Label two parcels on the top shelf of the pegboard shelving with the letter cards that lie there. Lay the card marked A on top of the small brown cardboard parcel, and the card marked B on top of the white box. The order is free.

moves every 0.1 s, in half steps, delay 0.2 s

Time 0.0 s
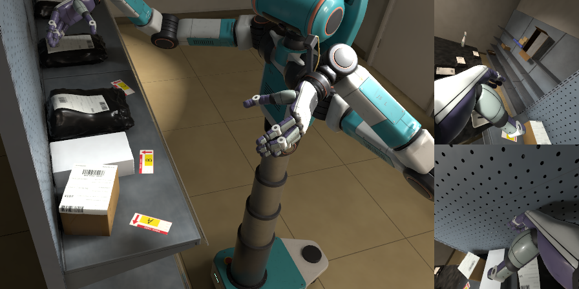C540 R418632511527541413404518479093t515490622i521603619m504605623r487605619l472601598e473667598 L532622417409539490485490598093t515510622i521397619m504395623r487394619l472399598e633646416

hold
L500496500
Re502498501 L500492500e507486504
Re503496505 L502486501e517472510
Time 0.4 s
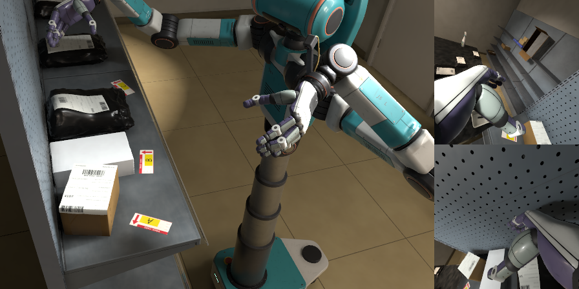C540 R418632511527541413404518479093t515490622i521603619m504605623r487605619l472601598e473667598 L532622417409539490485490598093t515510622i521397619m504395623r487394619l472399598e633646416

R502500501e506494507 L502478501e517464510
Re506494507 L502472501e512462507
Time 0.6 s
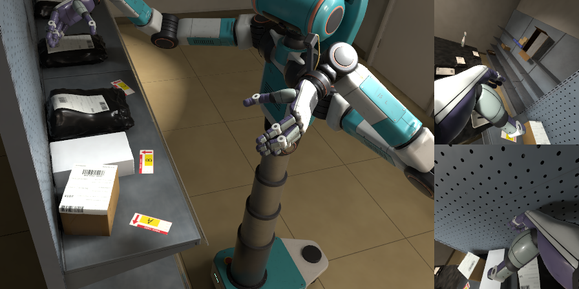C540 R418632511527541413404518479093t515490622i521603619m504605623r487605619l472601598e473666598 L532620416409539490485490598093t515510622i521397619m504395623r487394619l472399598e634643417

Re508490508 L500468500e512456509
Re508488508 L500466500e512454507
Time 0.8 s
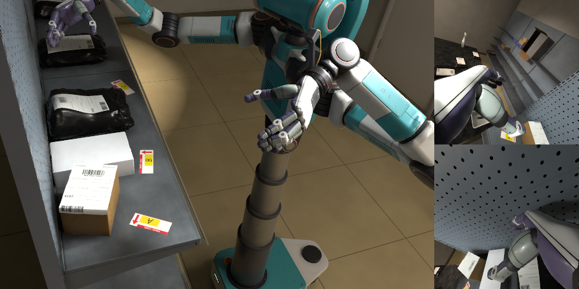C540 R418632511527541413404518479093t515490622i521603619m504605623r487605619l472601598e473666599 L532618417408539490485490598093t515510622i521397619m504395623r487394619l472399598e634641417

Re509486510 L500460500e512450509
Re508488508 L502460501e508454506
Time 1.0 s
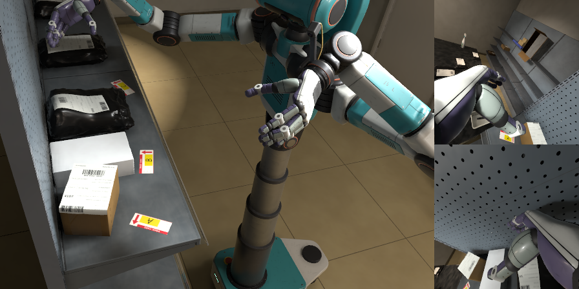C540 R418632511527541413404518479093t515490622i521603619m504605623r487605619l472601598e475664600 L532613417409539490485490598093t515510622i521397619m504395623r487394619l472399598e636633418

Re510488508 L502460501e505456505
Re510484508 L500462500e510452508
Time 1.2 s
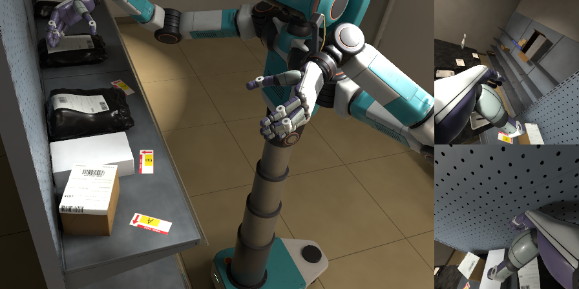C540 R418632511527541413404518479093t515490622i521603619m504605623r487605619l472601598e476663601 L532609417409539490485490598093t515510622i521397619m504395623r487394619l472399598e637628419

Re510484508 L500466500e512452509
R502498501e508486506 L502470501e510458508
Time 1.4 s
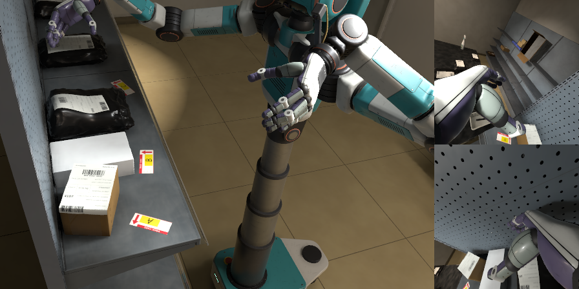C540 R418632511527541413404518479093t515490622i521603619m504605623r487605619l472601598e477661602 L532605416409539490485490598093t515510622i521397619m504395623r487394619l472399598e638623420

Re507488504 L500474502e508466506
L500480500e505474505
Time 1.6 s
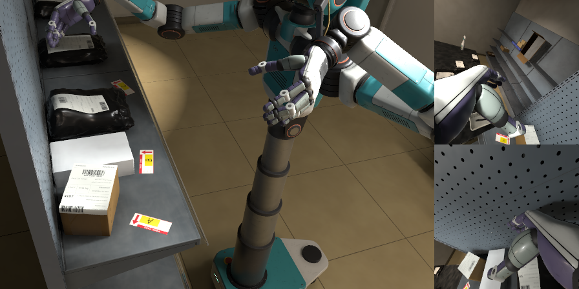C540 R418632511527541413404518479093t515490622i521603619m504605623r487605619l472601598e478659603 L532601417409539490485490598093t515510622i521397619m504395623r487394619l472399598e639618421

L500488498e506480507
R500498500
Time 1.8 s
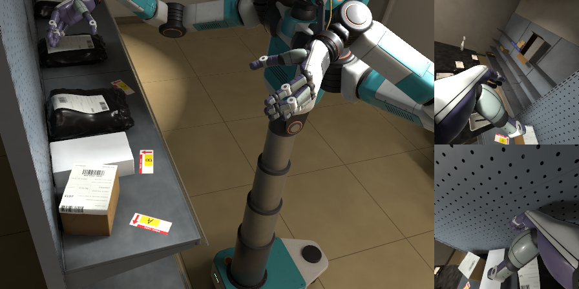C540 R418632511527541413404518479093t515490622i521603619m504605623r487605619l472601598e478658603 L532599417409539490485490598093t515510622i521397619m504395623r487394619l472399598e640615421

L502498501
hold
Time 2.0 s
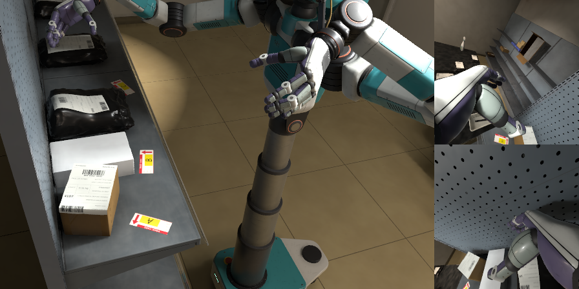C540 R418632511527541413404518479093t515490622i521603619m504605623r487605619l472601598e479658603 L532599417409539490485490598093t515510622i521397619m504395623r487394619l472399598e640614422

hold
L500498500
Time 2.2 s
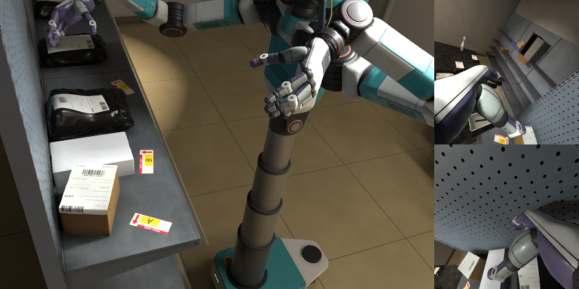C540 R418632511527541413404518479093t515490622i521603619m504605623r487605619l472601598e478658603 L532598417409539490485490598093t515510622i521397619m504395623r487394619l472399598e641614422

hold
Lr500501500
Li501500500m501500500r500518503l500506503
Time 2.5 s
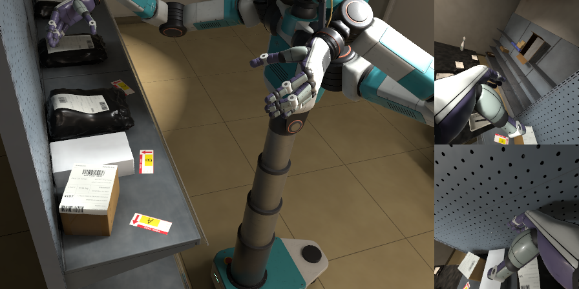C540 R418632511527541413404518479093t515490622i521603619m504605623r487605619l472601598e478658603 L532598417409539490485490598093t515510622i521397619m504395623r487394619l472399598e640614422

Li502500500r501548496l501526507
Li502500500m502500500r502562475l507555495
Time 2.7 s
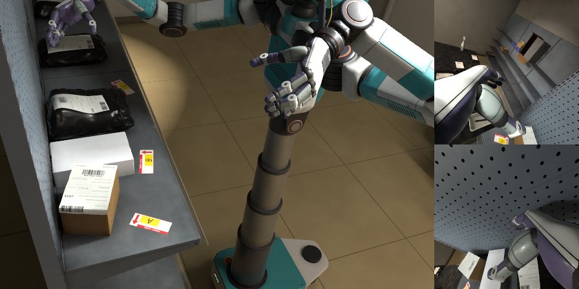C540 R418632511527541413404518479093t515490622i521603619m504605623r487605619l472601598e478658603 L532598417409539490485490598093t515510622i521397619m504395623r487400621l472400599e640614422

Lr503550462l509558475
Lr503526464l507537469
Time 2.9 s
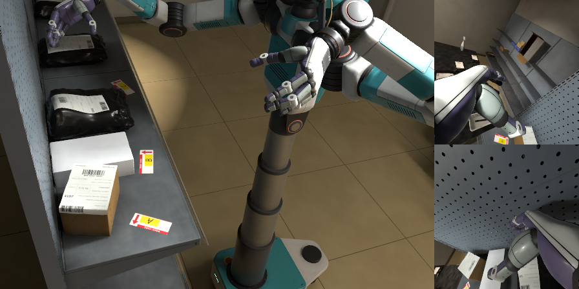C540 R418632511527541413404518479093t515490622i521603619m504605623r487605619l472601598e478658603 L532598417409539490485490598093t515510622i523397619m505395623r488430620l472417605e640614422

Lr501508484
Lr501502495l502503493
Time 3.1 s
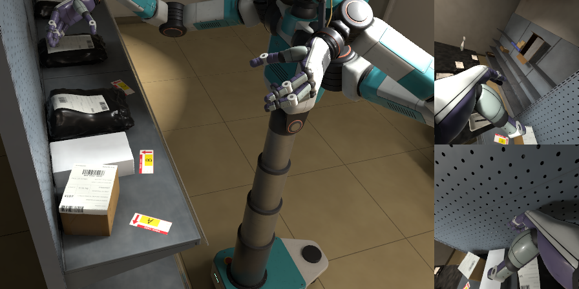C540 R418632511527541413404518479093t515490622i521603619m504605623r487605619l472601598e478658603 L532598417409539490485490598093t515510622i523397619m506395623r490466587l479464582e640614422

L500502500500502498500t500498500i500501501m500502500r500501496l502502494
L490516502494512491500t500495500i500504502m500505500
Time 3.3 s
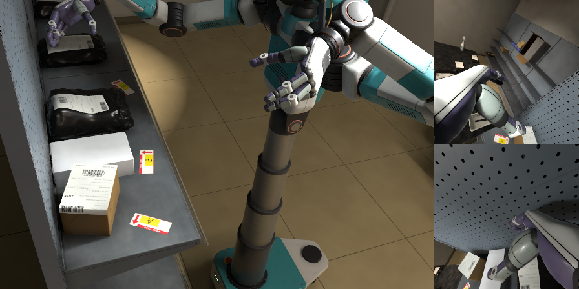C540 R418632511527541413404518479093t515490622i521603619m504605623r487605619l472601598e478658603 L532598417409539490485490598093t515510622i523397619m506395623r491468582l480466575e640614422

L480530503486522485500t500492500i500507502m500508500
L474540502484528483500t500490500i500509503m500510500
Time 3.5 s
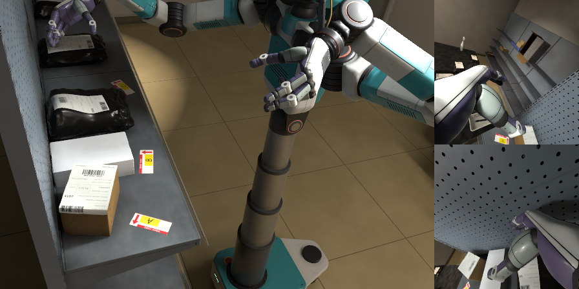C540 R418632511527541413404518479093t515490622i521603619m504605623r487605619l472601598e478658603 L531600417409542493488492599093t515508622i523398620m506397623r491469579l481467571e641614423

L473544500486528483500t500489500i500510502m500511500l501500500
L471548501485528481500t500489500i500509502m500511500
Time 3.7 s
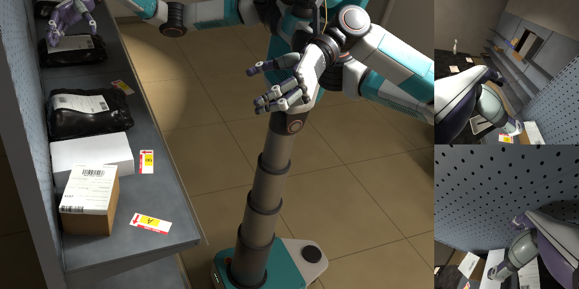C540 R418632511527541413404518479093t515490622i521603619m504605623r487605619l472601598e478658603 L528603417411546497496498600086t515503622i523402621m506402623r491469578l481468570e642614423

L472554502485528481500t500489500i500509501m500511500
L470558503485528481500t500491500i500507500m500511500
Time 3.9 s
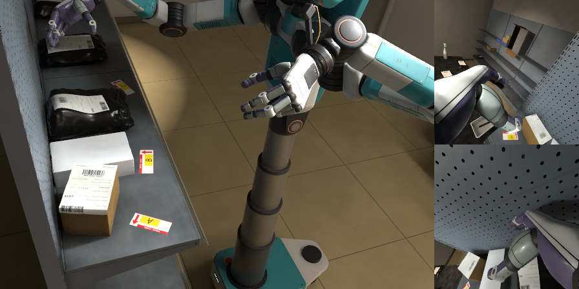C540 R418632511527541413404518479093t515490622i521603619m504605623r487605619l472601598e478658603 L524610418416554506510504599069t515495622i523410623m506411623r491469578l482468570e643614424

L469560501485528481500t500494500m500505500
L469564501486528483500t500495500i500504500m500504500
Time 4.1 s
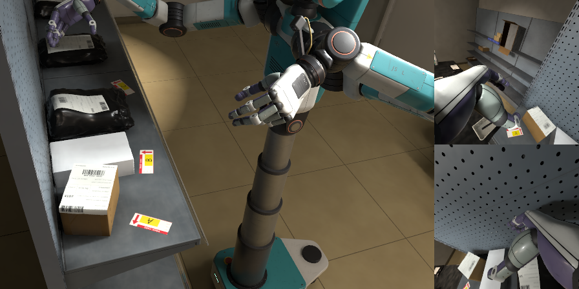C540 R418632511527541413404518479093t515490622i521603619m504605623r487605619l472601598e478658603 L521617418421561511521509597056t515488622i523416623m506418623r491469578l482468570e642614424

L469566499484528483500t500501500i500502500
L467568501483528481500t500497499i500507500m500506499r500500498l501500499
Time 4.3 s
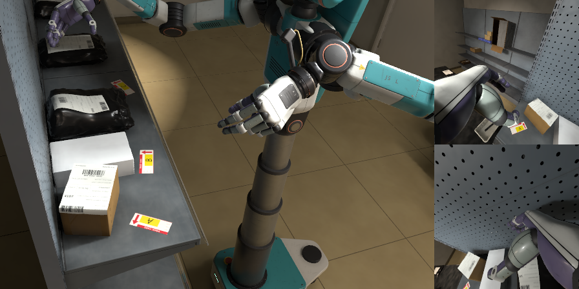C540 R418632511527541413404518479093t515490622i521603619m504605623r487605619l472601598e478658603 L518625418427567516532513594051t515485622i523418623m506420623r491469578l482468570e641614422

L467568501485528481500t500503500i500502500m500501500r500500499l501500500
L467570500485528481500t500499500i500501500m500499500
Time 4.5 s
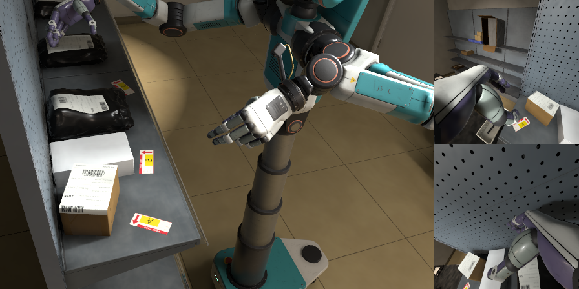C540 R418632511527541413404518479093t515490622i521603619m504605623r487605619l472601598e478658603 L514633418434573519544516588048t515485622i523420623m506423623r491469578l482468570e638614420

L467570500486528483500t500494499i500503500m500501500
L469570499486526483500t501484497i500508499m500507498r500501496l501501497
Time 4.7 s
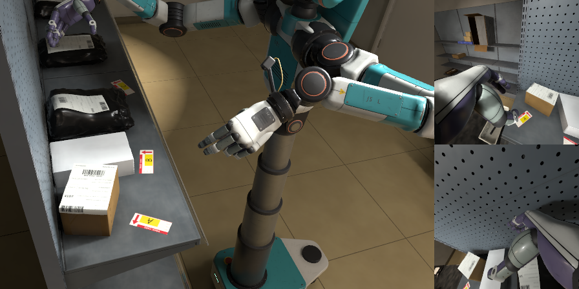C540 R418632511527541413404518479093t515490622i521603619m504605623r487605619l472601598e478658603 L511641418442579522555517582048t515485622i523422623m506423623r491469578l482468570e634615418

L469570499483526481500t499500500i500499500m500499500r500500501l500500501
L469570501483528481500r500500501
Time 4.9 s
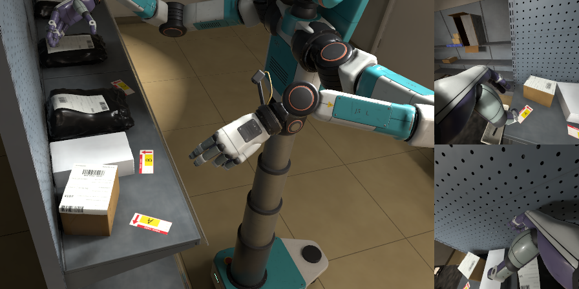C540 R418632511527541413404518479093t515490622i521603619m504605623r487605619l472601598e478658603 L507649418450584523564517575038t516478621i523425623m506425622r491469577l482468569e629617415

L469570499485528481500t499508501
L469568499485528481500
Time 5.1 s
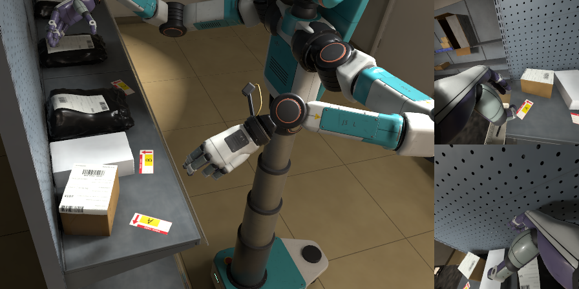C540 R418632511527541413404518479093t515490622i521603619m504605623r487605619l472601598e478658603 L504658418459589522573517566042t515480621i523423623m506423622r491469578l482468570e624620412

L471566499486528483500
L471562499484528483500
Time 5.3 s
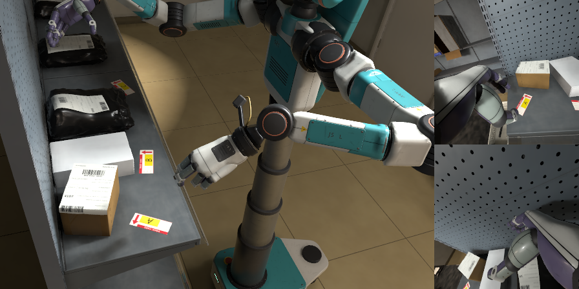C540 R418632511527541413404518479093t515490622i521603619m504605623r487605619l472601598e478658603 L501666418469593522581514557046t515483622i523422623m506422623r491469578l481468570e618625409

L473560500483528481500
R504498501 L478556501483526481500
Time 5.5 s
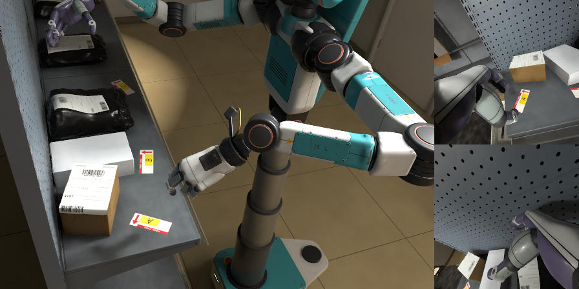C540 R418632511527541413404518479093t515490622i521603619m504605623r487605619l472601598e478658603 L498671418475595520586512549046t515483622i523421623m506422623r491469578l481468570e615627408

L477554499483526481500
R498500500 L475552498485528481500
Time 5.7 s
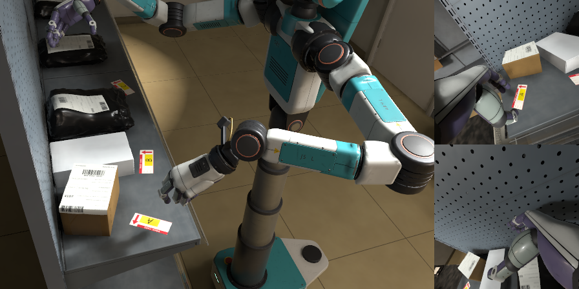C540 R418632511527541413404518479093t515490622i521603619m504605623r487605619l472601598e479658603 L496680418486598515593507536047t515483622i523421623m506422623r491469578l481468570e607635406

R498500500 L473548498485528481500
L477542499484528483500e449524500
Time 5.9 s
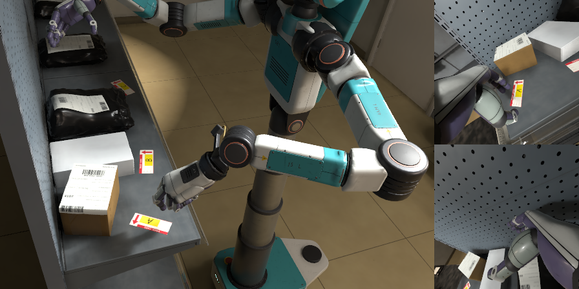C540 R418632511527541413404518479093t515490622i521603619m504605623r487605619l472601598e479658603 L494684417493599511596503529047t515483622i523421623m506422623r491469578l481468570e604637406

R500498502 L483536498484528483500
R502498501 L489530498489520486500
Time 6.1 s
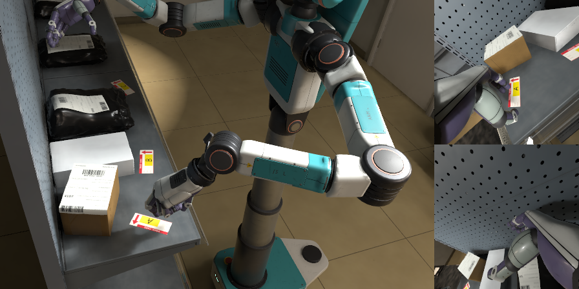C540 R418632511527541413404518479093t515490622i521603619m504605623r487605619l472601598e478658603 L490691417503600504599496515047t515483622i523421623m506422623r491469578l481468570e595642406

L492528500494512491500
L496516499495506497500
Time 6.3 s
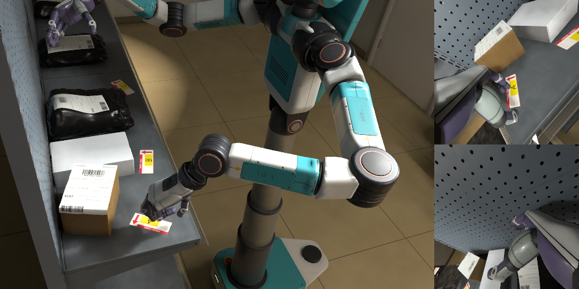C540 R418632511527541413404518479093t515490622i521603619m504605623r487605619l472601598e478658603 L489694416508600500599492508047t515483622i523421623m506422623r491469578l481468570e592643406

hold
hold
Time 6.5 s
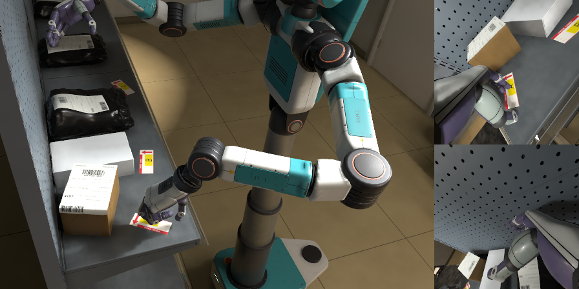C540 R418632511527541413404518479093t515490622i521603619m504605623r487605619l472601598e478658603 L488697416511599497599489504047t515483622i523421623m506422623r491469578l481468570e589645406

hold
hold
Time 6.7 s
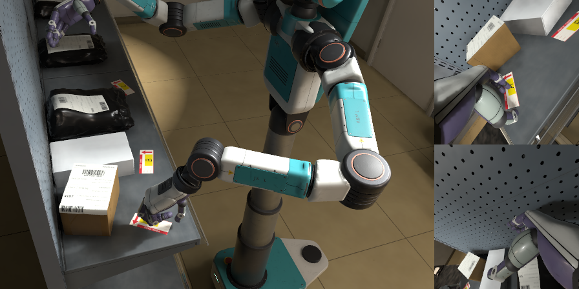C540 R418632511527541413404518479093t515490622i521603619m504605623r487605619l472601598e478658603 L488697416511599497599490504047t515483622i523421623m506422623r491469578l481468570e589645406

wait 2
L502498501
hold
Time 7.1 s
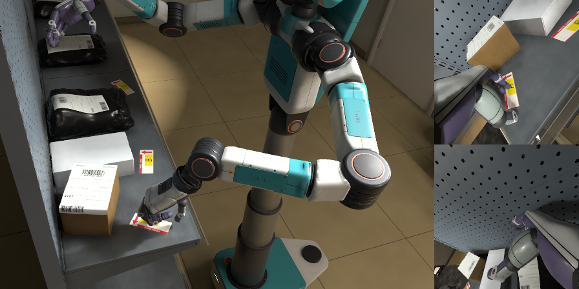C540 R418632511527541413404518479093t515490622i521603619m504605623r487605619l472601598e478658603 L488697416510599497599490504047t515483622i523421623m506422623r491469578l481468570e589645406

hold
L500498500
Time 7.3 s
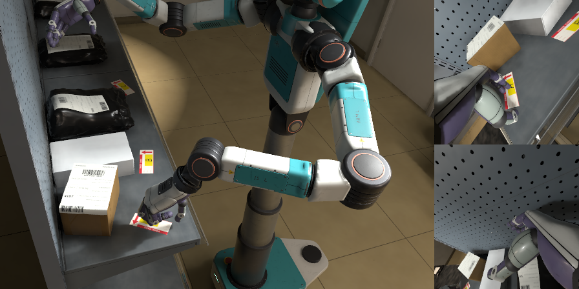C540 R418632511527541413404518479093t515490622i521603619m504605623r487605619l472601598e478658603 L489697416510599497599490504047t515483622i523421623m506422623r491469578l481468570e589645406

hold
L500504502
L500512502
L502518501
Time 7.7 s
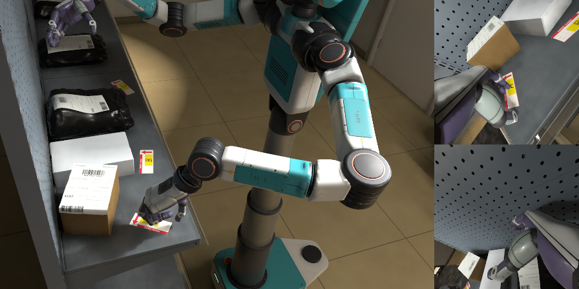C540 R418632511527541413404518479093t515490622i521603619m504605623r487605619l472601598e478658603 L489697416510599497599490504047t515483622i523421623m506422623r491469578l481468570e589645406

L502520501
L510518506500494500500
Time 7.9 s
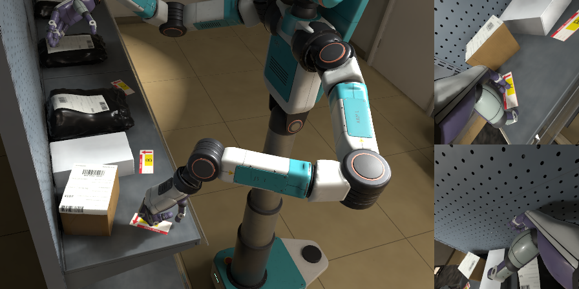C540 R418632511527541413404518479093t515490622i521603619m504605623r487605619l472601598e478658603 L489698416510599497599490504047t515483622i523421623m506422623r491469578l481468570e589646406

L524516513501484498500
L538514520501474496500i501500500m501499500
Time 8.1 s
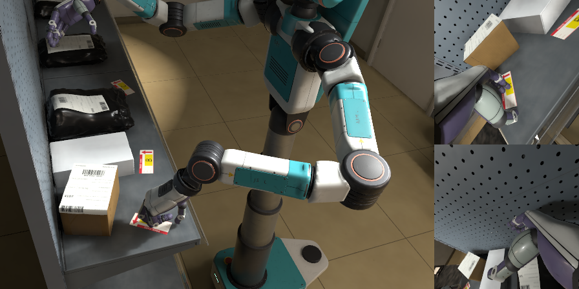C540 R418632511527541413404518479093t515490622i521603619m504605623r487605619l472601598e478658603 L488699416509600497599491505046t515483622i523422623m506423622r491469578l481468571e590646406

L547512524501468494500
L549510525501466496500m501499500
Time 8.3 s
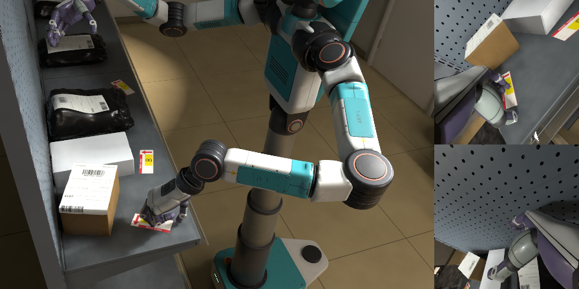C540 R418632511527541413404518479093t515490622i521603619m504605623r487605619l472601598e478658603 L491699418508600498599492513047t515483622i523420623m506421622r491469578l481468571e593645406

L547508524501468496500m500500501
R502498500 L542508521501476496500i500502500
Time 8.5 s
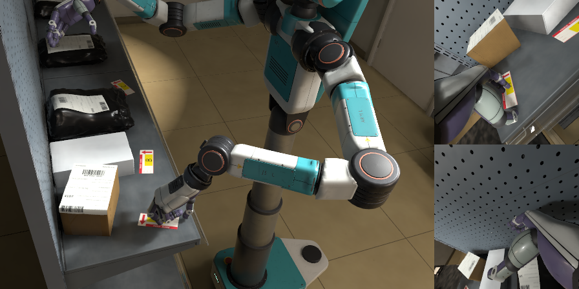C540 R418632511527541413404518479093t515490622i521603619m504605623r487605619l472601598e478658603 L495699421509600499596492525048t515483622i524420623m507421622r491469578l481468571e596644406

L534508515
L535508510498498500500i500502500
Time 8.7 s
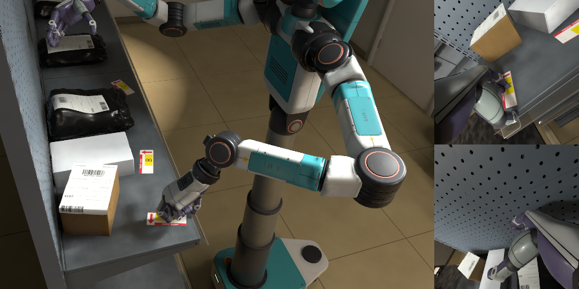C540 R418632512527541413404518479093t515490622i521603619m504605623r487605619l472601598e479658603 L500699424509600500593492536048t515484621i524420623m507421623r491469578l481468571e598643406

L542512513496500509500i500501500
L544512514494500518500
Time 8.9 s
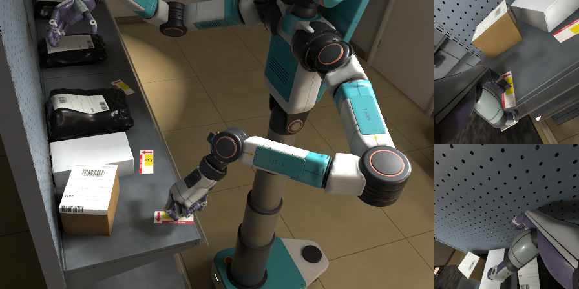C540 R418632512527541413404518479093t515490622i521603619m504605623r487605619l472601598e479658603 L503699425508600500592492538047t515484622i524421623m507421623r491469578l481468571e601641406

L542514515491500523500
L531512511492502518500i500499500
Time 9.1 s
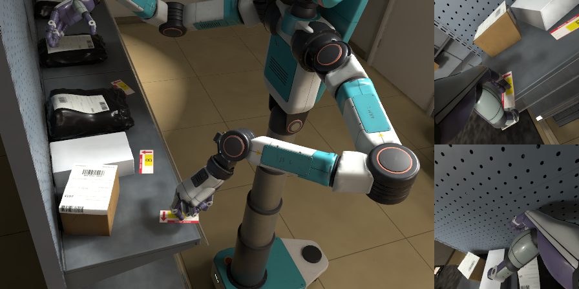C540 R418632511527541413404518479093t515490622i521603619m504605623r487605619l472601598e478658603 L506699426504600498592497538047t515484622i524422623m507421623r491469578l481468571e604639406

L514508507
Lm499502500
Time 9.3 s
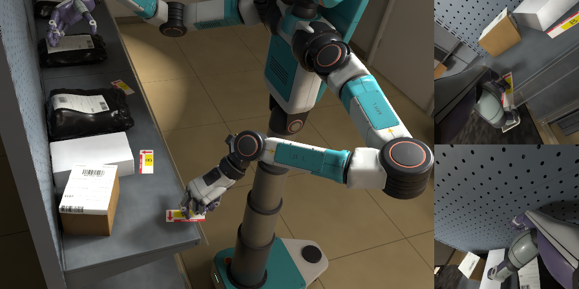C540 R418632511527541413404518479093t515490622i521603619m504605623r487605619l472601598e478658603 L510700427495600494592507538048t515484622i524422623m507420623r491469578l481468571e610635407

Lm499503500
hold
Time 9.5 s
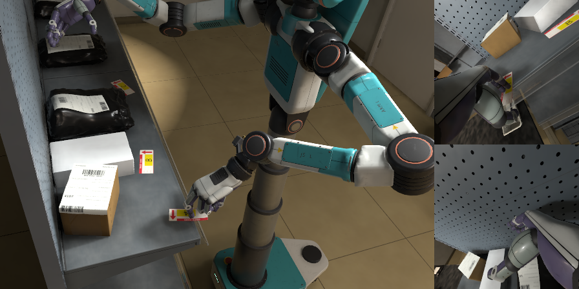C540 R418632511527541413404518479093t515490622i521603619m504605623r487605619l472601598e478658603 L511701428491599492592511537048t515484622i524421623m506420623r491469578l481468571e612634407

L504502499499500506500m500503500
L506496499494504520500
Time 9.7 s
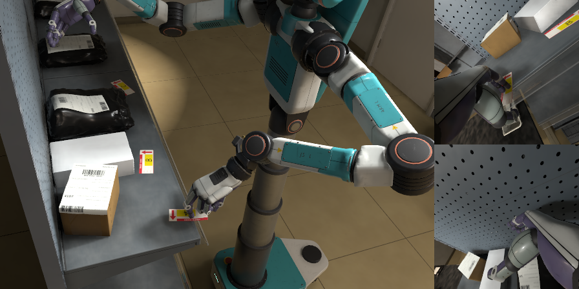C540 R418632511527541413404518479093t515490622i521603619m504605623r487605619l472601598e478658603 L511701428491599493592511537048t515484622i524421623m506420623r491469578l481468571e612634407

L510494498492506529500m500503500
L510498500491506533500m501500500
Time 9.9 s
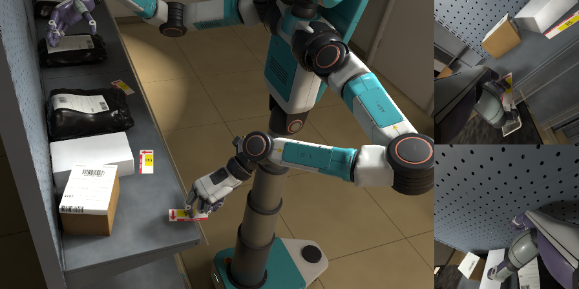C540 R418632511527541413404518479093t515490622i521603619m504605623r487605619l472601598e478658603 L511701428486599492592516537047t515484622i524421623m506422623r491469578l481468571e614632408

L510506500491506533500m500499500
L510510500491506531500m500498500
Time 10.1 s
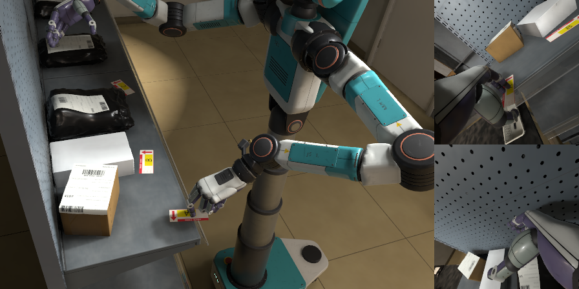C540 R418632511527541413404518479093t515490622i521603619m504605623r487605619l472601598e478658603 L512700427475596489590528534046t515484622i524421623m506423623r491469578l481468571e617629409

L510508498491508531500t500498500i500503500m500505500
L507506496491508533500t500496500i500505500
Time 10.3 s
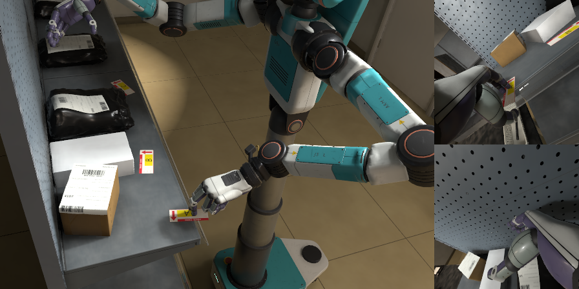C540 R418632511527541413404518479093t515490622i521603619m504605623r487605619l472601598e478658603 L513701427463592486587540531047t515484622i524421623m506422623r491469578l481468571e618628409

L505504497491506533500i500505500m500506499
R502498501 L506504499491506533500i500504500m500506500
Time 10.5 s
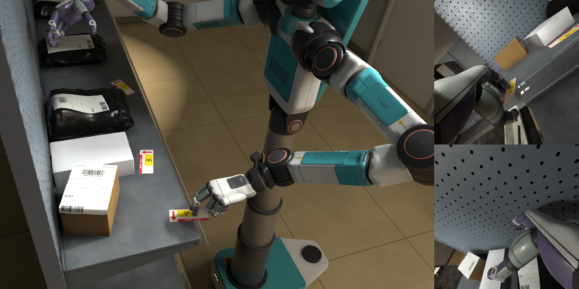C540 R418632511527541413404518479093t515490622i521603619m504605623r487605619l472601598e478658603 L513701427454588485583548527046t515483622i524422623m506423623r491469578l481468571e618628409

L501504498491508533500t500497500i500504500m500505500
R498500500 L495504497491508533500t500497500i500504500m500505500
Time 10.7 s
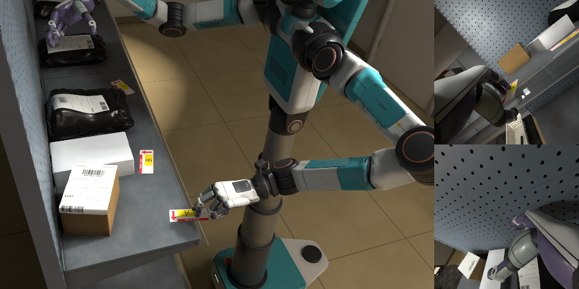C540 R418632511527541413404518479093t515490622i521603619m504605623r487605619l472601598e479658603 L514702426444581483577559524039t515481622i524426623m506427623r491469578l481468571e619629409

L493502497491508533500t500496500i500504500m500505500
L496502499491506533500t500496500i500504500m500505500
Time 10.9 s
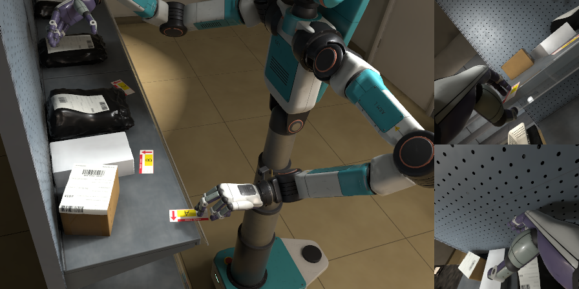C540 R418632511527541413404518479093t515490622i521603619m504605623r487605619l472601598e478658603 L514702426431570482568571518034t515479622i524429623m506432623r491469578l481468571e617634409

L498500499494504526500t500496500i500504500m500505500
L500498500t500496500i500504500m500505500
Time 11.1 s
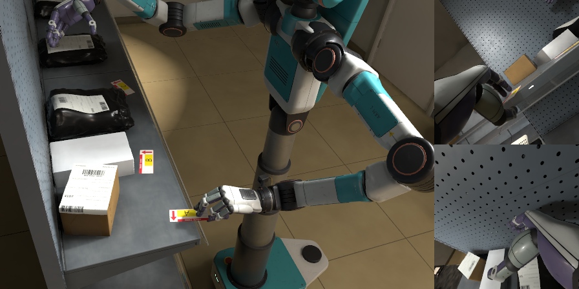C540 R418632511527541413404518479093t515490622i521603619m504605623r487605619l472601598e478658603 L512702426422560482559580514028t515477622i524431623m506435623r491469578l481468571e615638409

L502494500499500502500t500496500i500504500m500505500
L502492500t500496500i500504500m500505500
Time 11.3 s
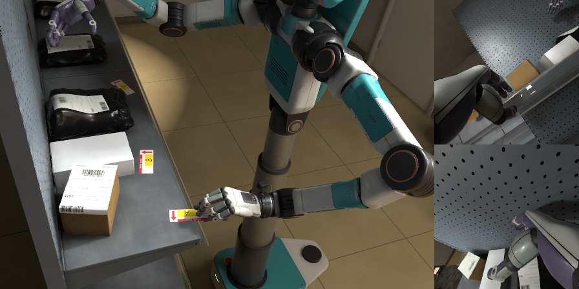C540 R418632511527541413404518479093t515490622i521603619m504605623r487605619l472601598e478658603 L512702425417553482552585512023t515474622i524434623m506438623r491469578l481468571e614640409

L502490500t500496500i500505499m500505500
R500500500 L500486500t500496500i500504499m500505500
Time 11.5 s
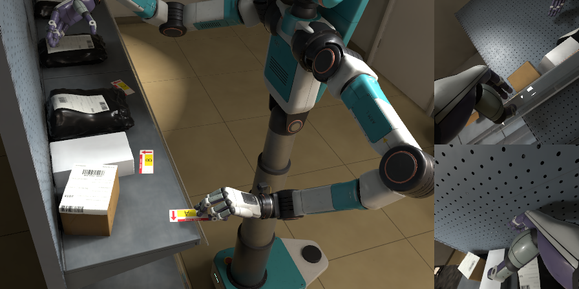C540 R418632511527541413404518479093t515490622i521603619m504605623r487605619l472601598e478658603 L512701425417553482552585512019t515473622i524436623m506441623r491469578l481468571e615640409

L498484500t500496500i500503499m500505500
L498484500t500495500i500501500m500505500
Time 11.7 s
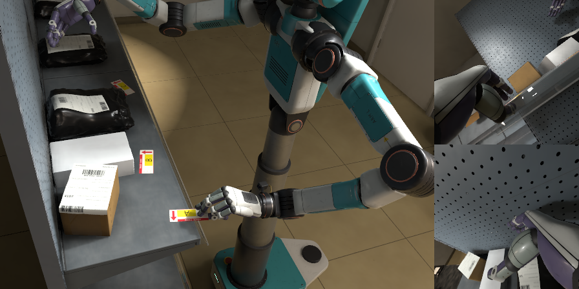C540 R418632511527541413404518479093t515490622i521603619m504605623r487605619l472601598e478658603 L512700425417553482552585511012t515470622i524439622m506445623r491469578l481468571e615638409

L498482500t500495500i500499500m500505500
L498480499t500495500i500499500m500504500
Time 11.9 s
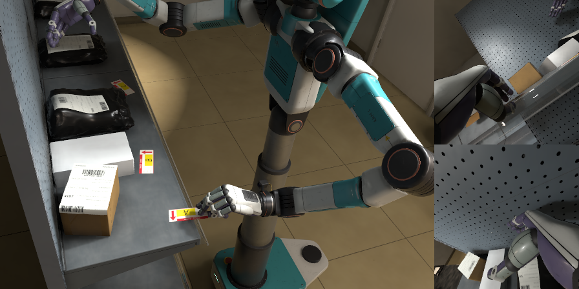C540 R418632511527541413404518479093t515490622i521603619m504605623r487605619l472601598e478658603 L512698425417553482552585512008t515467622i524441622m506448623r491469578l481468571e615637409

L498484499t500495500
L498492500t500495500
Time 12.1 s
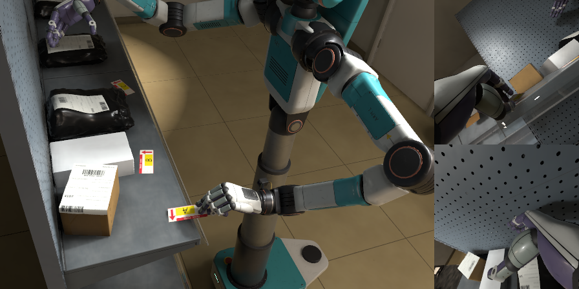C540 R418632511527541413404518479093t515490622i521603619m504605623r487605619l472601598e478658603 L511696425417553482552585511003t515464622i524441622m506451623r491469578l481468571e616636409

Lt500494500
Lt500494499
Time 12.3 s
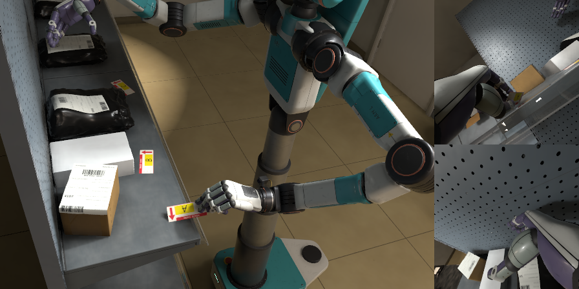C540 R418632511527541413404518479093t515490622i521603619m504605623r487605619l472601598e478658603 L511695425417553482552585512002t515463622i524440622m506451624r491469578l481468571e616635409

Lt500493499
Lt500493499
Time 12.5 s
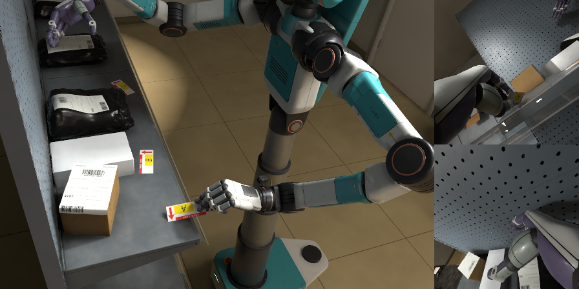C540 R418632511527541413404518479093t515490622i521603619m504605623r487605619l472601598e478658603 L511695425417553482552585512001t515461623i524440622m507450624r491469578l481468571e616635409

L494484499t500493499i500495501
L482460500500502500500t500495498
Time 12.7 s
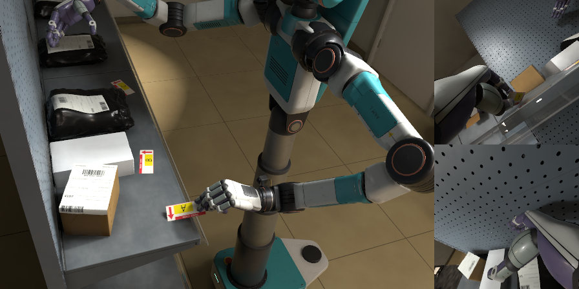C540 R418632511527541413404518479093t515490622i521603619m504605623r487605619l472601598e478658603 L511695425417553482552585511000t515460623i524440622m507449625r491469578l481468571e616635409

L467438500t500492496i499500500m499507496r500500498l501500499
L452426499t501487494i499504499m499510495r500501496l502500497
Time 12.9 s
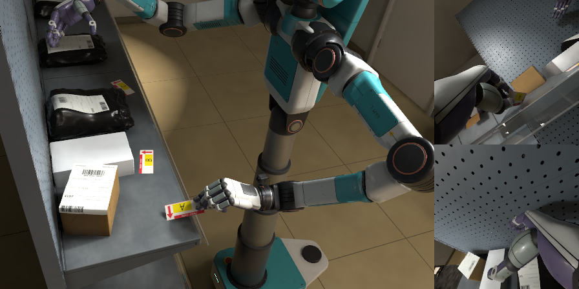C540 R418632511527541413404518479093t515490622i521603619m504605623r487605619l472601598e478658603 L510692425417553482552585511001t515459624i524437623m507448625r491469578l481468571e616635409

L442422497500502502500t501485494i499506499m499510495r500501496l502501496
L436426497499504502500r500501496l502501496
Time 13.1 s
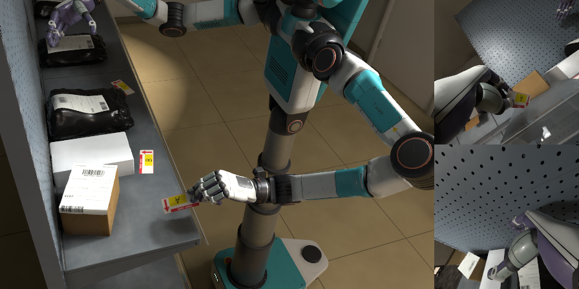C540 R418632511527541413404518479093t515490622i521603619m504605623r487605619l472601598e479658603 L503683425417553482552585511000t516458623i523438622m507449624r491469577l482468569e617631409

R502498500 L429432496499504502500r500501496l502501496
L422438494t500486494r500501496l501501496
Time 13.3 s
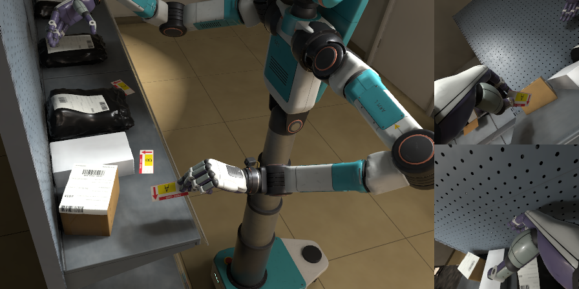C540 R418632512527541413404518479093t515490622i521603619m504605623r487605619l472601598e479658603 L498676425417553483552585510000t517458623i523440622m508449625r491470575l483469567e616631409

R500500498 L416448493500502502500r500501496l501501496
L410460494500504502500r500501496l501500497
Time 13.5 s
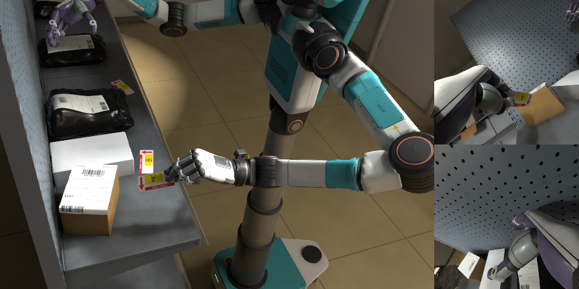C540 R418632511527541413404518479093t515490622i521603619m504605623r487605619l472601598e479658603 L487667424416552484551585509000t517458623i523440622m509449625r492470573l483470563e612635408

L415478495r500501496l501500497e435544495
L423498497499502502500r500501496e434536497
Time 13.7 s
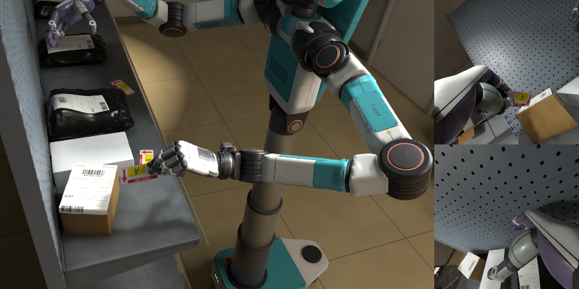C540 R418632511527541413404518479093t515490622i521603619m504605623r487605619l472601598e478658603 L477663423416552486551586509000t517458623i523440622m509449625r492471570l484470561e606640407

L436510501r500501496l500499498e443534501
R500498502 L455518500r500500496
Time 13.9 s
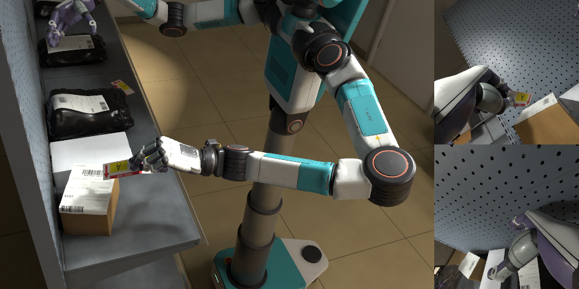C540 R418632511527541413404518479093t515490622i521603619m504605623r487605619l472601598e478658603 L469662423415551486550586508000t517458623i523440622m509449625r492472569l484470559e598644406

L475516500l500499499
L492508500r500500497
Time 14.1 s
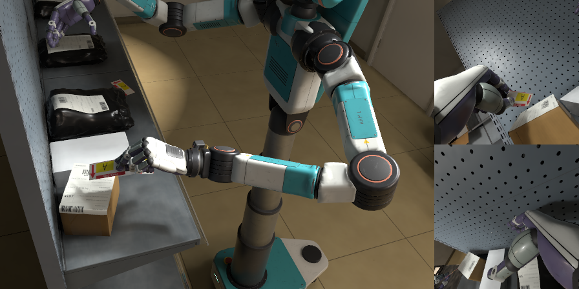C540 R418632511527541413404518479093t515490622i521603619m504605623r487605619l472601598e478658603 L463664423415551487550586508000t517458623i523440622m509449625r492472567l483469558e593647407

Lr500500497
hold
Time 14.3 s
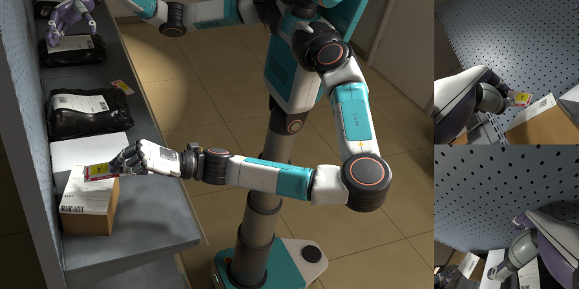C540 R418632511527541413404518479093t515490622i521603619m504605623r487605619l472601598e478658603 L462665423415551487550586508000t517458623i523440622m509449625r492472566l483469557e592648407

Lr500499498
L501512498500494500500
L501532494500486500500
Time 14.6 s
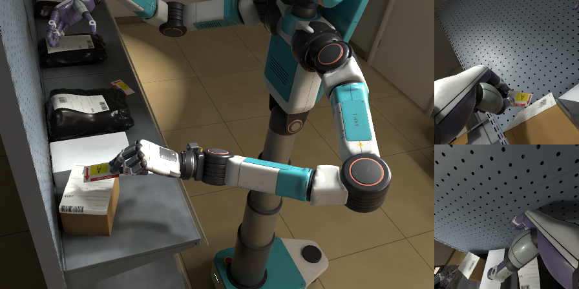C540 R418632511527541413404518479093t515490622i521603619m504605623r487605619l472601598e478658603 L462665423415551486550586508000t517458623i523440622m509449625r492472565l483469557e592649407

L501542496500488500500
L500540498500494500500
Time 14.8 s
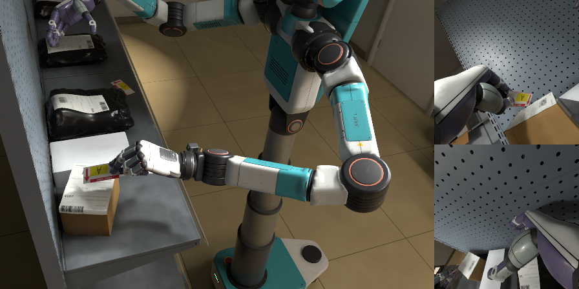C540 R418632511527541413404518479093t515490622i521603619m504605623r487605619l472601598e478658603 L462666422415551485550586509000t517458623i523440622m509449625r492471564l483469557e592649407

L500532498t499491496i500498500m497506496r499500500l500500502
L500522500t498510501i501488502m499490500r499499506
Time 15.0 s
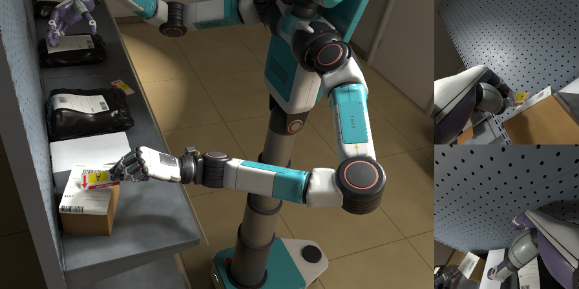C540 R418632511527541413404518479093t515490622i521603619m504605623r487605619l472601598e478658603 L462672422416551480549586511000t517458623i523440622m509449625r492471564l483469557e590653408

L498516500t498527501i501482502m500472500r500500508l500500507
L498514500t499532500i500481500m500466500r500498510l500499511
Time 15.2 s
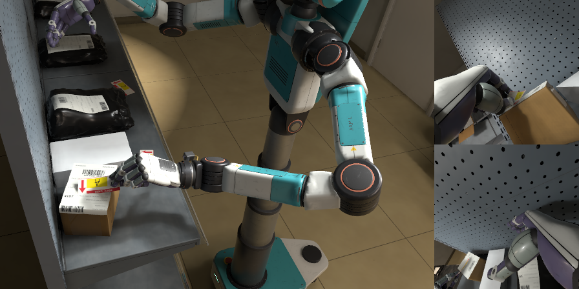C540 R418632511527541413404518479093t515490622i521603619m504605623r487605619l472601598e478658603 L462676421416551480549586512000t517457622i523439622m507448624r492471565l483469557e590654409

L498512500t500524498i500485499m499479498r500498508l499499510
L498510500i500491499m498490498l499499507
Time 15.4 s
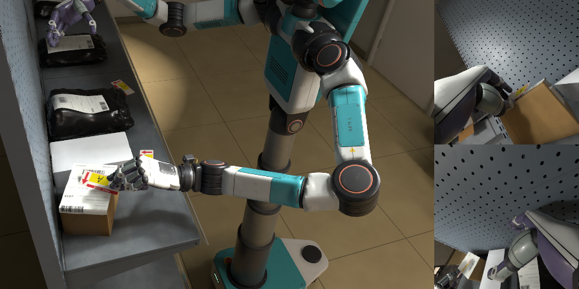C540 R418632511527541413404518479093t515490622i521603619m504605623r487605619l472601598e478658603 L461677421416551480549586512031t515474624i524426624m508430625r492471571l483469562e589655409

L498508500m499497499l500499502
L498508499l500499502
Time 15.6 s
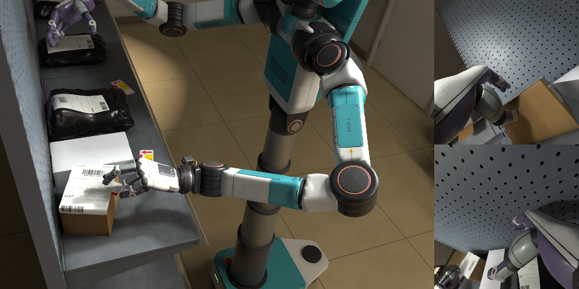C540 R418632511527541413404518479093t515490622i521603619m504605623r487605619l472601598e478658603 L461679421416551480549586512057t516489622i524416624m507416624r492469577l482468568e589656409

L498506499
L498504500
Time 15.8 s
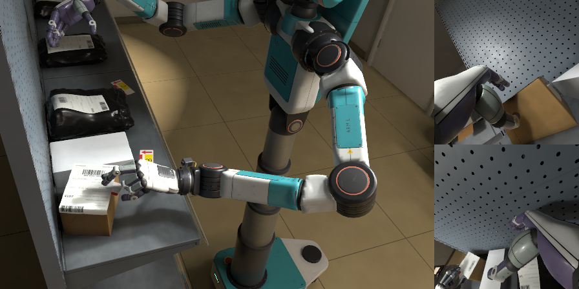C540 R418632511527541413404518479093t515490622i521603619m504605623r487605619l472601598e478658603 L461679421416551480549586512061t515491622i524414623m506414623r492469578l482468570e589656409

L499500504502500489500
L501496512504500474500
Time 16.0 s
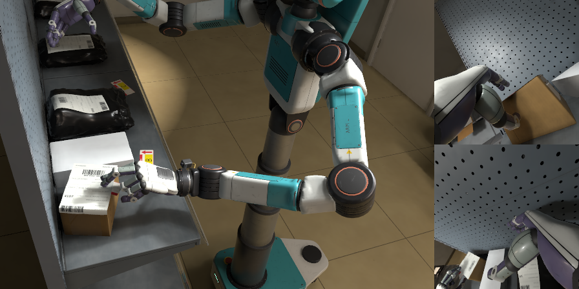C540 R418632511527541413404518479093t515490622i521603619m504605623r487605619l472601598e478658603 L460680421416551480549586512062t515491622i524414623m506414623r492469578l482468570e588657410

L503494514504500466500
L504496509503500462500
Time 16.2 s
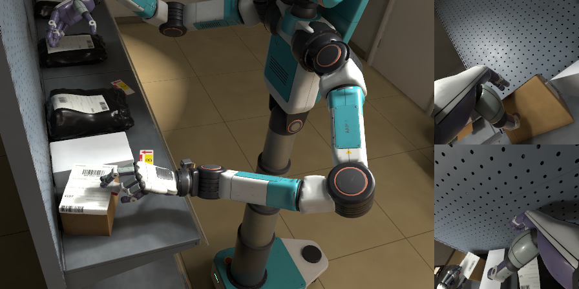C540 R418632511527541413404518479093t515490622i521603619m504605623r487605619l472601598e478658603 L460681422419556480554583513062t515491622i524414623m506414623r492469578l482468570e588654409

L505498503505498462500
L506500501508498463500e487450489
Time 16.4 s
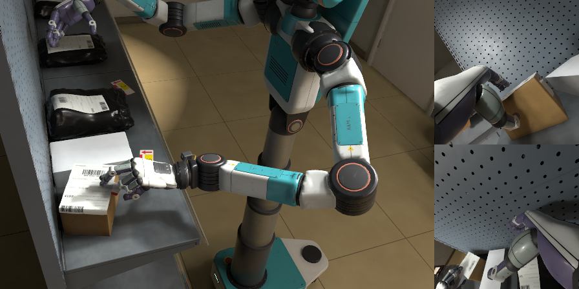C540 R418632511527541413404518479093t515490622i521603619m504605623r487605619l472601598e478658603 L461681423428567481565574514062t515491622i524414623m506414623r492469578l482468570e587650408

L505502503507500468500
L500500502506500474500
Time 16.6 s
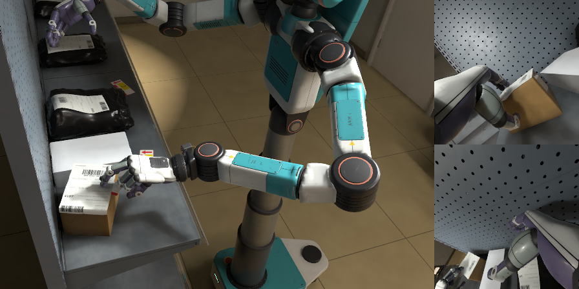C540 R418632511527541413404518479093t515490622i521603619m504605623r487605619l472601598e478658603 L461681423438577483575564516062t515491622i524414623m506414623r492469578l482468570e585645406

L493500504505500485500
L482500502
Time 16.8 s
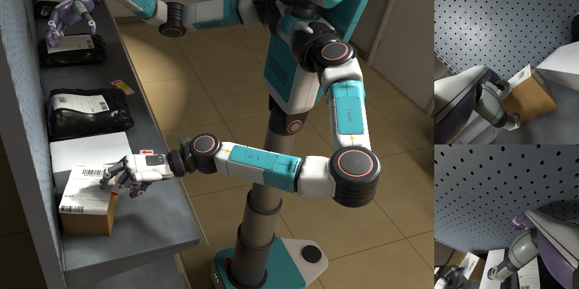C540 R418632511527541413404518479093t515490622i521603619m504605623r487605619l472601598e478658603 L462682424448584484582555518062t515491622i524414623m506414623r492469578l482468570e584642406

L471504501
L469504501
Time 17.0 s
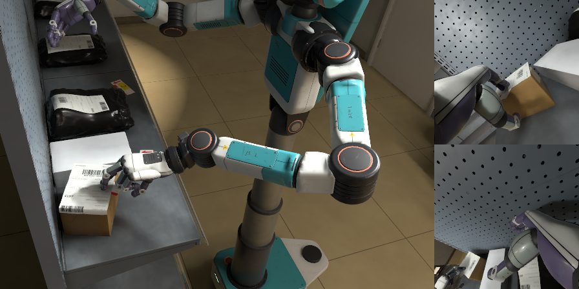C540 R418632511527541413404518479093t515490622i521603619m504605623r487605619l472601598e478658603 L461682424451586486584551518063t515491622i524413623m506414623r492469578l482468570e581642406

L476506502
L484506500i500502499
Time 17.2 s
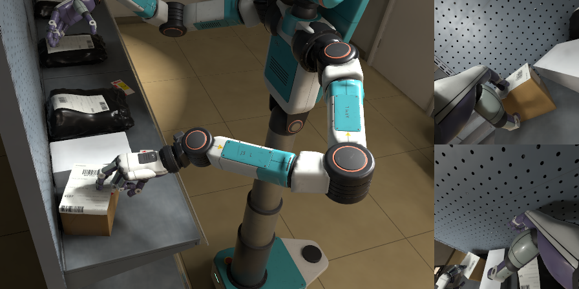C540 R418632511527541413404518479093t515490622i521603619m504605623r487605619l472601598e478658603 L458682424451586486584551518063t515491622i524413623m506414623r492469578l482468570e578642407

L490506500
R501500498 L498506499m500501500
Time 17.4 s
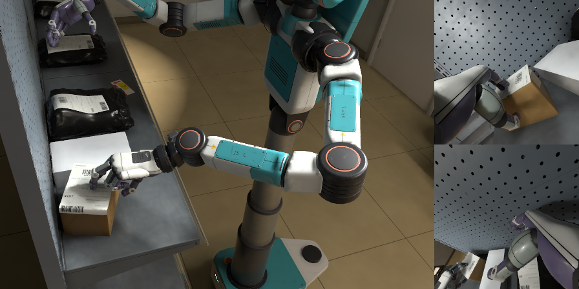C540 R418632512527541413404518479093t515490622i521603619m504605623r487605619l472601598e478658603 L456682424451586486584551518063t515491622i524413623m506413623r492469578l482468570e577643407

hold
L500504500i500502500
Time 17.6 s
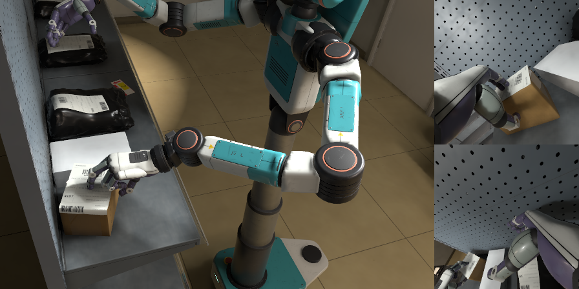C540 R418632511527541413404518479093t515490622i521603619m504605623r487605619l472601598e478658603 L454682424451586486584551518063t515491622i524413622m506414623r492469578l482468570e576643407

L500504500
L500496500i500503501
L502484500t500501501i500506501
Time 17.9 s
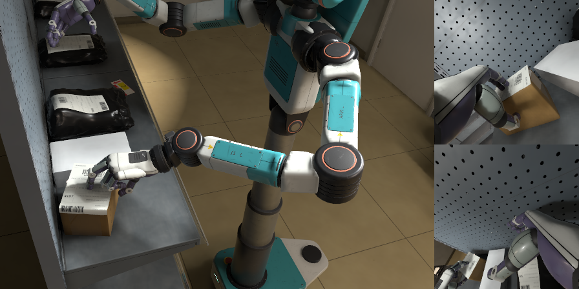C540 R418632511527541413404518479093t515490622i521603619m504605623r487605619l472601598e478658603 L454682424451586486584551518063t515491622i524413622m506414623r492469578l482468570e576643407

L511472512503496493500t500498501i500508501m500504500
R500498502 L525464529507490486500t500496500i500505500m500505500
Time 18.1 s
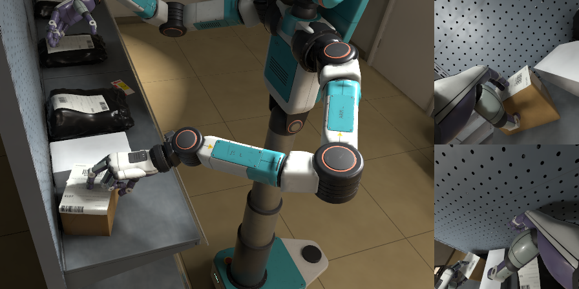C540 R418632511527541413404518479093t515490622i521603619m504605623r487605619l472601598e478658603 L454682424451586486584551518062t515491622i524414622m506414623r492469578l482468570e576643407

L537468551508486482500t500495500m500505500
L545476568510482479500t500496500m500504500
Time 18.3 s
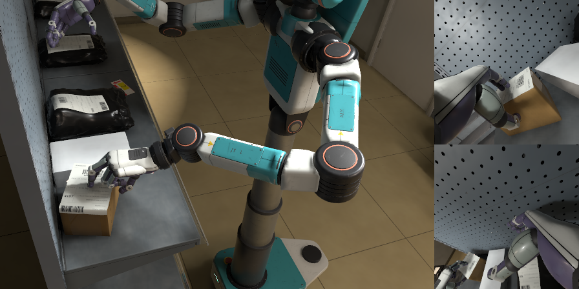C540 R418632511527541413404518479093t515490622i521603619m504605623r487605619l472601598e478658603 L456678426454588486585548521057t515491622i524420623m506416623r492469578l482468570e576640407

L545488578511482477500t500497500
L543500580511484477500t500497500e457490510
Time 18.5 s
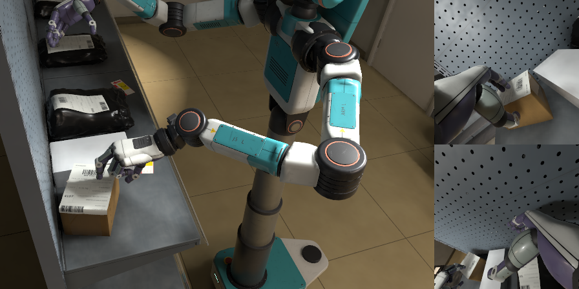C540 R418632511527541413404518479093t515490622i521603619m504605623r487605619l472601598e478658603 L460675430460591486587542526053t515488622i524421623m506419623r492469578l482468570e575639407

L540510583510484479500t500497499i500502500m500502499r500500499l501500500e448494514
L538520584510482479500t500493499i500505500m500505499r500501496l501501497e441502518
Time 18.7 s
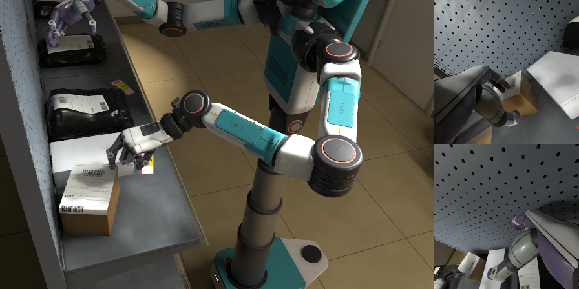C540 R418632511527541413404518479093t515490622i521603619m504605623r487605619l472601598e478658603 L465674439469594488588534534050t515486622i524421623m506421623r492469578l482468570e572638407

L534528582511482477500t499499500i500499500m500499500r499500500l500500501
L527536580511482477500i500498500m500498500r500500501l500500501
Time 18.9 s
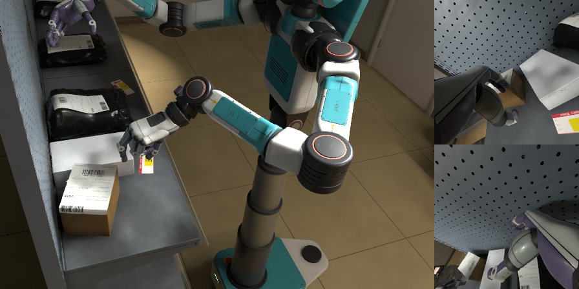C540 R418632511527541413404518479093t515490622i521603619m504605623r487605619l472601598e478658603 L471676450479597491588523542046t516483622i524423623m506422622r492469578l482468570e563638410

L520544575511482477500
L514550569511484477500m500499500
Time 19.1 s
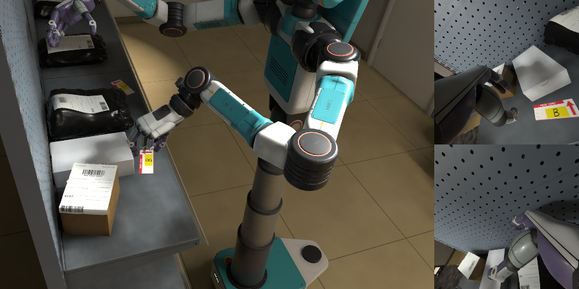C540 R418632511527541413404518479093t515490622i521603619m504605623r487605619l472601598e478658603 L474678457485599493587516547042t515481622i524424623m506424622r491469577l482468569e559638411

L506552554510484479500
L499550539510484481500
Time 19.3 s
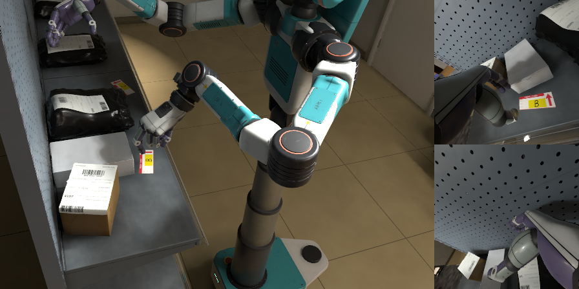C540 R418632511527541413404518479093t515490622i521603619m504605623r487605619l472601598e478658603 L477685468497600497583504555046t515483622i524422623m506421622r492469578l482468570e548643417

L496542526507490486500e471514523
L495532514504494491500
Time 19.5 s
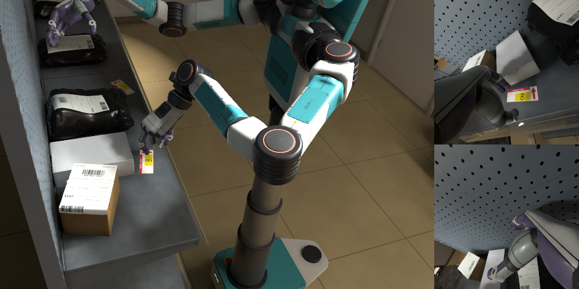C540 R418632511527541413404518479093t515490622i521603619m504605623r487605619l472601598e478658603 L478691473505600501580496560046t515483622i524422623m506421622r492469578l482468570e543646421

L495518505
hold
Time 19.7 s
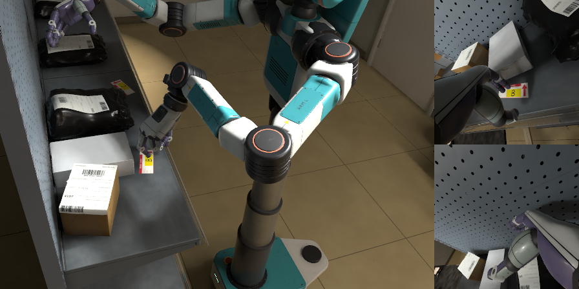C540 R418632511527541413404518479093t515490622i521603619m504605623r487605619l472601598e478658603 L477695476509599504577490563047t515483622i524422623m506421622r492469578l482468570e541647423

L502500500
hold
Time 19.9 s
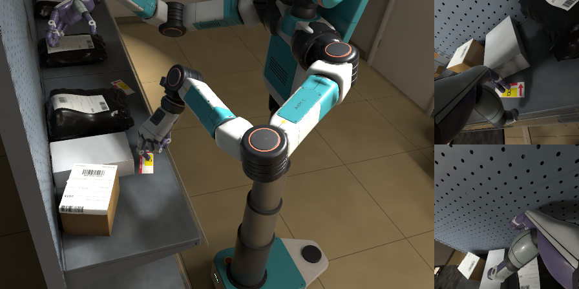C540 R418632511527541413404518479093t515490622i521603619m504605623r487605619l472601598e478658603 L476697476510599504577489563047t515483622i524422623m506421622r492469578l482468570e541647423

R502500500 L500500500
R499500496 L500500498
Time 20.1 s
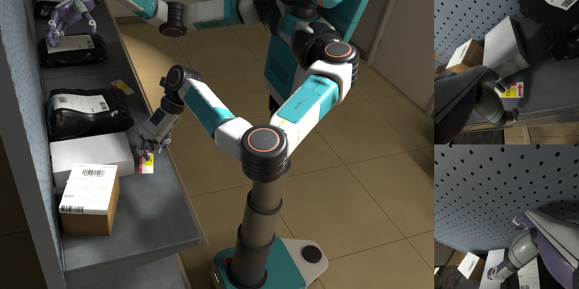C540 R418632512527541413404518479093t515490622i521603619m504605623r487605619l472601598e479658603 L477697476510599504577489563047t515483622i524422623m506421622r492469578l482468570e541647423

hold
L500500498
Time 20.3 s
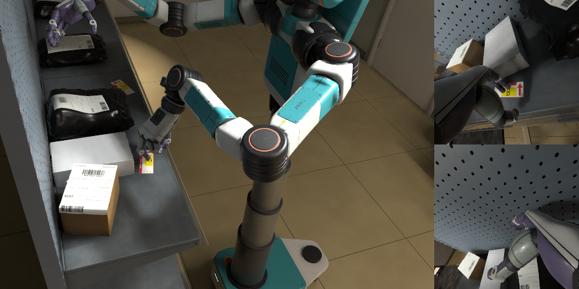C540 R418632512527541413404518479093t515490622i521603619m504605623r487605619l472601598e479658603 L476697476510599504577489563047t515483622i524422623m506421622r492469578l482468570e541647423

L500500498
hold
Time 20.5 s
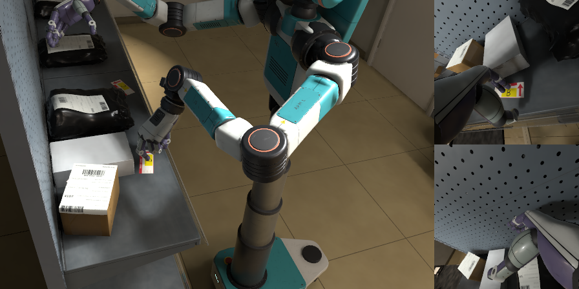C540 R418632511527541413404518479093t515490622i521603619m504605623r487605619l472601598e478658603 L476697476510599504577489563047t515483622i524422623m506421622r492469578l482468570e541647423

R500500502
hold
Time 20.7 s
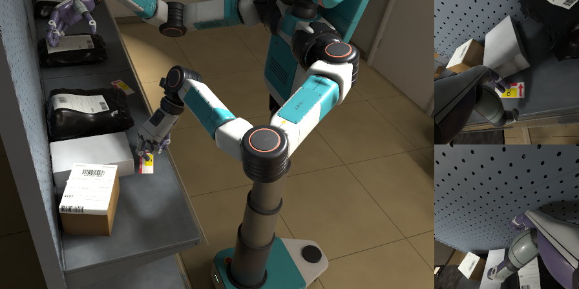C540 R418632511527541413404518479093t515490622i521603619m504605623r487605619l472601598e478658603 L476697475510599504577489563047t515483622i524422623m506421622r492469578l482468570e541647423

L502500501
L503508503
L503516503
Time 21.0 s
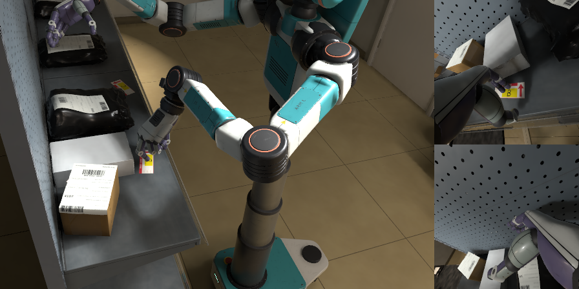C540 R418632511527541413404518479093t515490622i521603619m504605623r487605619l472601598e478658603 L476697475510599504577489563047t515483622i524422623m506421622r492469578l482468570e541647423

L500520502
L504520499500502500500
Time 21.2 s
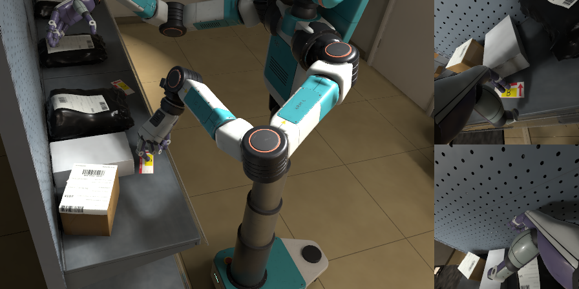C540 R418632511527541413404518479093t515490622i521603619m504605623r487605619l472601598e478658603 L477699476510599504577489563047t515483622i524422623m506421622r492469578l482468570e541648423

L510520491501516498500
L514516482501528496500m501499501
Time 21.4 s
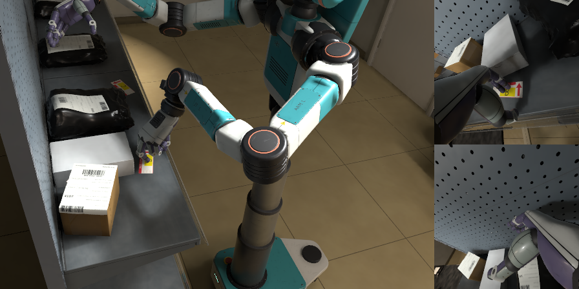C540 R418632511527541413404518479093t515490622i521603619m504605623r487605619l472601598e478658603 L476699476509600504577490563045t515483622i523423623m506422622r492469578l482468570e541649423

L519514475501534494500i500498500
L522512472501536494500
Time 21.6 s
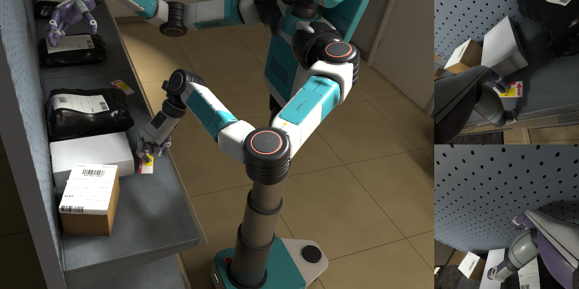C540 R418632512527541413404518479093t515490622i521603619m504605623r487605619l472601598e478658603 L477699475508600503582492557046t515483622i524422623m506422622r492469578l482468570e545648420

L520510473501536496500m500498501
L518510473501536496500
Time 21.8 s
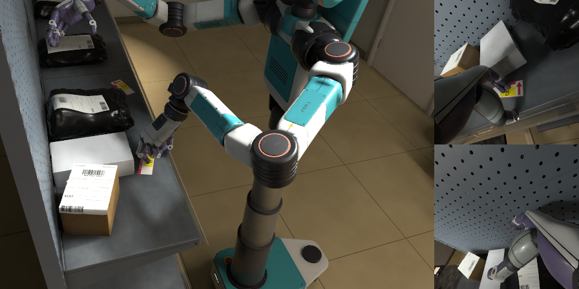C540 R418632512527541413404518479093t515490622i521603619m504605623r487605619l472601598e478658603 L478699472509600501589492545046t515483622i524421623m507423622r492469578l482468570e550647417

L516510474501536496500m499498501
L516510474501536496500
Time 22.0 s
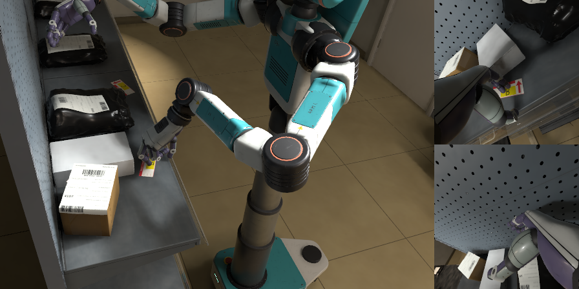C540 R418632512527541413404518479093t515490622i521603619m504605623r487605619l472601598e478658603 L480699470509600500593492536046t515483622i524420623m507422622r492469578l482468570e553646415

L516510474501536496500m499497501
L516508474501534496500i500501501
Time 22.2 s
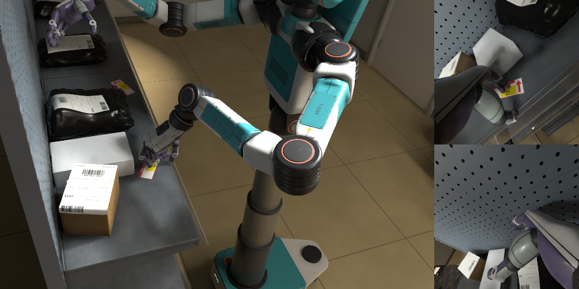C540 R418632512527541413404518479093t515490622i521603619m504605623r487605619l472601598e478658603 L482699467509600499598492519047t515483622i524420623m507422623r492469578l482468570e561644412

L514508474501534496500
L513508474499536496500i500502500m499498501
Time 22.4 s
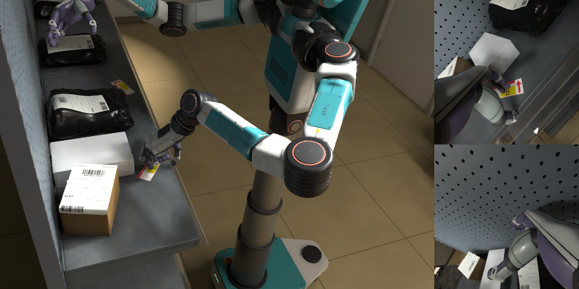C540 R418632512527541413404518479093t515490622i521603619m504605623r487605619l472601598e478658603 L483699465509600497599491505047t515483622i524420623m506422623r492469578l482468570e565643410

L513508474499536496500
L511508475501536496500
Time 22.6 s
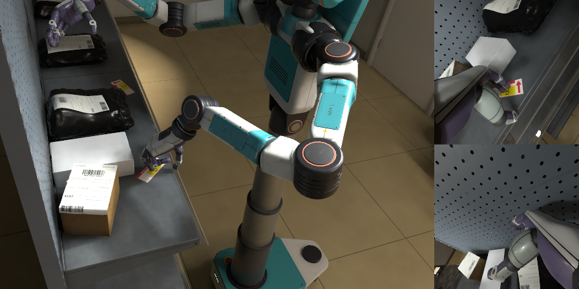C540 R418632512527541413404518479093t515490622i521603619m504605623r487605619l472601598e478658603 L484699462509600496599491492048t515483622i524420624m506421623r492469578l482468570e569642409

L509508477499536496500i500501500
L509508477500536498500m500500501
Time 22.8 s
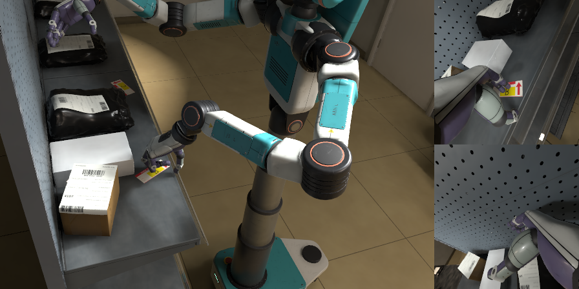C540 R418632512527541413404518479093t515490622i521603619m504605623r487605619l472601598e478658603 L485699460508600495597491478047t515483622i524422623m506420623r492469578l482468570e572641408

L509508477501536498500i500499500
L511508479499530496500
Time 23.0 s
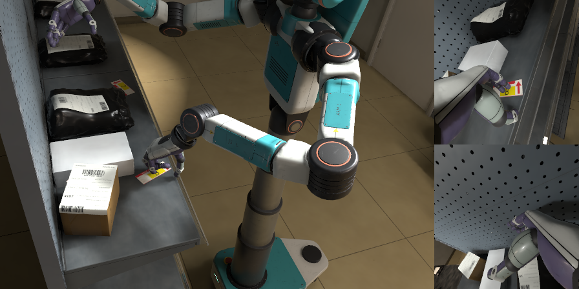C540 R418632512527541413404518479093t515490622i521603619m504605623r487605619l472601598e478658603 L486699457507599493593491464047t515483622i524422623m506420623r492469578l482468570e574640407

L520508489499518496500
L527508502
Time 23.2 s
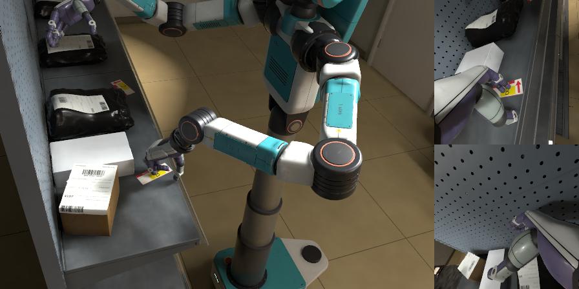C540 R418632511527541413404518479093t515490622i521603619m504605623r487605619l472601598e478658603 L486699455506600493588491453047t515483622i524422623m506421623r492469578l482468570e576640407

L533508509500500498500
L538510512502500501500m501500500
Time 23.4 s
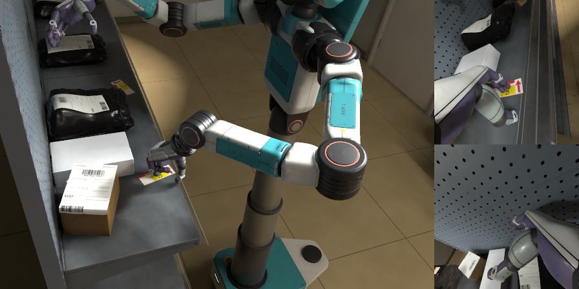C540 R418632511527541413404518479093t515490622i521603619m504605623r487605619l472601598e478658603 L489699454506600492585491448047t515483622i524421623m506421623r492469578l482468570e578639406

L540512511509502510500
L537512508512502516500
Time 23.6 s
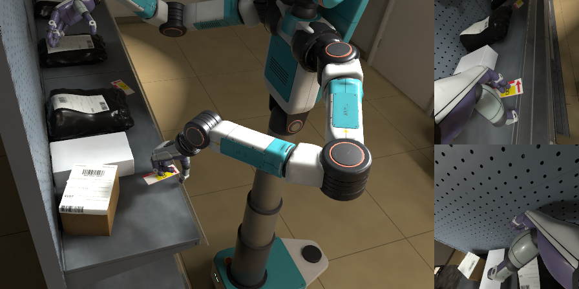C540 R418632511527541413404518479093t515490622i521603619m504605623r487605619l472601598e478658603 L491699455505600492585491448047t515483622i524421623m506421623r492469578l482468570e579639406

L523510503509500510500i500501500
R501500498 L510506500
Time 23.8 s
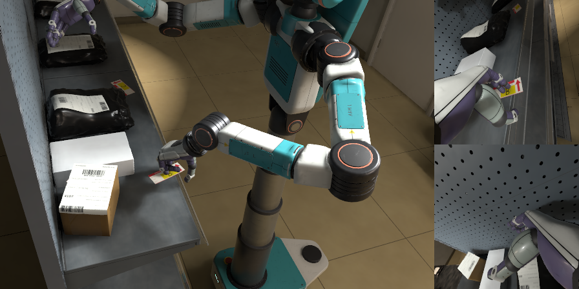C540 R418632512527541413404518479093t515490622i521603619m504605623r487605619l472601598e478658603 L494699457501600495585497448047t515483622i524421623m506422623r492469578l482468570e585639406

hold
hold
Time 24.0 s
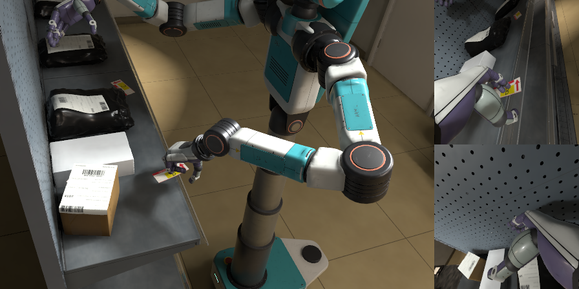C540 R418632511527541413404518479093t515490622i521603619m504605623r487605619l472601598e478658603 L497700457495600499585504448048t515483622i524421623m506421623r492469578l482468570e589639405

L506498501500490510500i500501500
R502498500 L509492504503480522500
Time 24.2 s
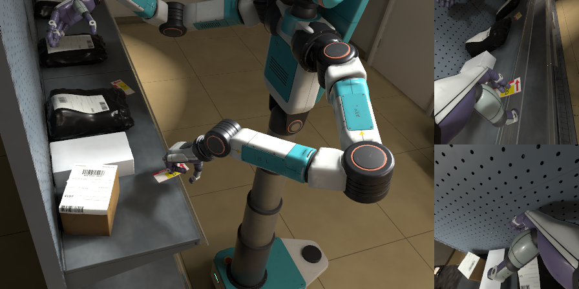C540 R418632511527541413404518479093t515490622i521603619m504605623r487605619l472601598e478658603 L497700457495600499585504448047t515483622i524421623m506421623r492469578l482468570e590639405

L510492506504478528500
L510500508504478528500
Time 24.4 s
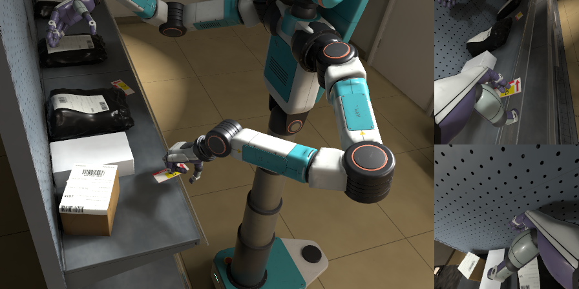C540 R418632511527541413404518479093t515490622i521603619m504605623r487605619l472601598e478658603 L497700457492600499587507450047t515483622i524421623m506421623r492469578l482468570e592639405

L509508512504478528500
L507508513503478530500
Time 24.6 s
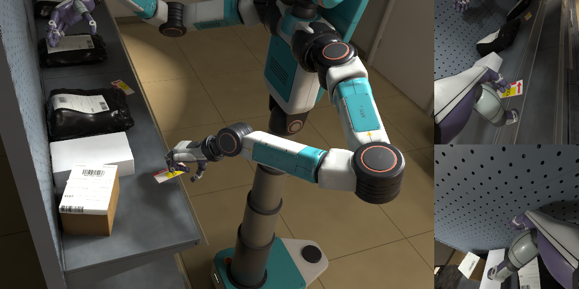C540 R418632511527541413404518479093t515490622i521603619m504605623r487605619l472601598e478658603 L498699458479598500590519460047t515483622i524422623m507421623r492469578l482468570e598640406

L509508512503478530500
L508506515505478530500
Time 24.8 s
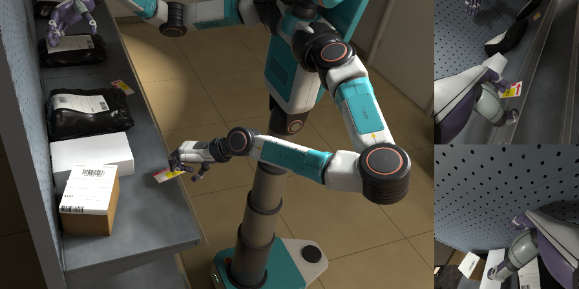C540 R418632511527541413404518479093t515490622i521603619m504605623r487605619l472601598e478658603 L498700460469595499590529468047t515483622i524422623m507421623r492469578l482468570e601642406

L506506515505478530500
L503506514503478530500i500502500m500503500
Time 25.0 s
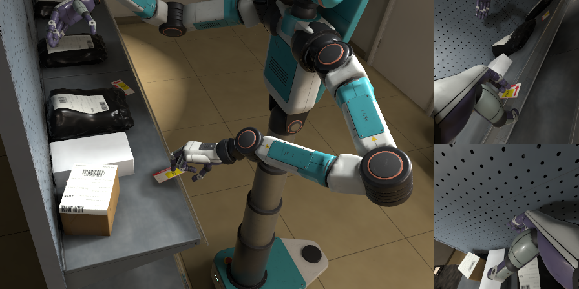C540 R418632511527541413404518479093t515490622i521603619m504605623r487605619l472601598e478658603 L499701461458591497589540476047t515483622i524422623m507421623r492469578l482468570e603645407

L501504514503478530500t500496500i500505500m500506500
L499504515505478530500i500505500m500506500
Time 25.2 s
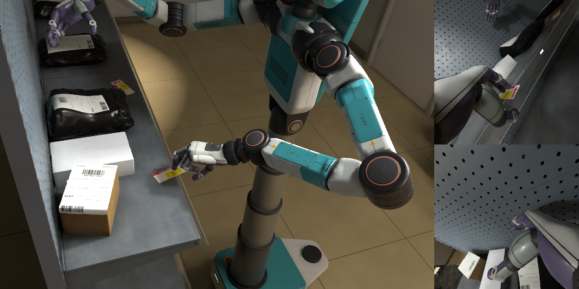C540 R418632511527541413404518479093t515490622i521603619m504605623r487605619l472601598e478658603 L499702462449586495585550485047t515483622i524422623m507421623r492469578l482468570e603649408

L499504513505478530500i500507500m500506500
L498502511503478530500t500496500i500507500m500506500
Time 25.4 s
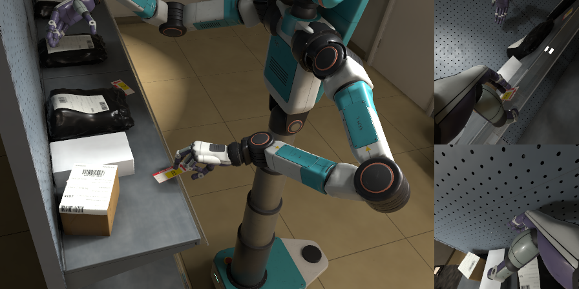C540 R418632511527541413404518479093t515490622i521603619m504605623r487605619l472601598e478658603 L499702464440580491580560493041t515481622i524425623m507425623r492469578l482468570e602655410

L496502511503478530500t500496500i500507500m500506500e481558523
L496502509504478528500t500496500i500507500m500506500e479558525
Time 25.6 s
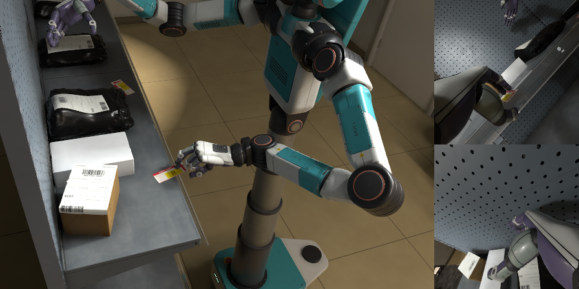C540 R418632511527541413404518479093t515490622i521603619m504605623r487605619l472601598e478658603 L499702465432572487573568501036t515480622i524429623m507429623r492469578l482468570e601662412

L493500506504478528500t500495500i500507499m500506500
L495502505502478526500t500495500i500506499m500506500
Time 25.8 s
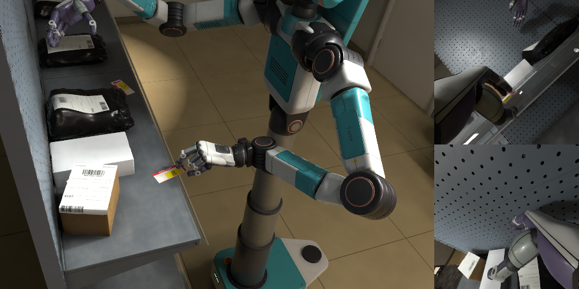C540 R418632511527541413404518479093t515490622i521603619m504605623r487605619l472601598e478658603 L498702466426564482564576508029t515477622i524434623m507433623r492469578l482468570e599668415

L497500503502486516500t500495500i500504499m500506500
L498496500t500495500m500506500
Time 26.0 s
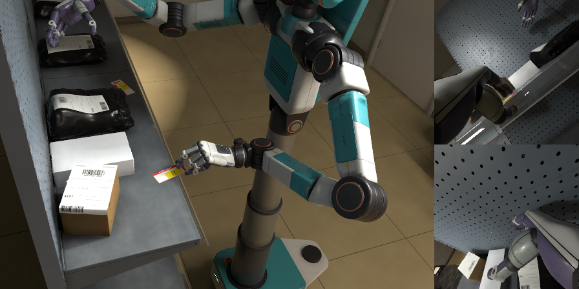C540 R418632511527541413404518479093t515490622i521603619m504605623r487605619l472601598e478658603 L497702466421557477555582514022t515474622i524438623m507437623r492469578l482468570e597675419

L500492500t500495500m500506500
L502490500t500494500m500506500
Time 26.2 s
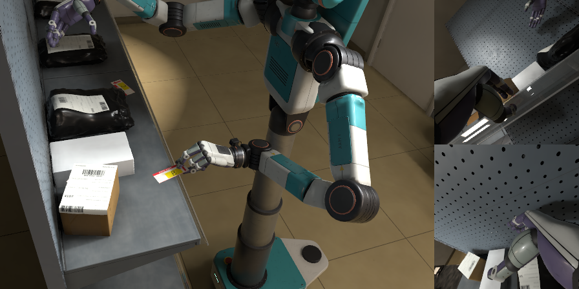C540 R418632511527541413404518479093t515490622i521603619m504605623r487605619l472601598e478658603 L497701466419553474550585517016t515471622i524441622m507440623r492469578l482468570e597676419

L500488500t500494500m500506500
L500486500t500494500i500499501m500506500
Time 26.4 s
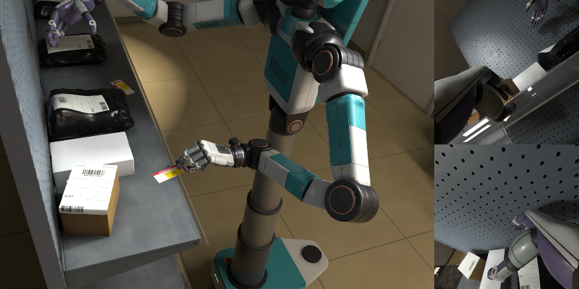C540 R418632511527541413404518479093t515490622i521603619m504605623r487605619l472601598e478658603 L497701466419553474551585517010t515468622i524441622m507444623r492469578l482468570e597676419

L500486500t500494499i500495501m500506499
L498484500t500494500i500495501
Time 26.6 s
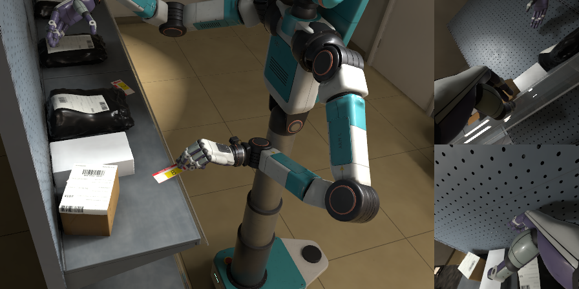C540 R418632511527541413404518479093t515490622i521603619m504605623r487605619l472601598e478658603 L497699466420553474551585517005t515464622i524441622m507448623r492469578l482468570e597675419

L496480499t500494499
L496480499t500494499
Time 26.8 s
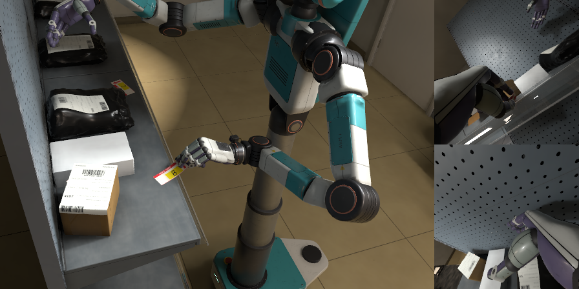C540 R418632511527541413404518479093t515490622i521603619m504605623r487605619l472601598e478658603 L496698466420553474551585517003t515462622i524438623m507450624r492469578l482468570e597675419

Lt500493499
L500496500t500496499i500501500
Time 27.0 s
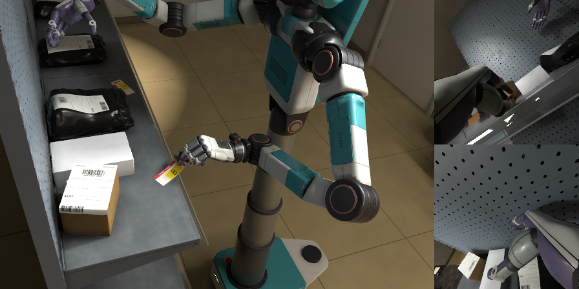C540 R418632511527541413404518479093t515490622i521603619m504605623r487605619l472601598e478658603 L496695466420553474551585517003t515461623i524436623m507449624r492469578l482468570e597674418

Lt500493497i499505499m499506497r500500499
Lt501488495i499507499m498509496r500501496l501500497
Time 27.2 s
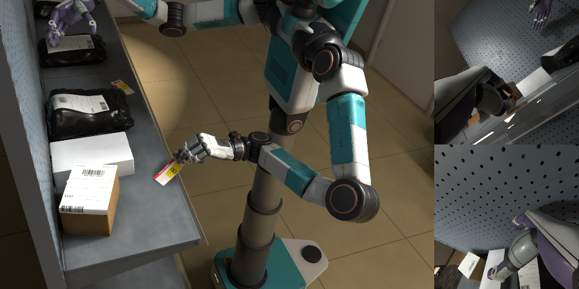C540 R418632511527541413404518479093t515490622i521603619m504605623r487605619l472601598e478658603 L496695466420553474551585517003t516460623i524436623m507448625r492469578l482468570e597674418

Lt501485493i499507498m498511495l502501496
Lt501486494r500501496
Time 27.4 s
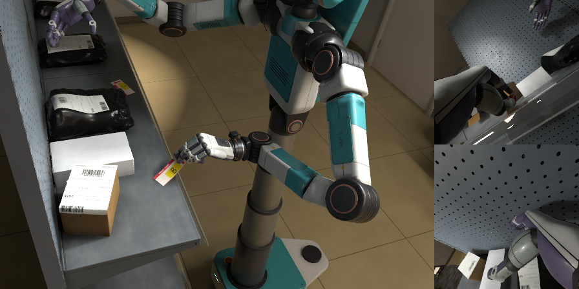C540 R418632511527541413404518479093t515490622i521603619m504605623r487605619l472601598e478658603 L496695466420553474551585517001t516460623i523439623m507449624r492469578l482468570e597674418

L502500501r500501496l502500496
Lr500501496l501501496
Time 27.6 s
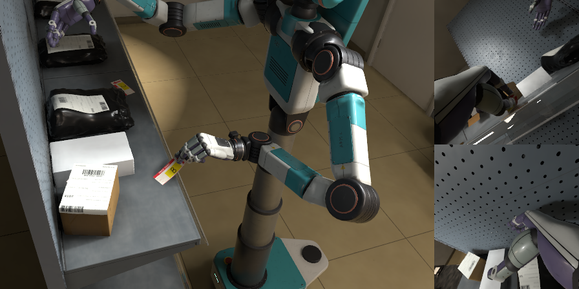C540 R418632511527541413404518479093t515490622i521603619m504605623r487605619l472601598e478658603 L496695466419553474551585517000t516459622i523443621m507449624r492470575l483469567e597674418

L500498502m498510495r500501496l501501496
Lr500501496l501501496
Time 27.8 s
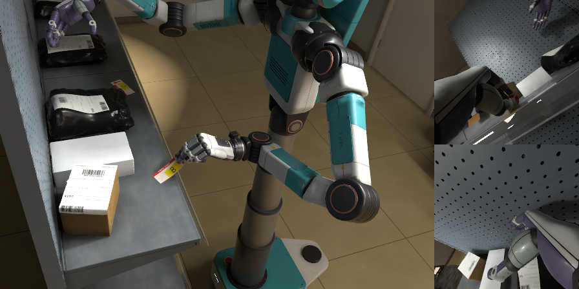C540 R418632511527541413404518479093t515490622i521603619m504605623r487605619l472601598e478658603 L496695466420553474551585517000t516459622i523443621m507449624r492470573l483469564e597674418

Lr500501496
Lr500501496l500500498
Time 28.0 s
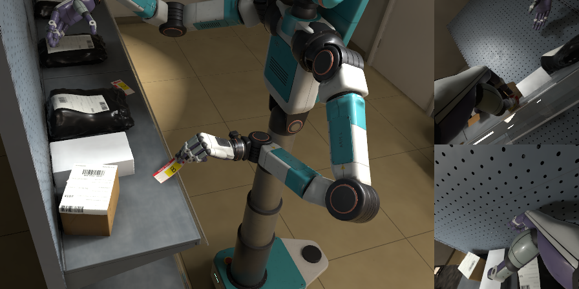C540 R418632511527541413404518479093t515490622i521603619m504605623r487605619l472601598e478658603 L496694466420553474551585517000t516459622i523443621m508449624r492471571l484470562e597674418

L494490510r500501496l500499498
L483476524500502500500r500500496
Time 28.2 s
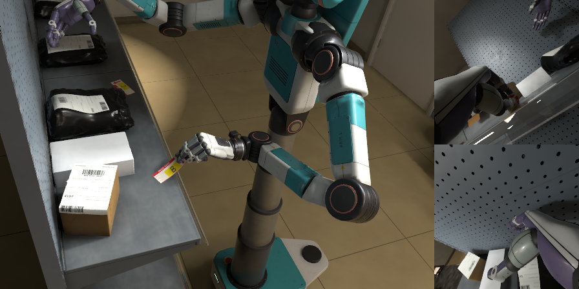C540 R418632511527541413404518479093t515490622i521603619m504605623r487605619l472601598e478658603 L496694466420553474551585517000t517459622i523443621m508449624r492472569l484470560e597674418

L471458535500506500500l500499499
L465440543500510500500l500499499e454506505
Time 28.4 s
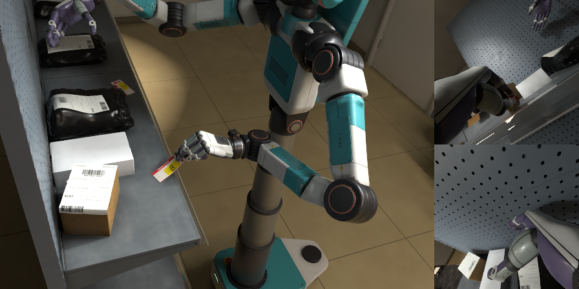C540 R418632511527541413404518479093t515490622i521603619m504605623r487605619l472601598e478658603 L494692469419553474551585516000t517459622i523443621m508449624r492472566l483469558e594676419

R500500500 L458430541500514500500r499499498e447496500
R500500498 L452426532500518502500r499499498e449484493
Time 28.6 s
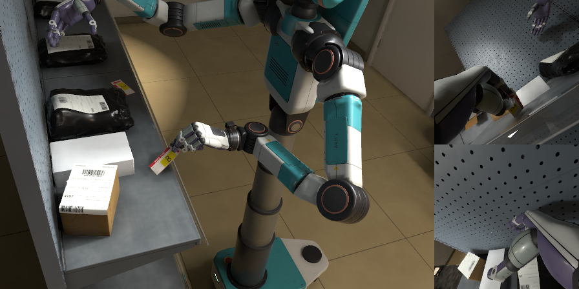C540 R418632512527541413404518479093t515490622i521603619m504605623r487605619l472601598e479658603 L490686474418553477551585514000t517459622i523443621m508449624r492472565l483469557e589677420

R500500498 L442434518500520502500
L431448502500522500500r500500498
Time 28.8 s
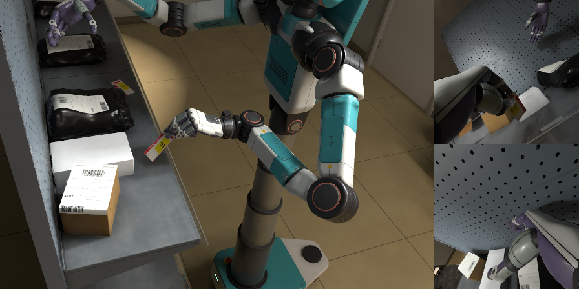C540 R418632511527541413404518479093t515490622i521603619m504605623r487605619l472601598e479658603 L484678478417553483552585511000t517459622i523443621m508449624r492471564l483469556e583676419

L429472488500518500500
L437498476500512500500
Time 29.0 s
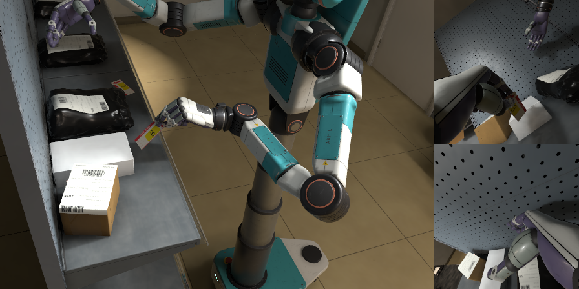C540 R418632511527541413404518479093t515490622i521603619m504605623r487605619l472601598e478658603 L478673479416553488552585508000t517459622i523443621m508449624r492471564l483469556e581674419

L448516473500508500500
L463520476e493494497
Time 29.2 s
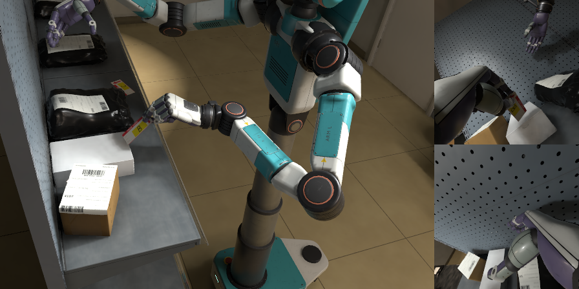C540 R418632511527541413404518479093t515490622i521603619m504605623r487605619l472601598e478658603 L469671476416553494553585504000t517459622i523443621m508449624r492471564l483469556e576670417

L477514483
L492506492
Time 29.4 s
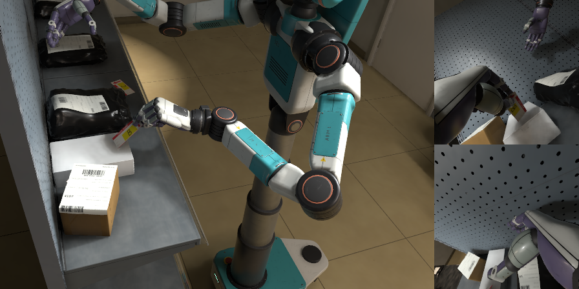C540 R418632511527541413404518479093t515490622i521603619m504605623r487605619l472601598e478658603 L464673474415553495553585503000t517459622i523443621m508449624r492471564l483469556e575670417

hold
hold
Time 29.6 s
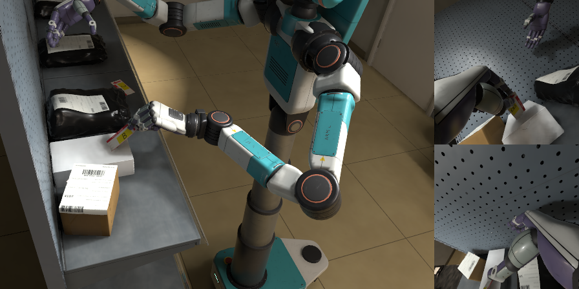C540 R418632511527541413404518479093t515490622i521603619m504605623r487605619l472601598e478658603 L463674472415553495553585503000t517459622i523443621m508449624r492471564l483469556e575670417

hold
L501522498
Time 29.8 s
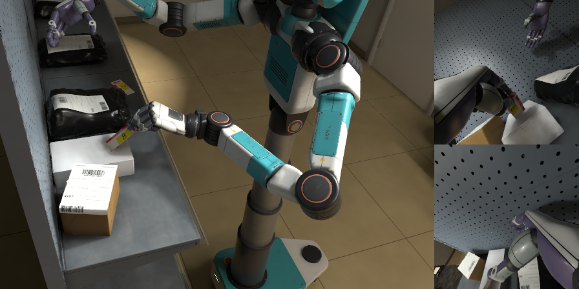C540 R418632511527541413404518479093t515490622i521603619m504605623r487605619l472601598e478658603 L463674472415553495553585503000t517459622i523443621m508449624r492471564l483469556e575670417

L501542496
L501544498
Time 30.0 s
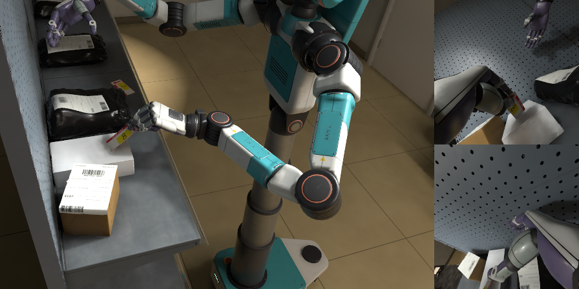C540 R418632511527541413404518479093t515490622i521603619m504605623r487605619l472601598e478658603 L463675472415553495553585503000t517459622i523443621m508449624r492471564l483469556e575670417

L500538500i500501500m498509495
L498528500t499497498i500494502m499500499r500500503l501501504
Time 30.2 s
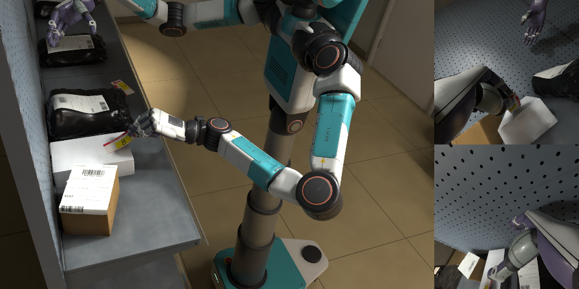C540 R418632511527541413404518479093t515490622i521603619m504605623r487605619l472601598e478658603 L463681472415553495553585503000t517459622i523443621m508449624r492471564l483469556e577673418

L498518500t498517500i501484502m500482500r500499509l500500509
L498516500t498527501i501474501m499469499l500499509e499502502
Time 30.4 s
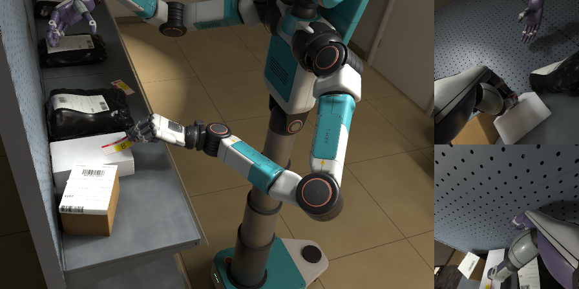C540 R418632511527541413404518479093t515490622i521603619m504605623r487605619l472601598e478658603 L463685472415553495553585503000t517459622i523441622m508448624r492471565l483469557e577675419

L498514500t499531501m499470499l499499506e496500501
L498510500i500487499m498482498r499499503
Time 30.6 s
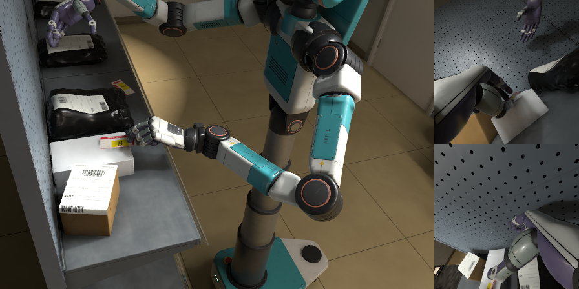C540 R418632511527541413404518479093t515490622i521603619m504605623r487605619l472601598e478658603 L463687472415553495553585503028t515473623i524427624m508432625r492471572l483469564e577675420

L498510500t500509499r499499503l500499502
L498508500t500501499r500499503l500499502
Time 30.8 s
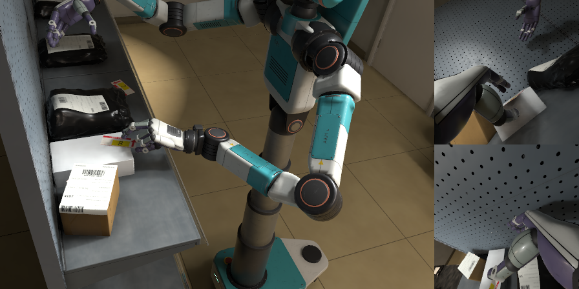C540 R418632511527541413404518479093t515490622i521603619m504605623r487605619l472601598e478658603 L462688472415553495553585503059t515490623i524416624m507416623r492470574l482468565e577675420

L498506500r500499503l500499502
L498506499l500500504
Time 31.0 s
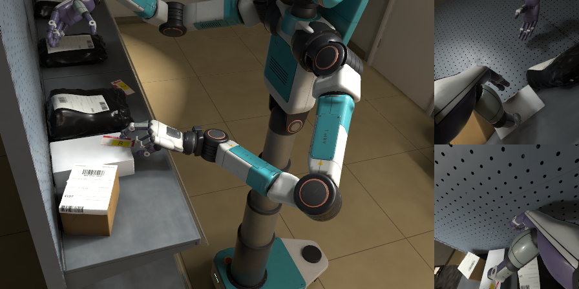C540 R418632511527541413404518479093t515490622i521603619m504605623r487605619l472601598e478658603 L462689472415553495553585503062t515491623i524414623m506414623r491469576l482468567e577676420

L498504499500500498500
L501498494498500484500
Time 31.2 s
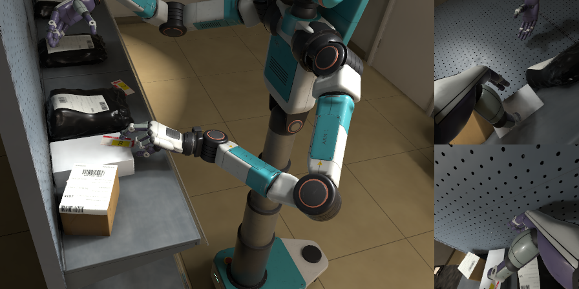C540 R418632511527541413404518479093t515490622i521603619m504605623r487605619l472601598e478658603 L462690472415553495553585503062t515491622i524414623m506414623r491469577l482467568e577676421

L504492491499500469500
L507492494500500463500
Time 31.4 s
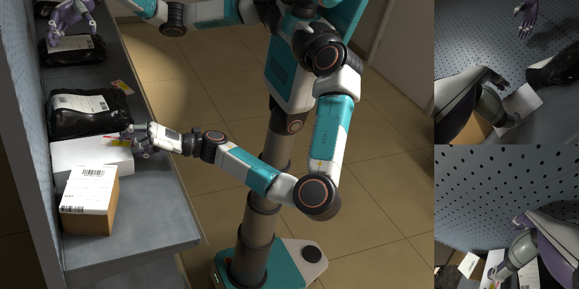C540 R418632511527541413404518479093t515490622i521603619m504605623r487605619l472601598e478658603 L461690472417555495555583503062t515491622i524414623m506414623r491469578l482468570e577676421

L506494499497500462500
L504494501500498463500
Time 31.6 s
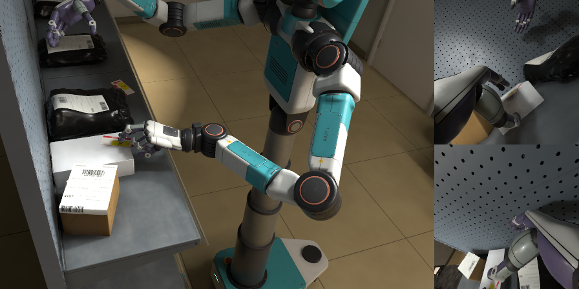C540 R418632511527541413404518479093t515490622i521603619m504605623r487605619l472601598e478658603 L462690470424565494565576503062t515491622i524414623m506414623r491469578l482468570e576672418

L506496501502498463500e468454487
L506500501501500461500
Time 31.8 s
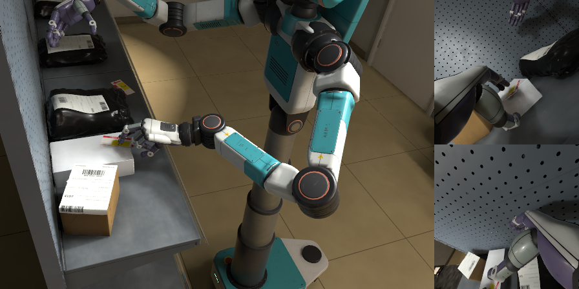C540 R418632511527541413404518479093t515490622i521603619m504605623r487605619l472601598e478658603 L463689470437578494578563503062t515491622i524414623m506414623r491469578l482468570e571665415

L504500501502500463500
L500500500503500469500
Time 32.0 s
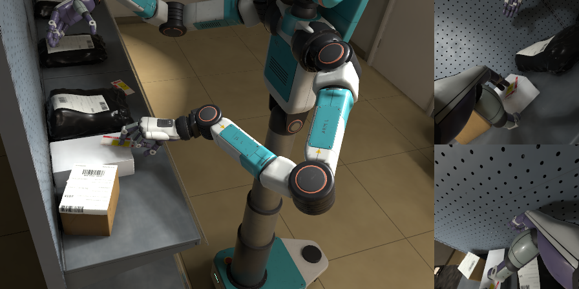C540 R418632511527541413404518479093t515490622i521603619m504605623r487605619l472601598e478658603 L464690470449586494586551503062t515491622i524414623m506414623r491469578l482468570e568660414

L496498499503500477500
L488500494501498485500
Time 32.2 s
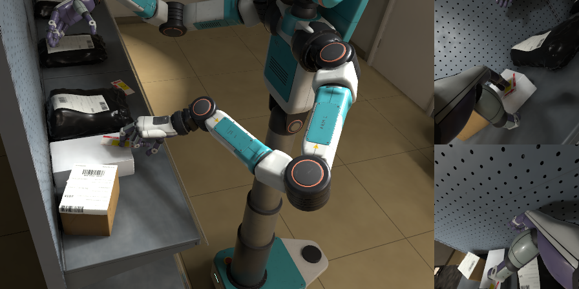C540 R418632511527541413404518479093t515490622i521603619m504605623r487605619l472601598e478658603 L464690470460592495592540504062t515491622i524413623m506414623r491469578l482468570e564657414

L479504489i500502500
L470506486
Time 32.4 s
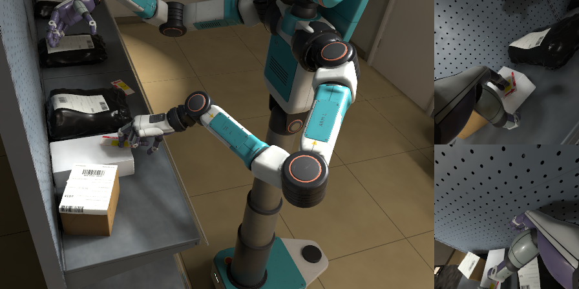C540 R418632511527541413404518479093t515490622i521603619m504605623r487605619l472601598e479658603 L464689470465594495594535504062t515491622i524413623m506414623r491469578l482468570e562655414

L468508487i499502499
L473508490
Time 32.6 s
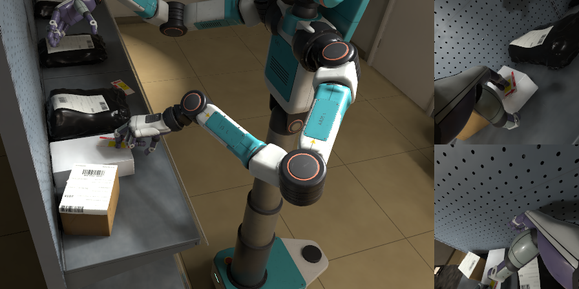C540 R418632511527541413404518479093t515490622i521603619m504605623r487605619l472601598e479658603 L462689469466594495594535504062t515491622i524413623m506414623r491469578l482468570e562655414

L479506490
hold
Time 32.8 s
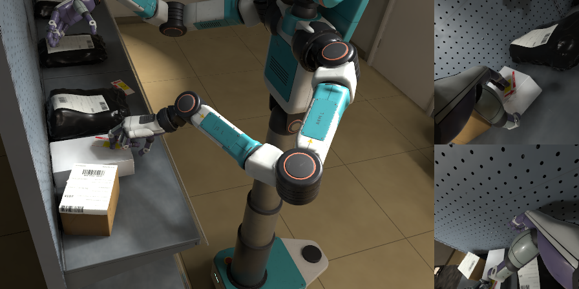C540 R418632512527541413404518479093t515490622i521603619m504605623r487605619l472601598e479658603 L458689468466594495594535504061t515491622i524414622m506414623r491469578l482468570e559655415

hold
L500506498
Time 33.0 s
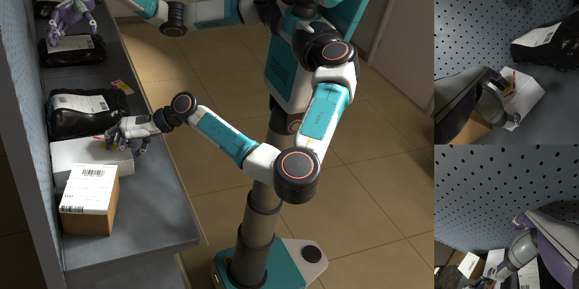C540 R418632512527541413404518479093t515490622i521603619m504605623r487605619l472601598e478658603 L456689467466594495594535504061t515491622i524415622m506414623r491469578l482468570e559655416

Li500500501
L500504498m501499501
L500494498e497488497
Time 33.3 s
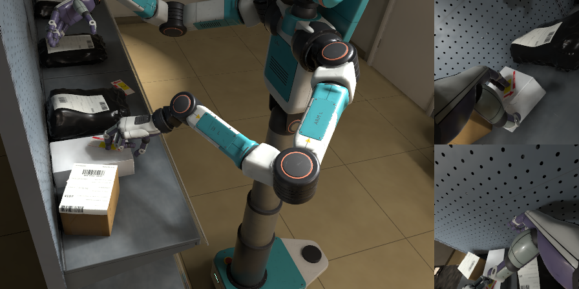C540 R418632512527541413404518479093t515490622i521603619m504605623r487605619l472601598e478658603 L456689467466594495594535504061t515491622i524415622m506414623r491469578l482468570e559655416

L501480498500500502500t500502500i500499500m501499501
L518472498501502512500t500505500i500495500m500496500
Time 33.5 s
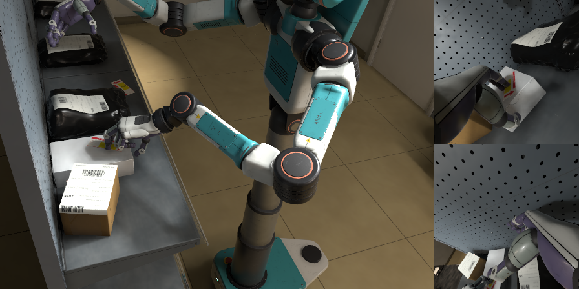C540 R418632511527541413404518479093t515490622i521603619m504605623r487605619l472601598e478658603 L456689467466594495594534504062t515491622i524414623m506413623r491469578l482468570e558654415

L539468499502504524500t500508500i500492499m500493500
L552464496501504531500t500510500i500490498m499490499
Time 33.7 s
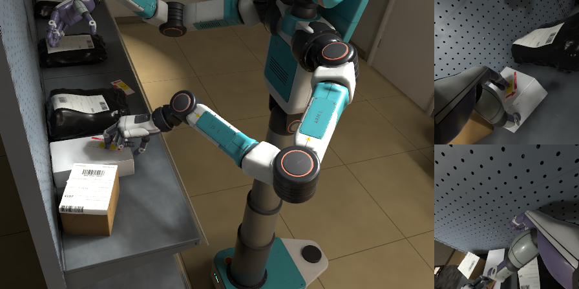C540 R418632511527541413404518479093t515490622i521603619m504605623r487605619l472601598e478658603 L457686467464593495593536504063t515492622i524414623m507413624r491469578l482468570e561653414

L558462493501504531500t500511500i500490498m499489500
L557464491501504531500t500511499i500490497m500489499
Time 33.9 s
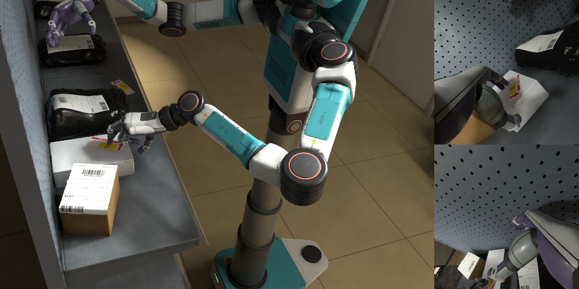C540 R418632511527541413404518479093t515490622i521603619m504605623r487605619l472601598e478658603 L460684467457590496590543503071t515495622i524409623m507409623r491469578l482468570e564654413

L557466491501504531500
L557468491501504531500t500504500m500496500
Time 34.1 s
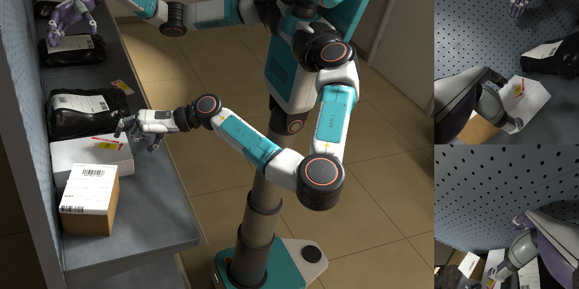C540 R418632511527541413404518479093t515490622i521603619m504605623r487605619l472601598e478658603 L468678465444583497583556502088t515504622i524401621m506401623r491469578l482468570e577654410

R502498500 L555470491501504531500t500502500
L550476492503504530500
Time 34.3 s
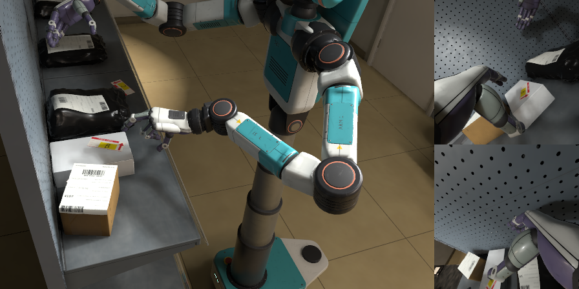C540 R418632511527541413404518479093t515490622i521603619m504605623r487605619l472601598e478658603 L473674464435576498576565501093t515509622i524397619m506396623r491469578l482468570e586653408

R502498501 L538484495502504526500
R500500498 L519494495499502515500
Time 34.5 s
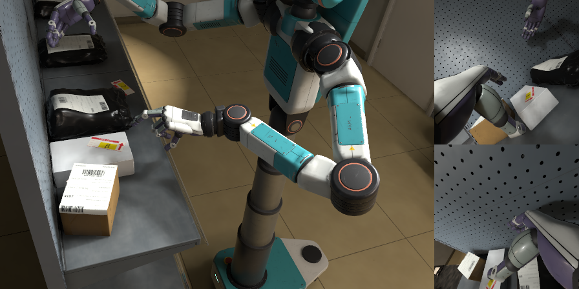C540 R418632512527541413404518479093t515490622i521603619m504605623r487605619l472601598e479658603 L479671464426568499568574500093t515510622i524396619m506395623r491469578l482468570e594652408

hold
L500500500500500502500
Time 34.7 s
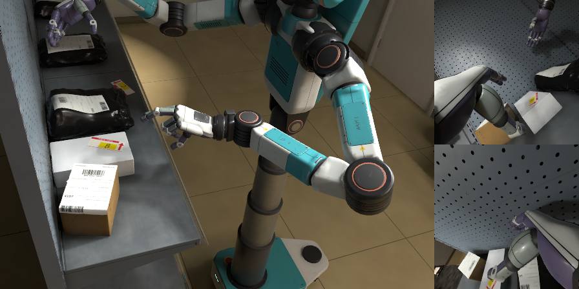C540 R418632512527541413404518479093t515490622i521603619m504605623r487605619l472601598e479658603 L483669463421561501561579499093t515510622i524396619m506395623r491469578l482468570e598652408

hold
hold
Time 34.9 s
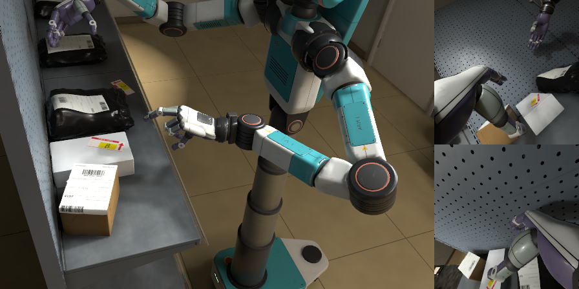C540 R418632511527541413404518479093t515490622i521603619m504605623r487605619l472601598e478658603 L483669463420560501560580499093t515510622i524396619m506395623r491469578l482468570e598652408

R500500502
hold
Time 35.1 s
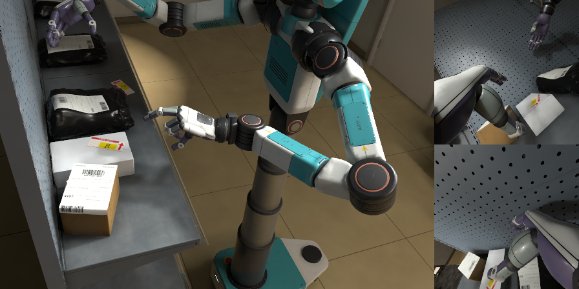C540 R418632511527541413404518479093t515490622i521603619m504605623r487605619l472601598e478658603 L483669463420560501560580499093t515510622i524396619m506395623r491469578l482468570e598652408

hold
L500498500
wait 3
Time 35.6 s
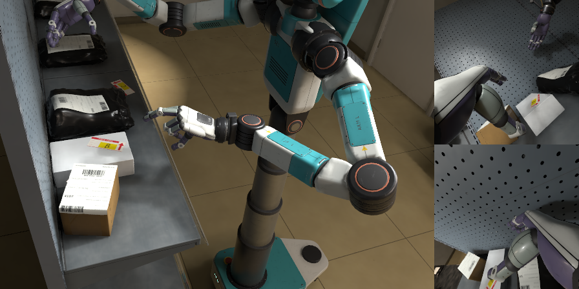C540 R418632511527541413404518479093t515490622i521603619m504605623r487605619l472601598e478658603 L483669463420560501560580499093t515510622i524396619m506395623r491469578l482468570e598652408

hold
R502498501
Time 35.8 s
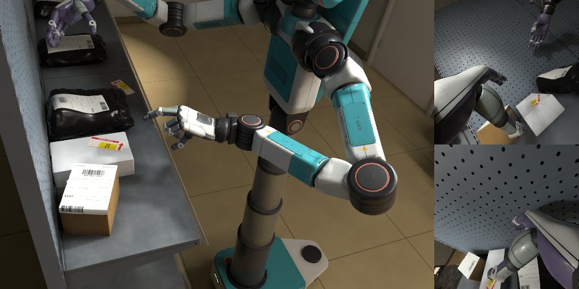C540 R418632511527541413404518479093t515490622i521603619m504605623r487605619l472601598e478658603 L482669463420560501560580499093t515510622i524396619m506395623r491469578l482468570e598652408

hold
R500498500 L500500500
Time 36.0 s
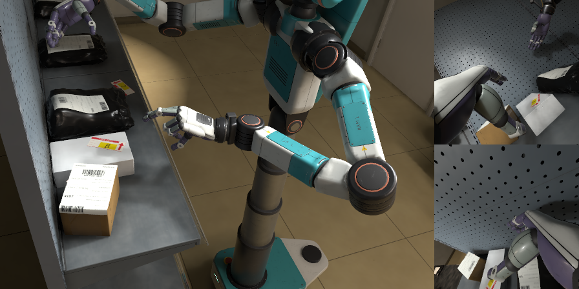C540 R418632511527541413404518479093t515490622i521603619m504605623r487605619l472601598e478658603 L483669463420560501560580499093t515510622i524396619m506395623r491469578l482468570e598652408

R499500502 L498500500
hold
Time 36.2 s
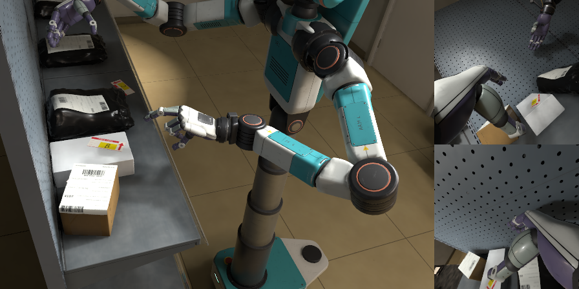C540 R418632511527541413404518479093t515490622i521603619m504605623r487605619l472601598e478658603 L483669463420560501560580499093t515510622i524396619m506395623r491469578l482468570e598652408

hold
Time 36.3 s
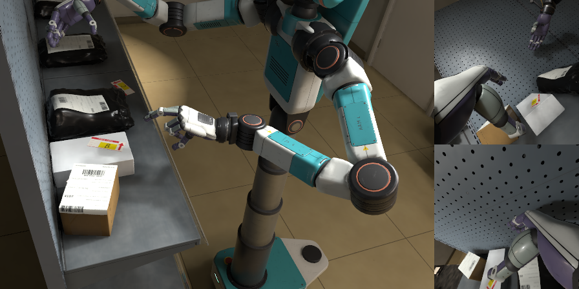C540 R418632511527541413404518479093t515490622i521603619m504605623r487605619l472601598e478658603 L483669463420560501560580499093t515510622i524396619m506395623r491469578l482468570e598652408

R502498500
L500500500
L500500500
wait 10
R502498501
hold
R499500496
done
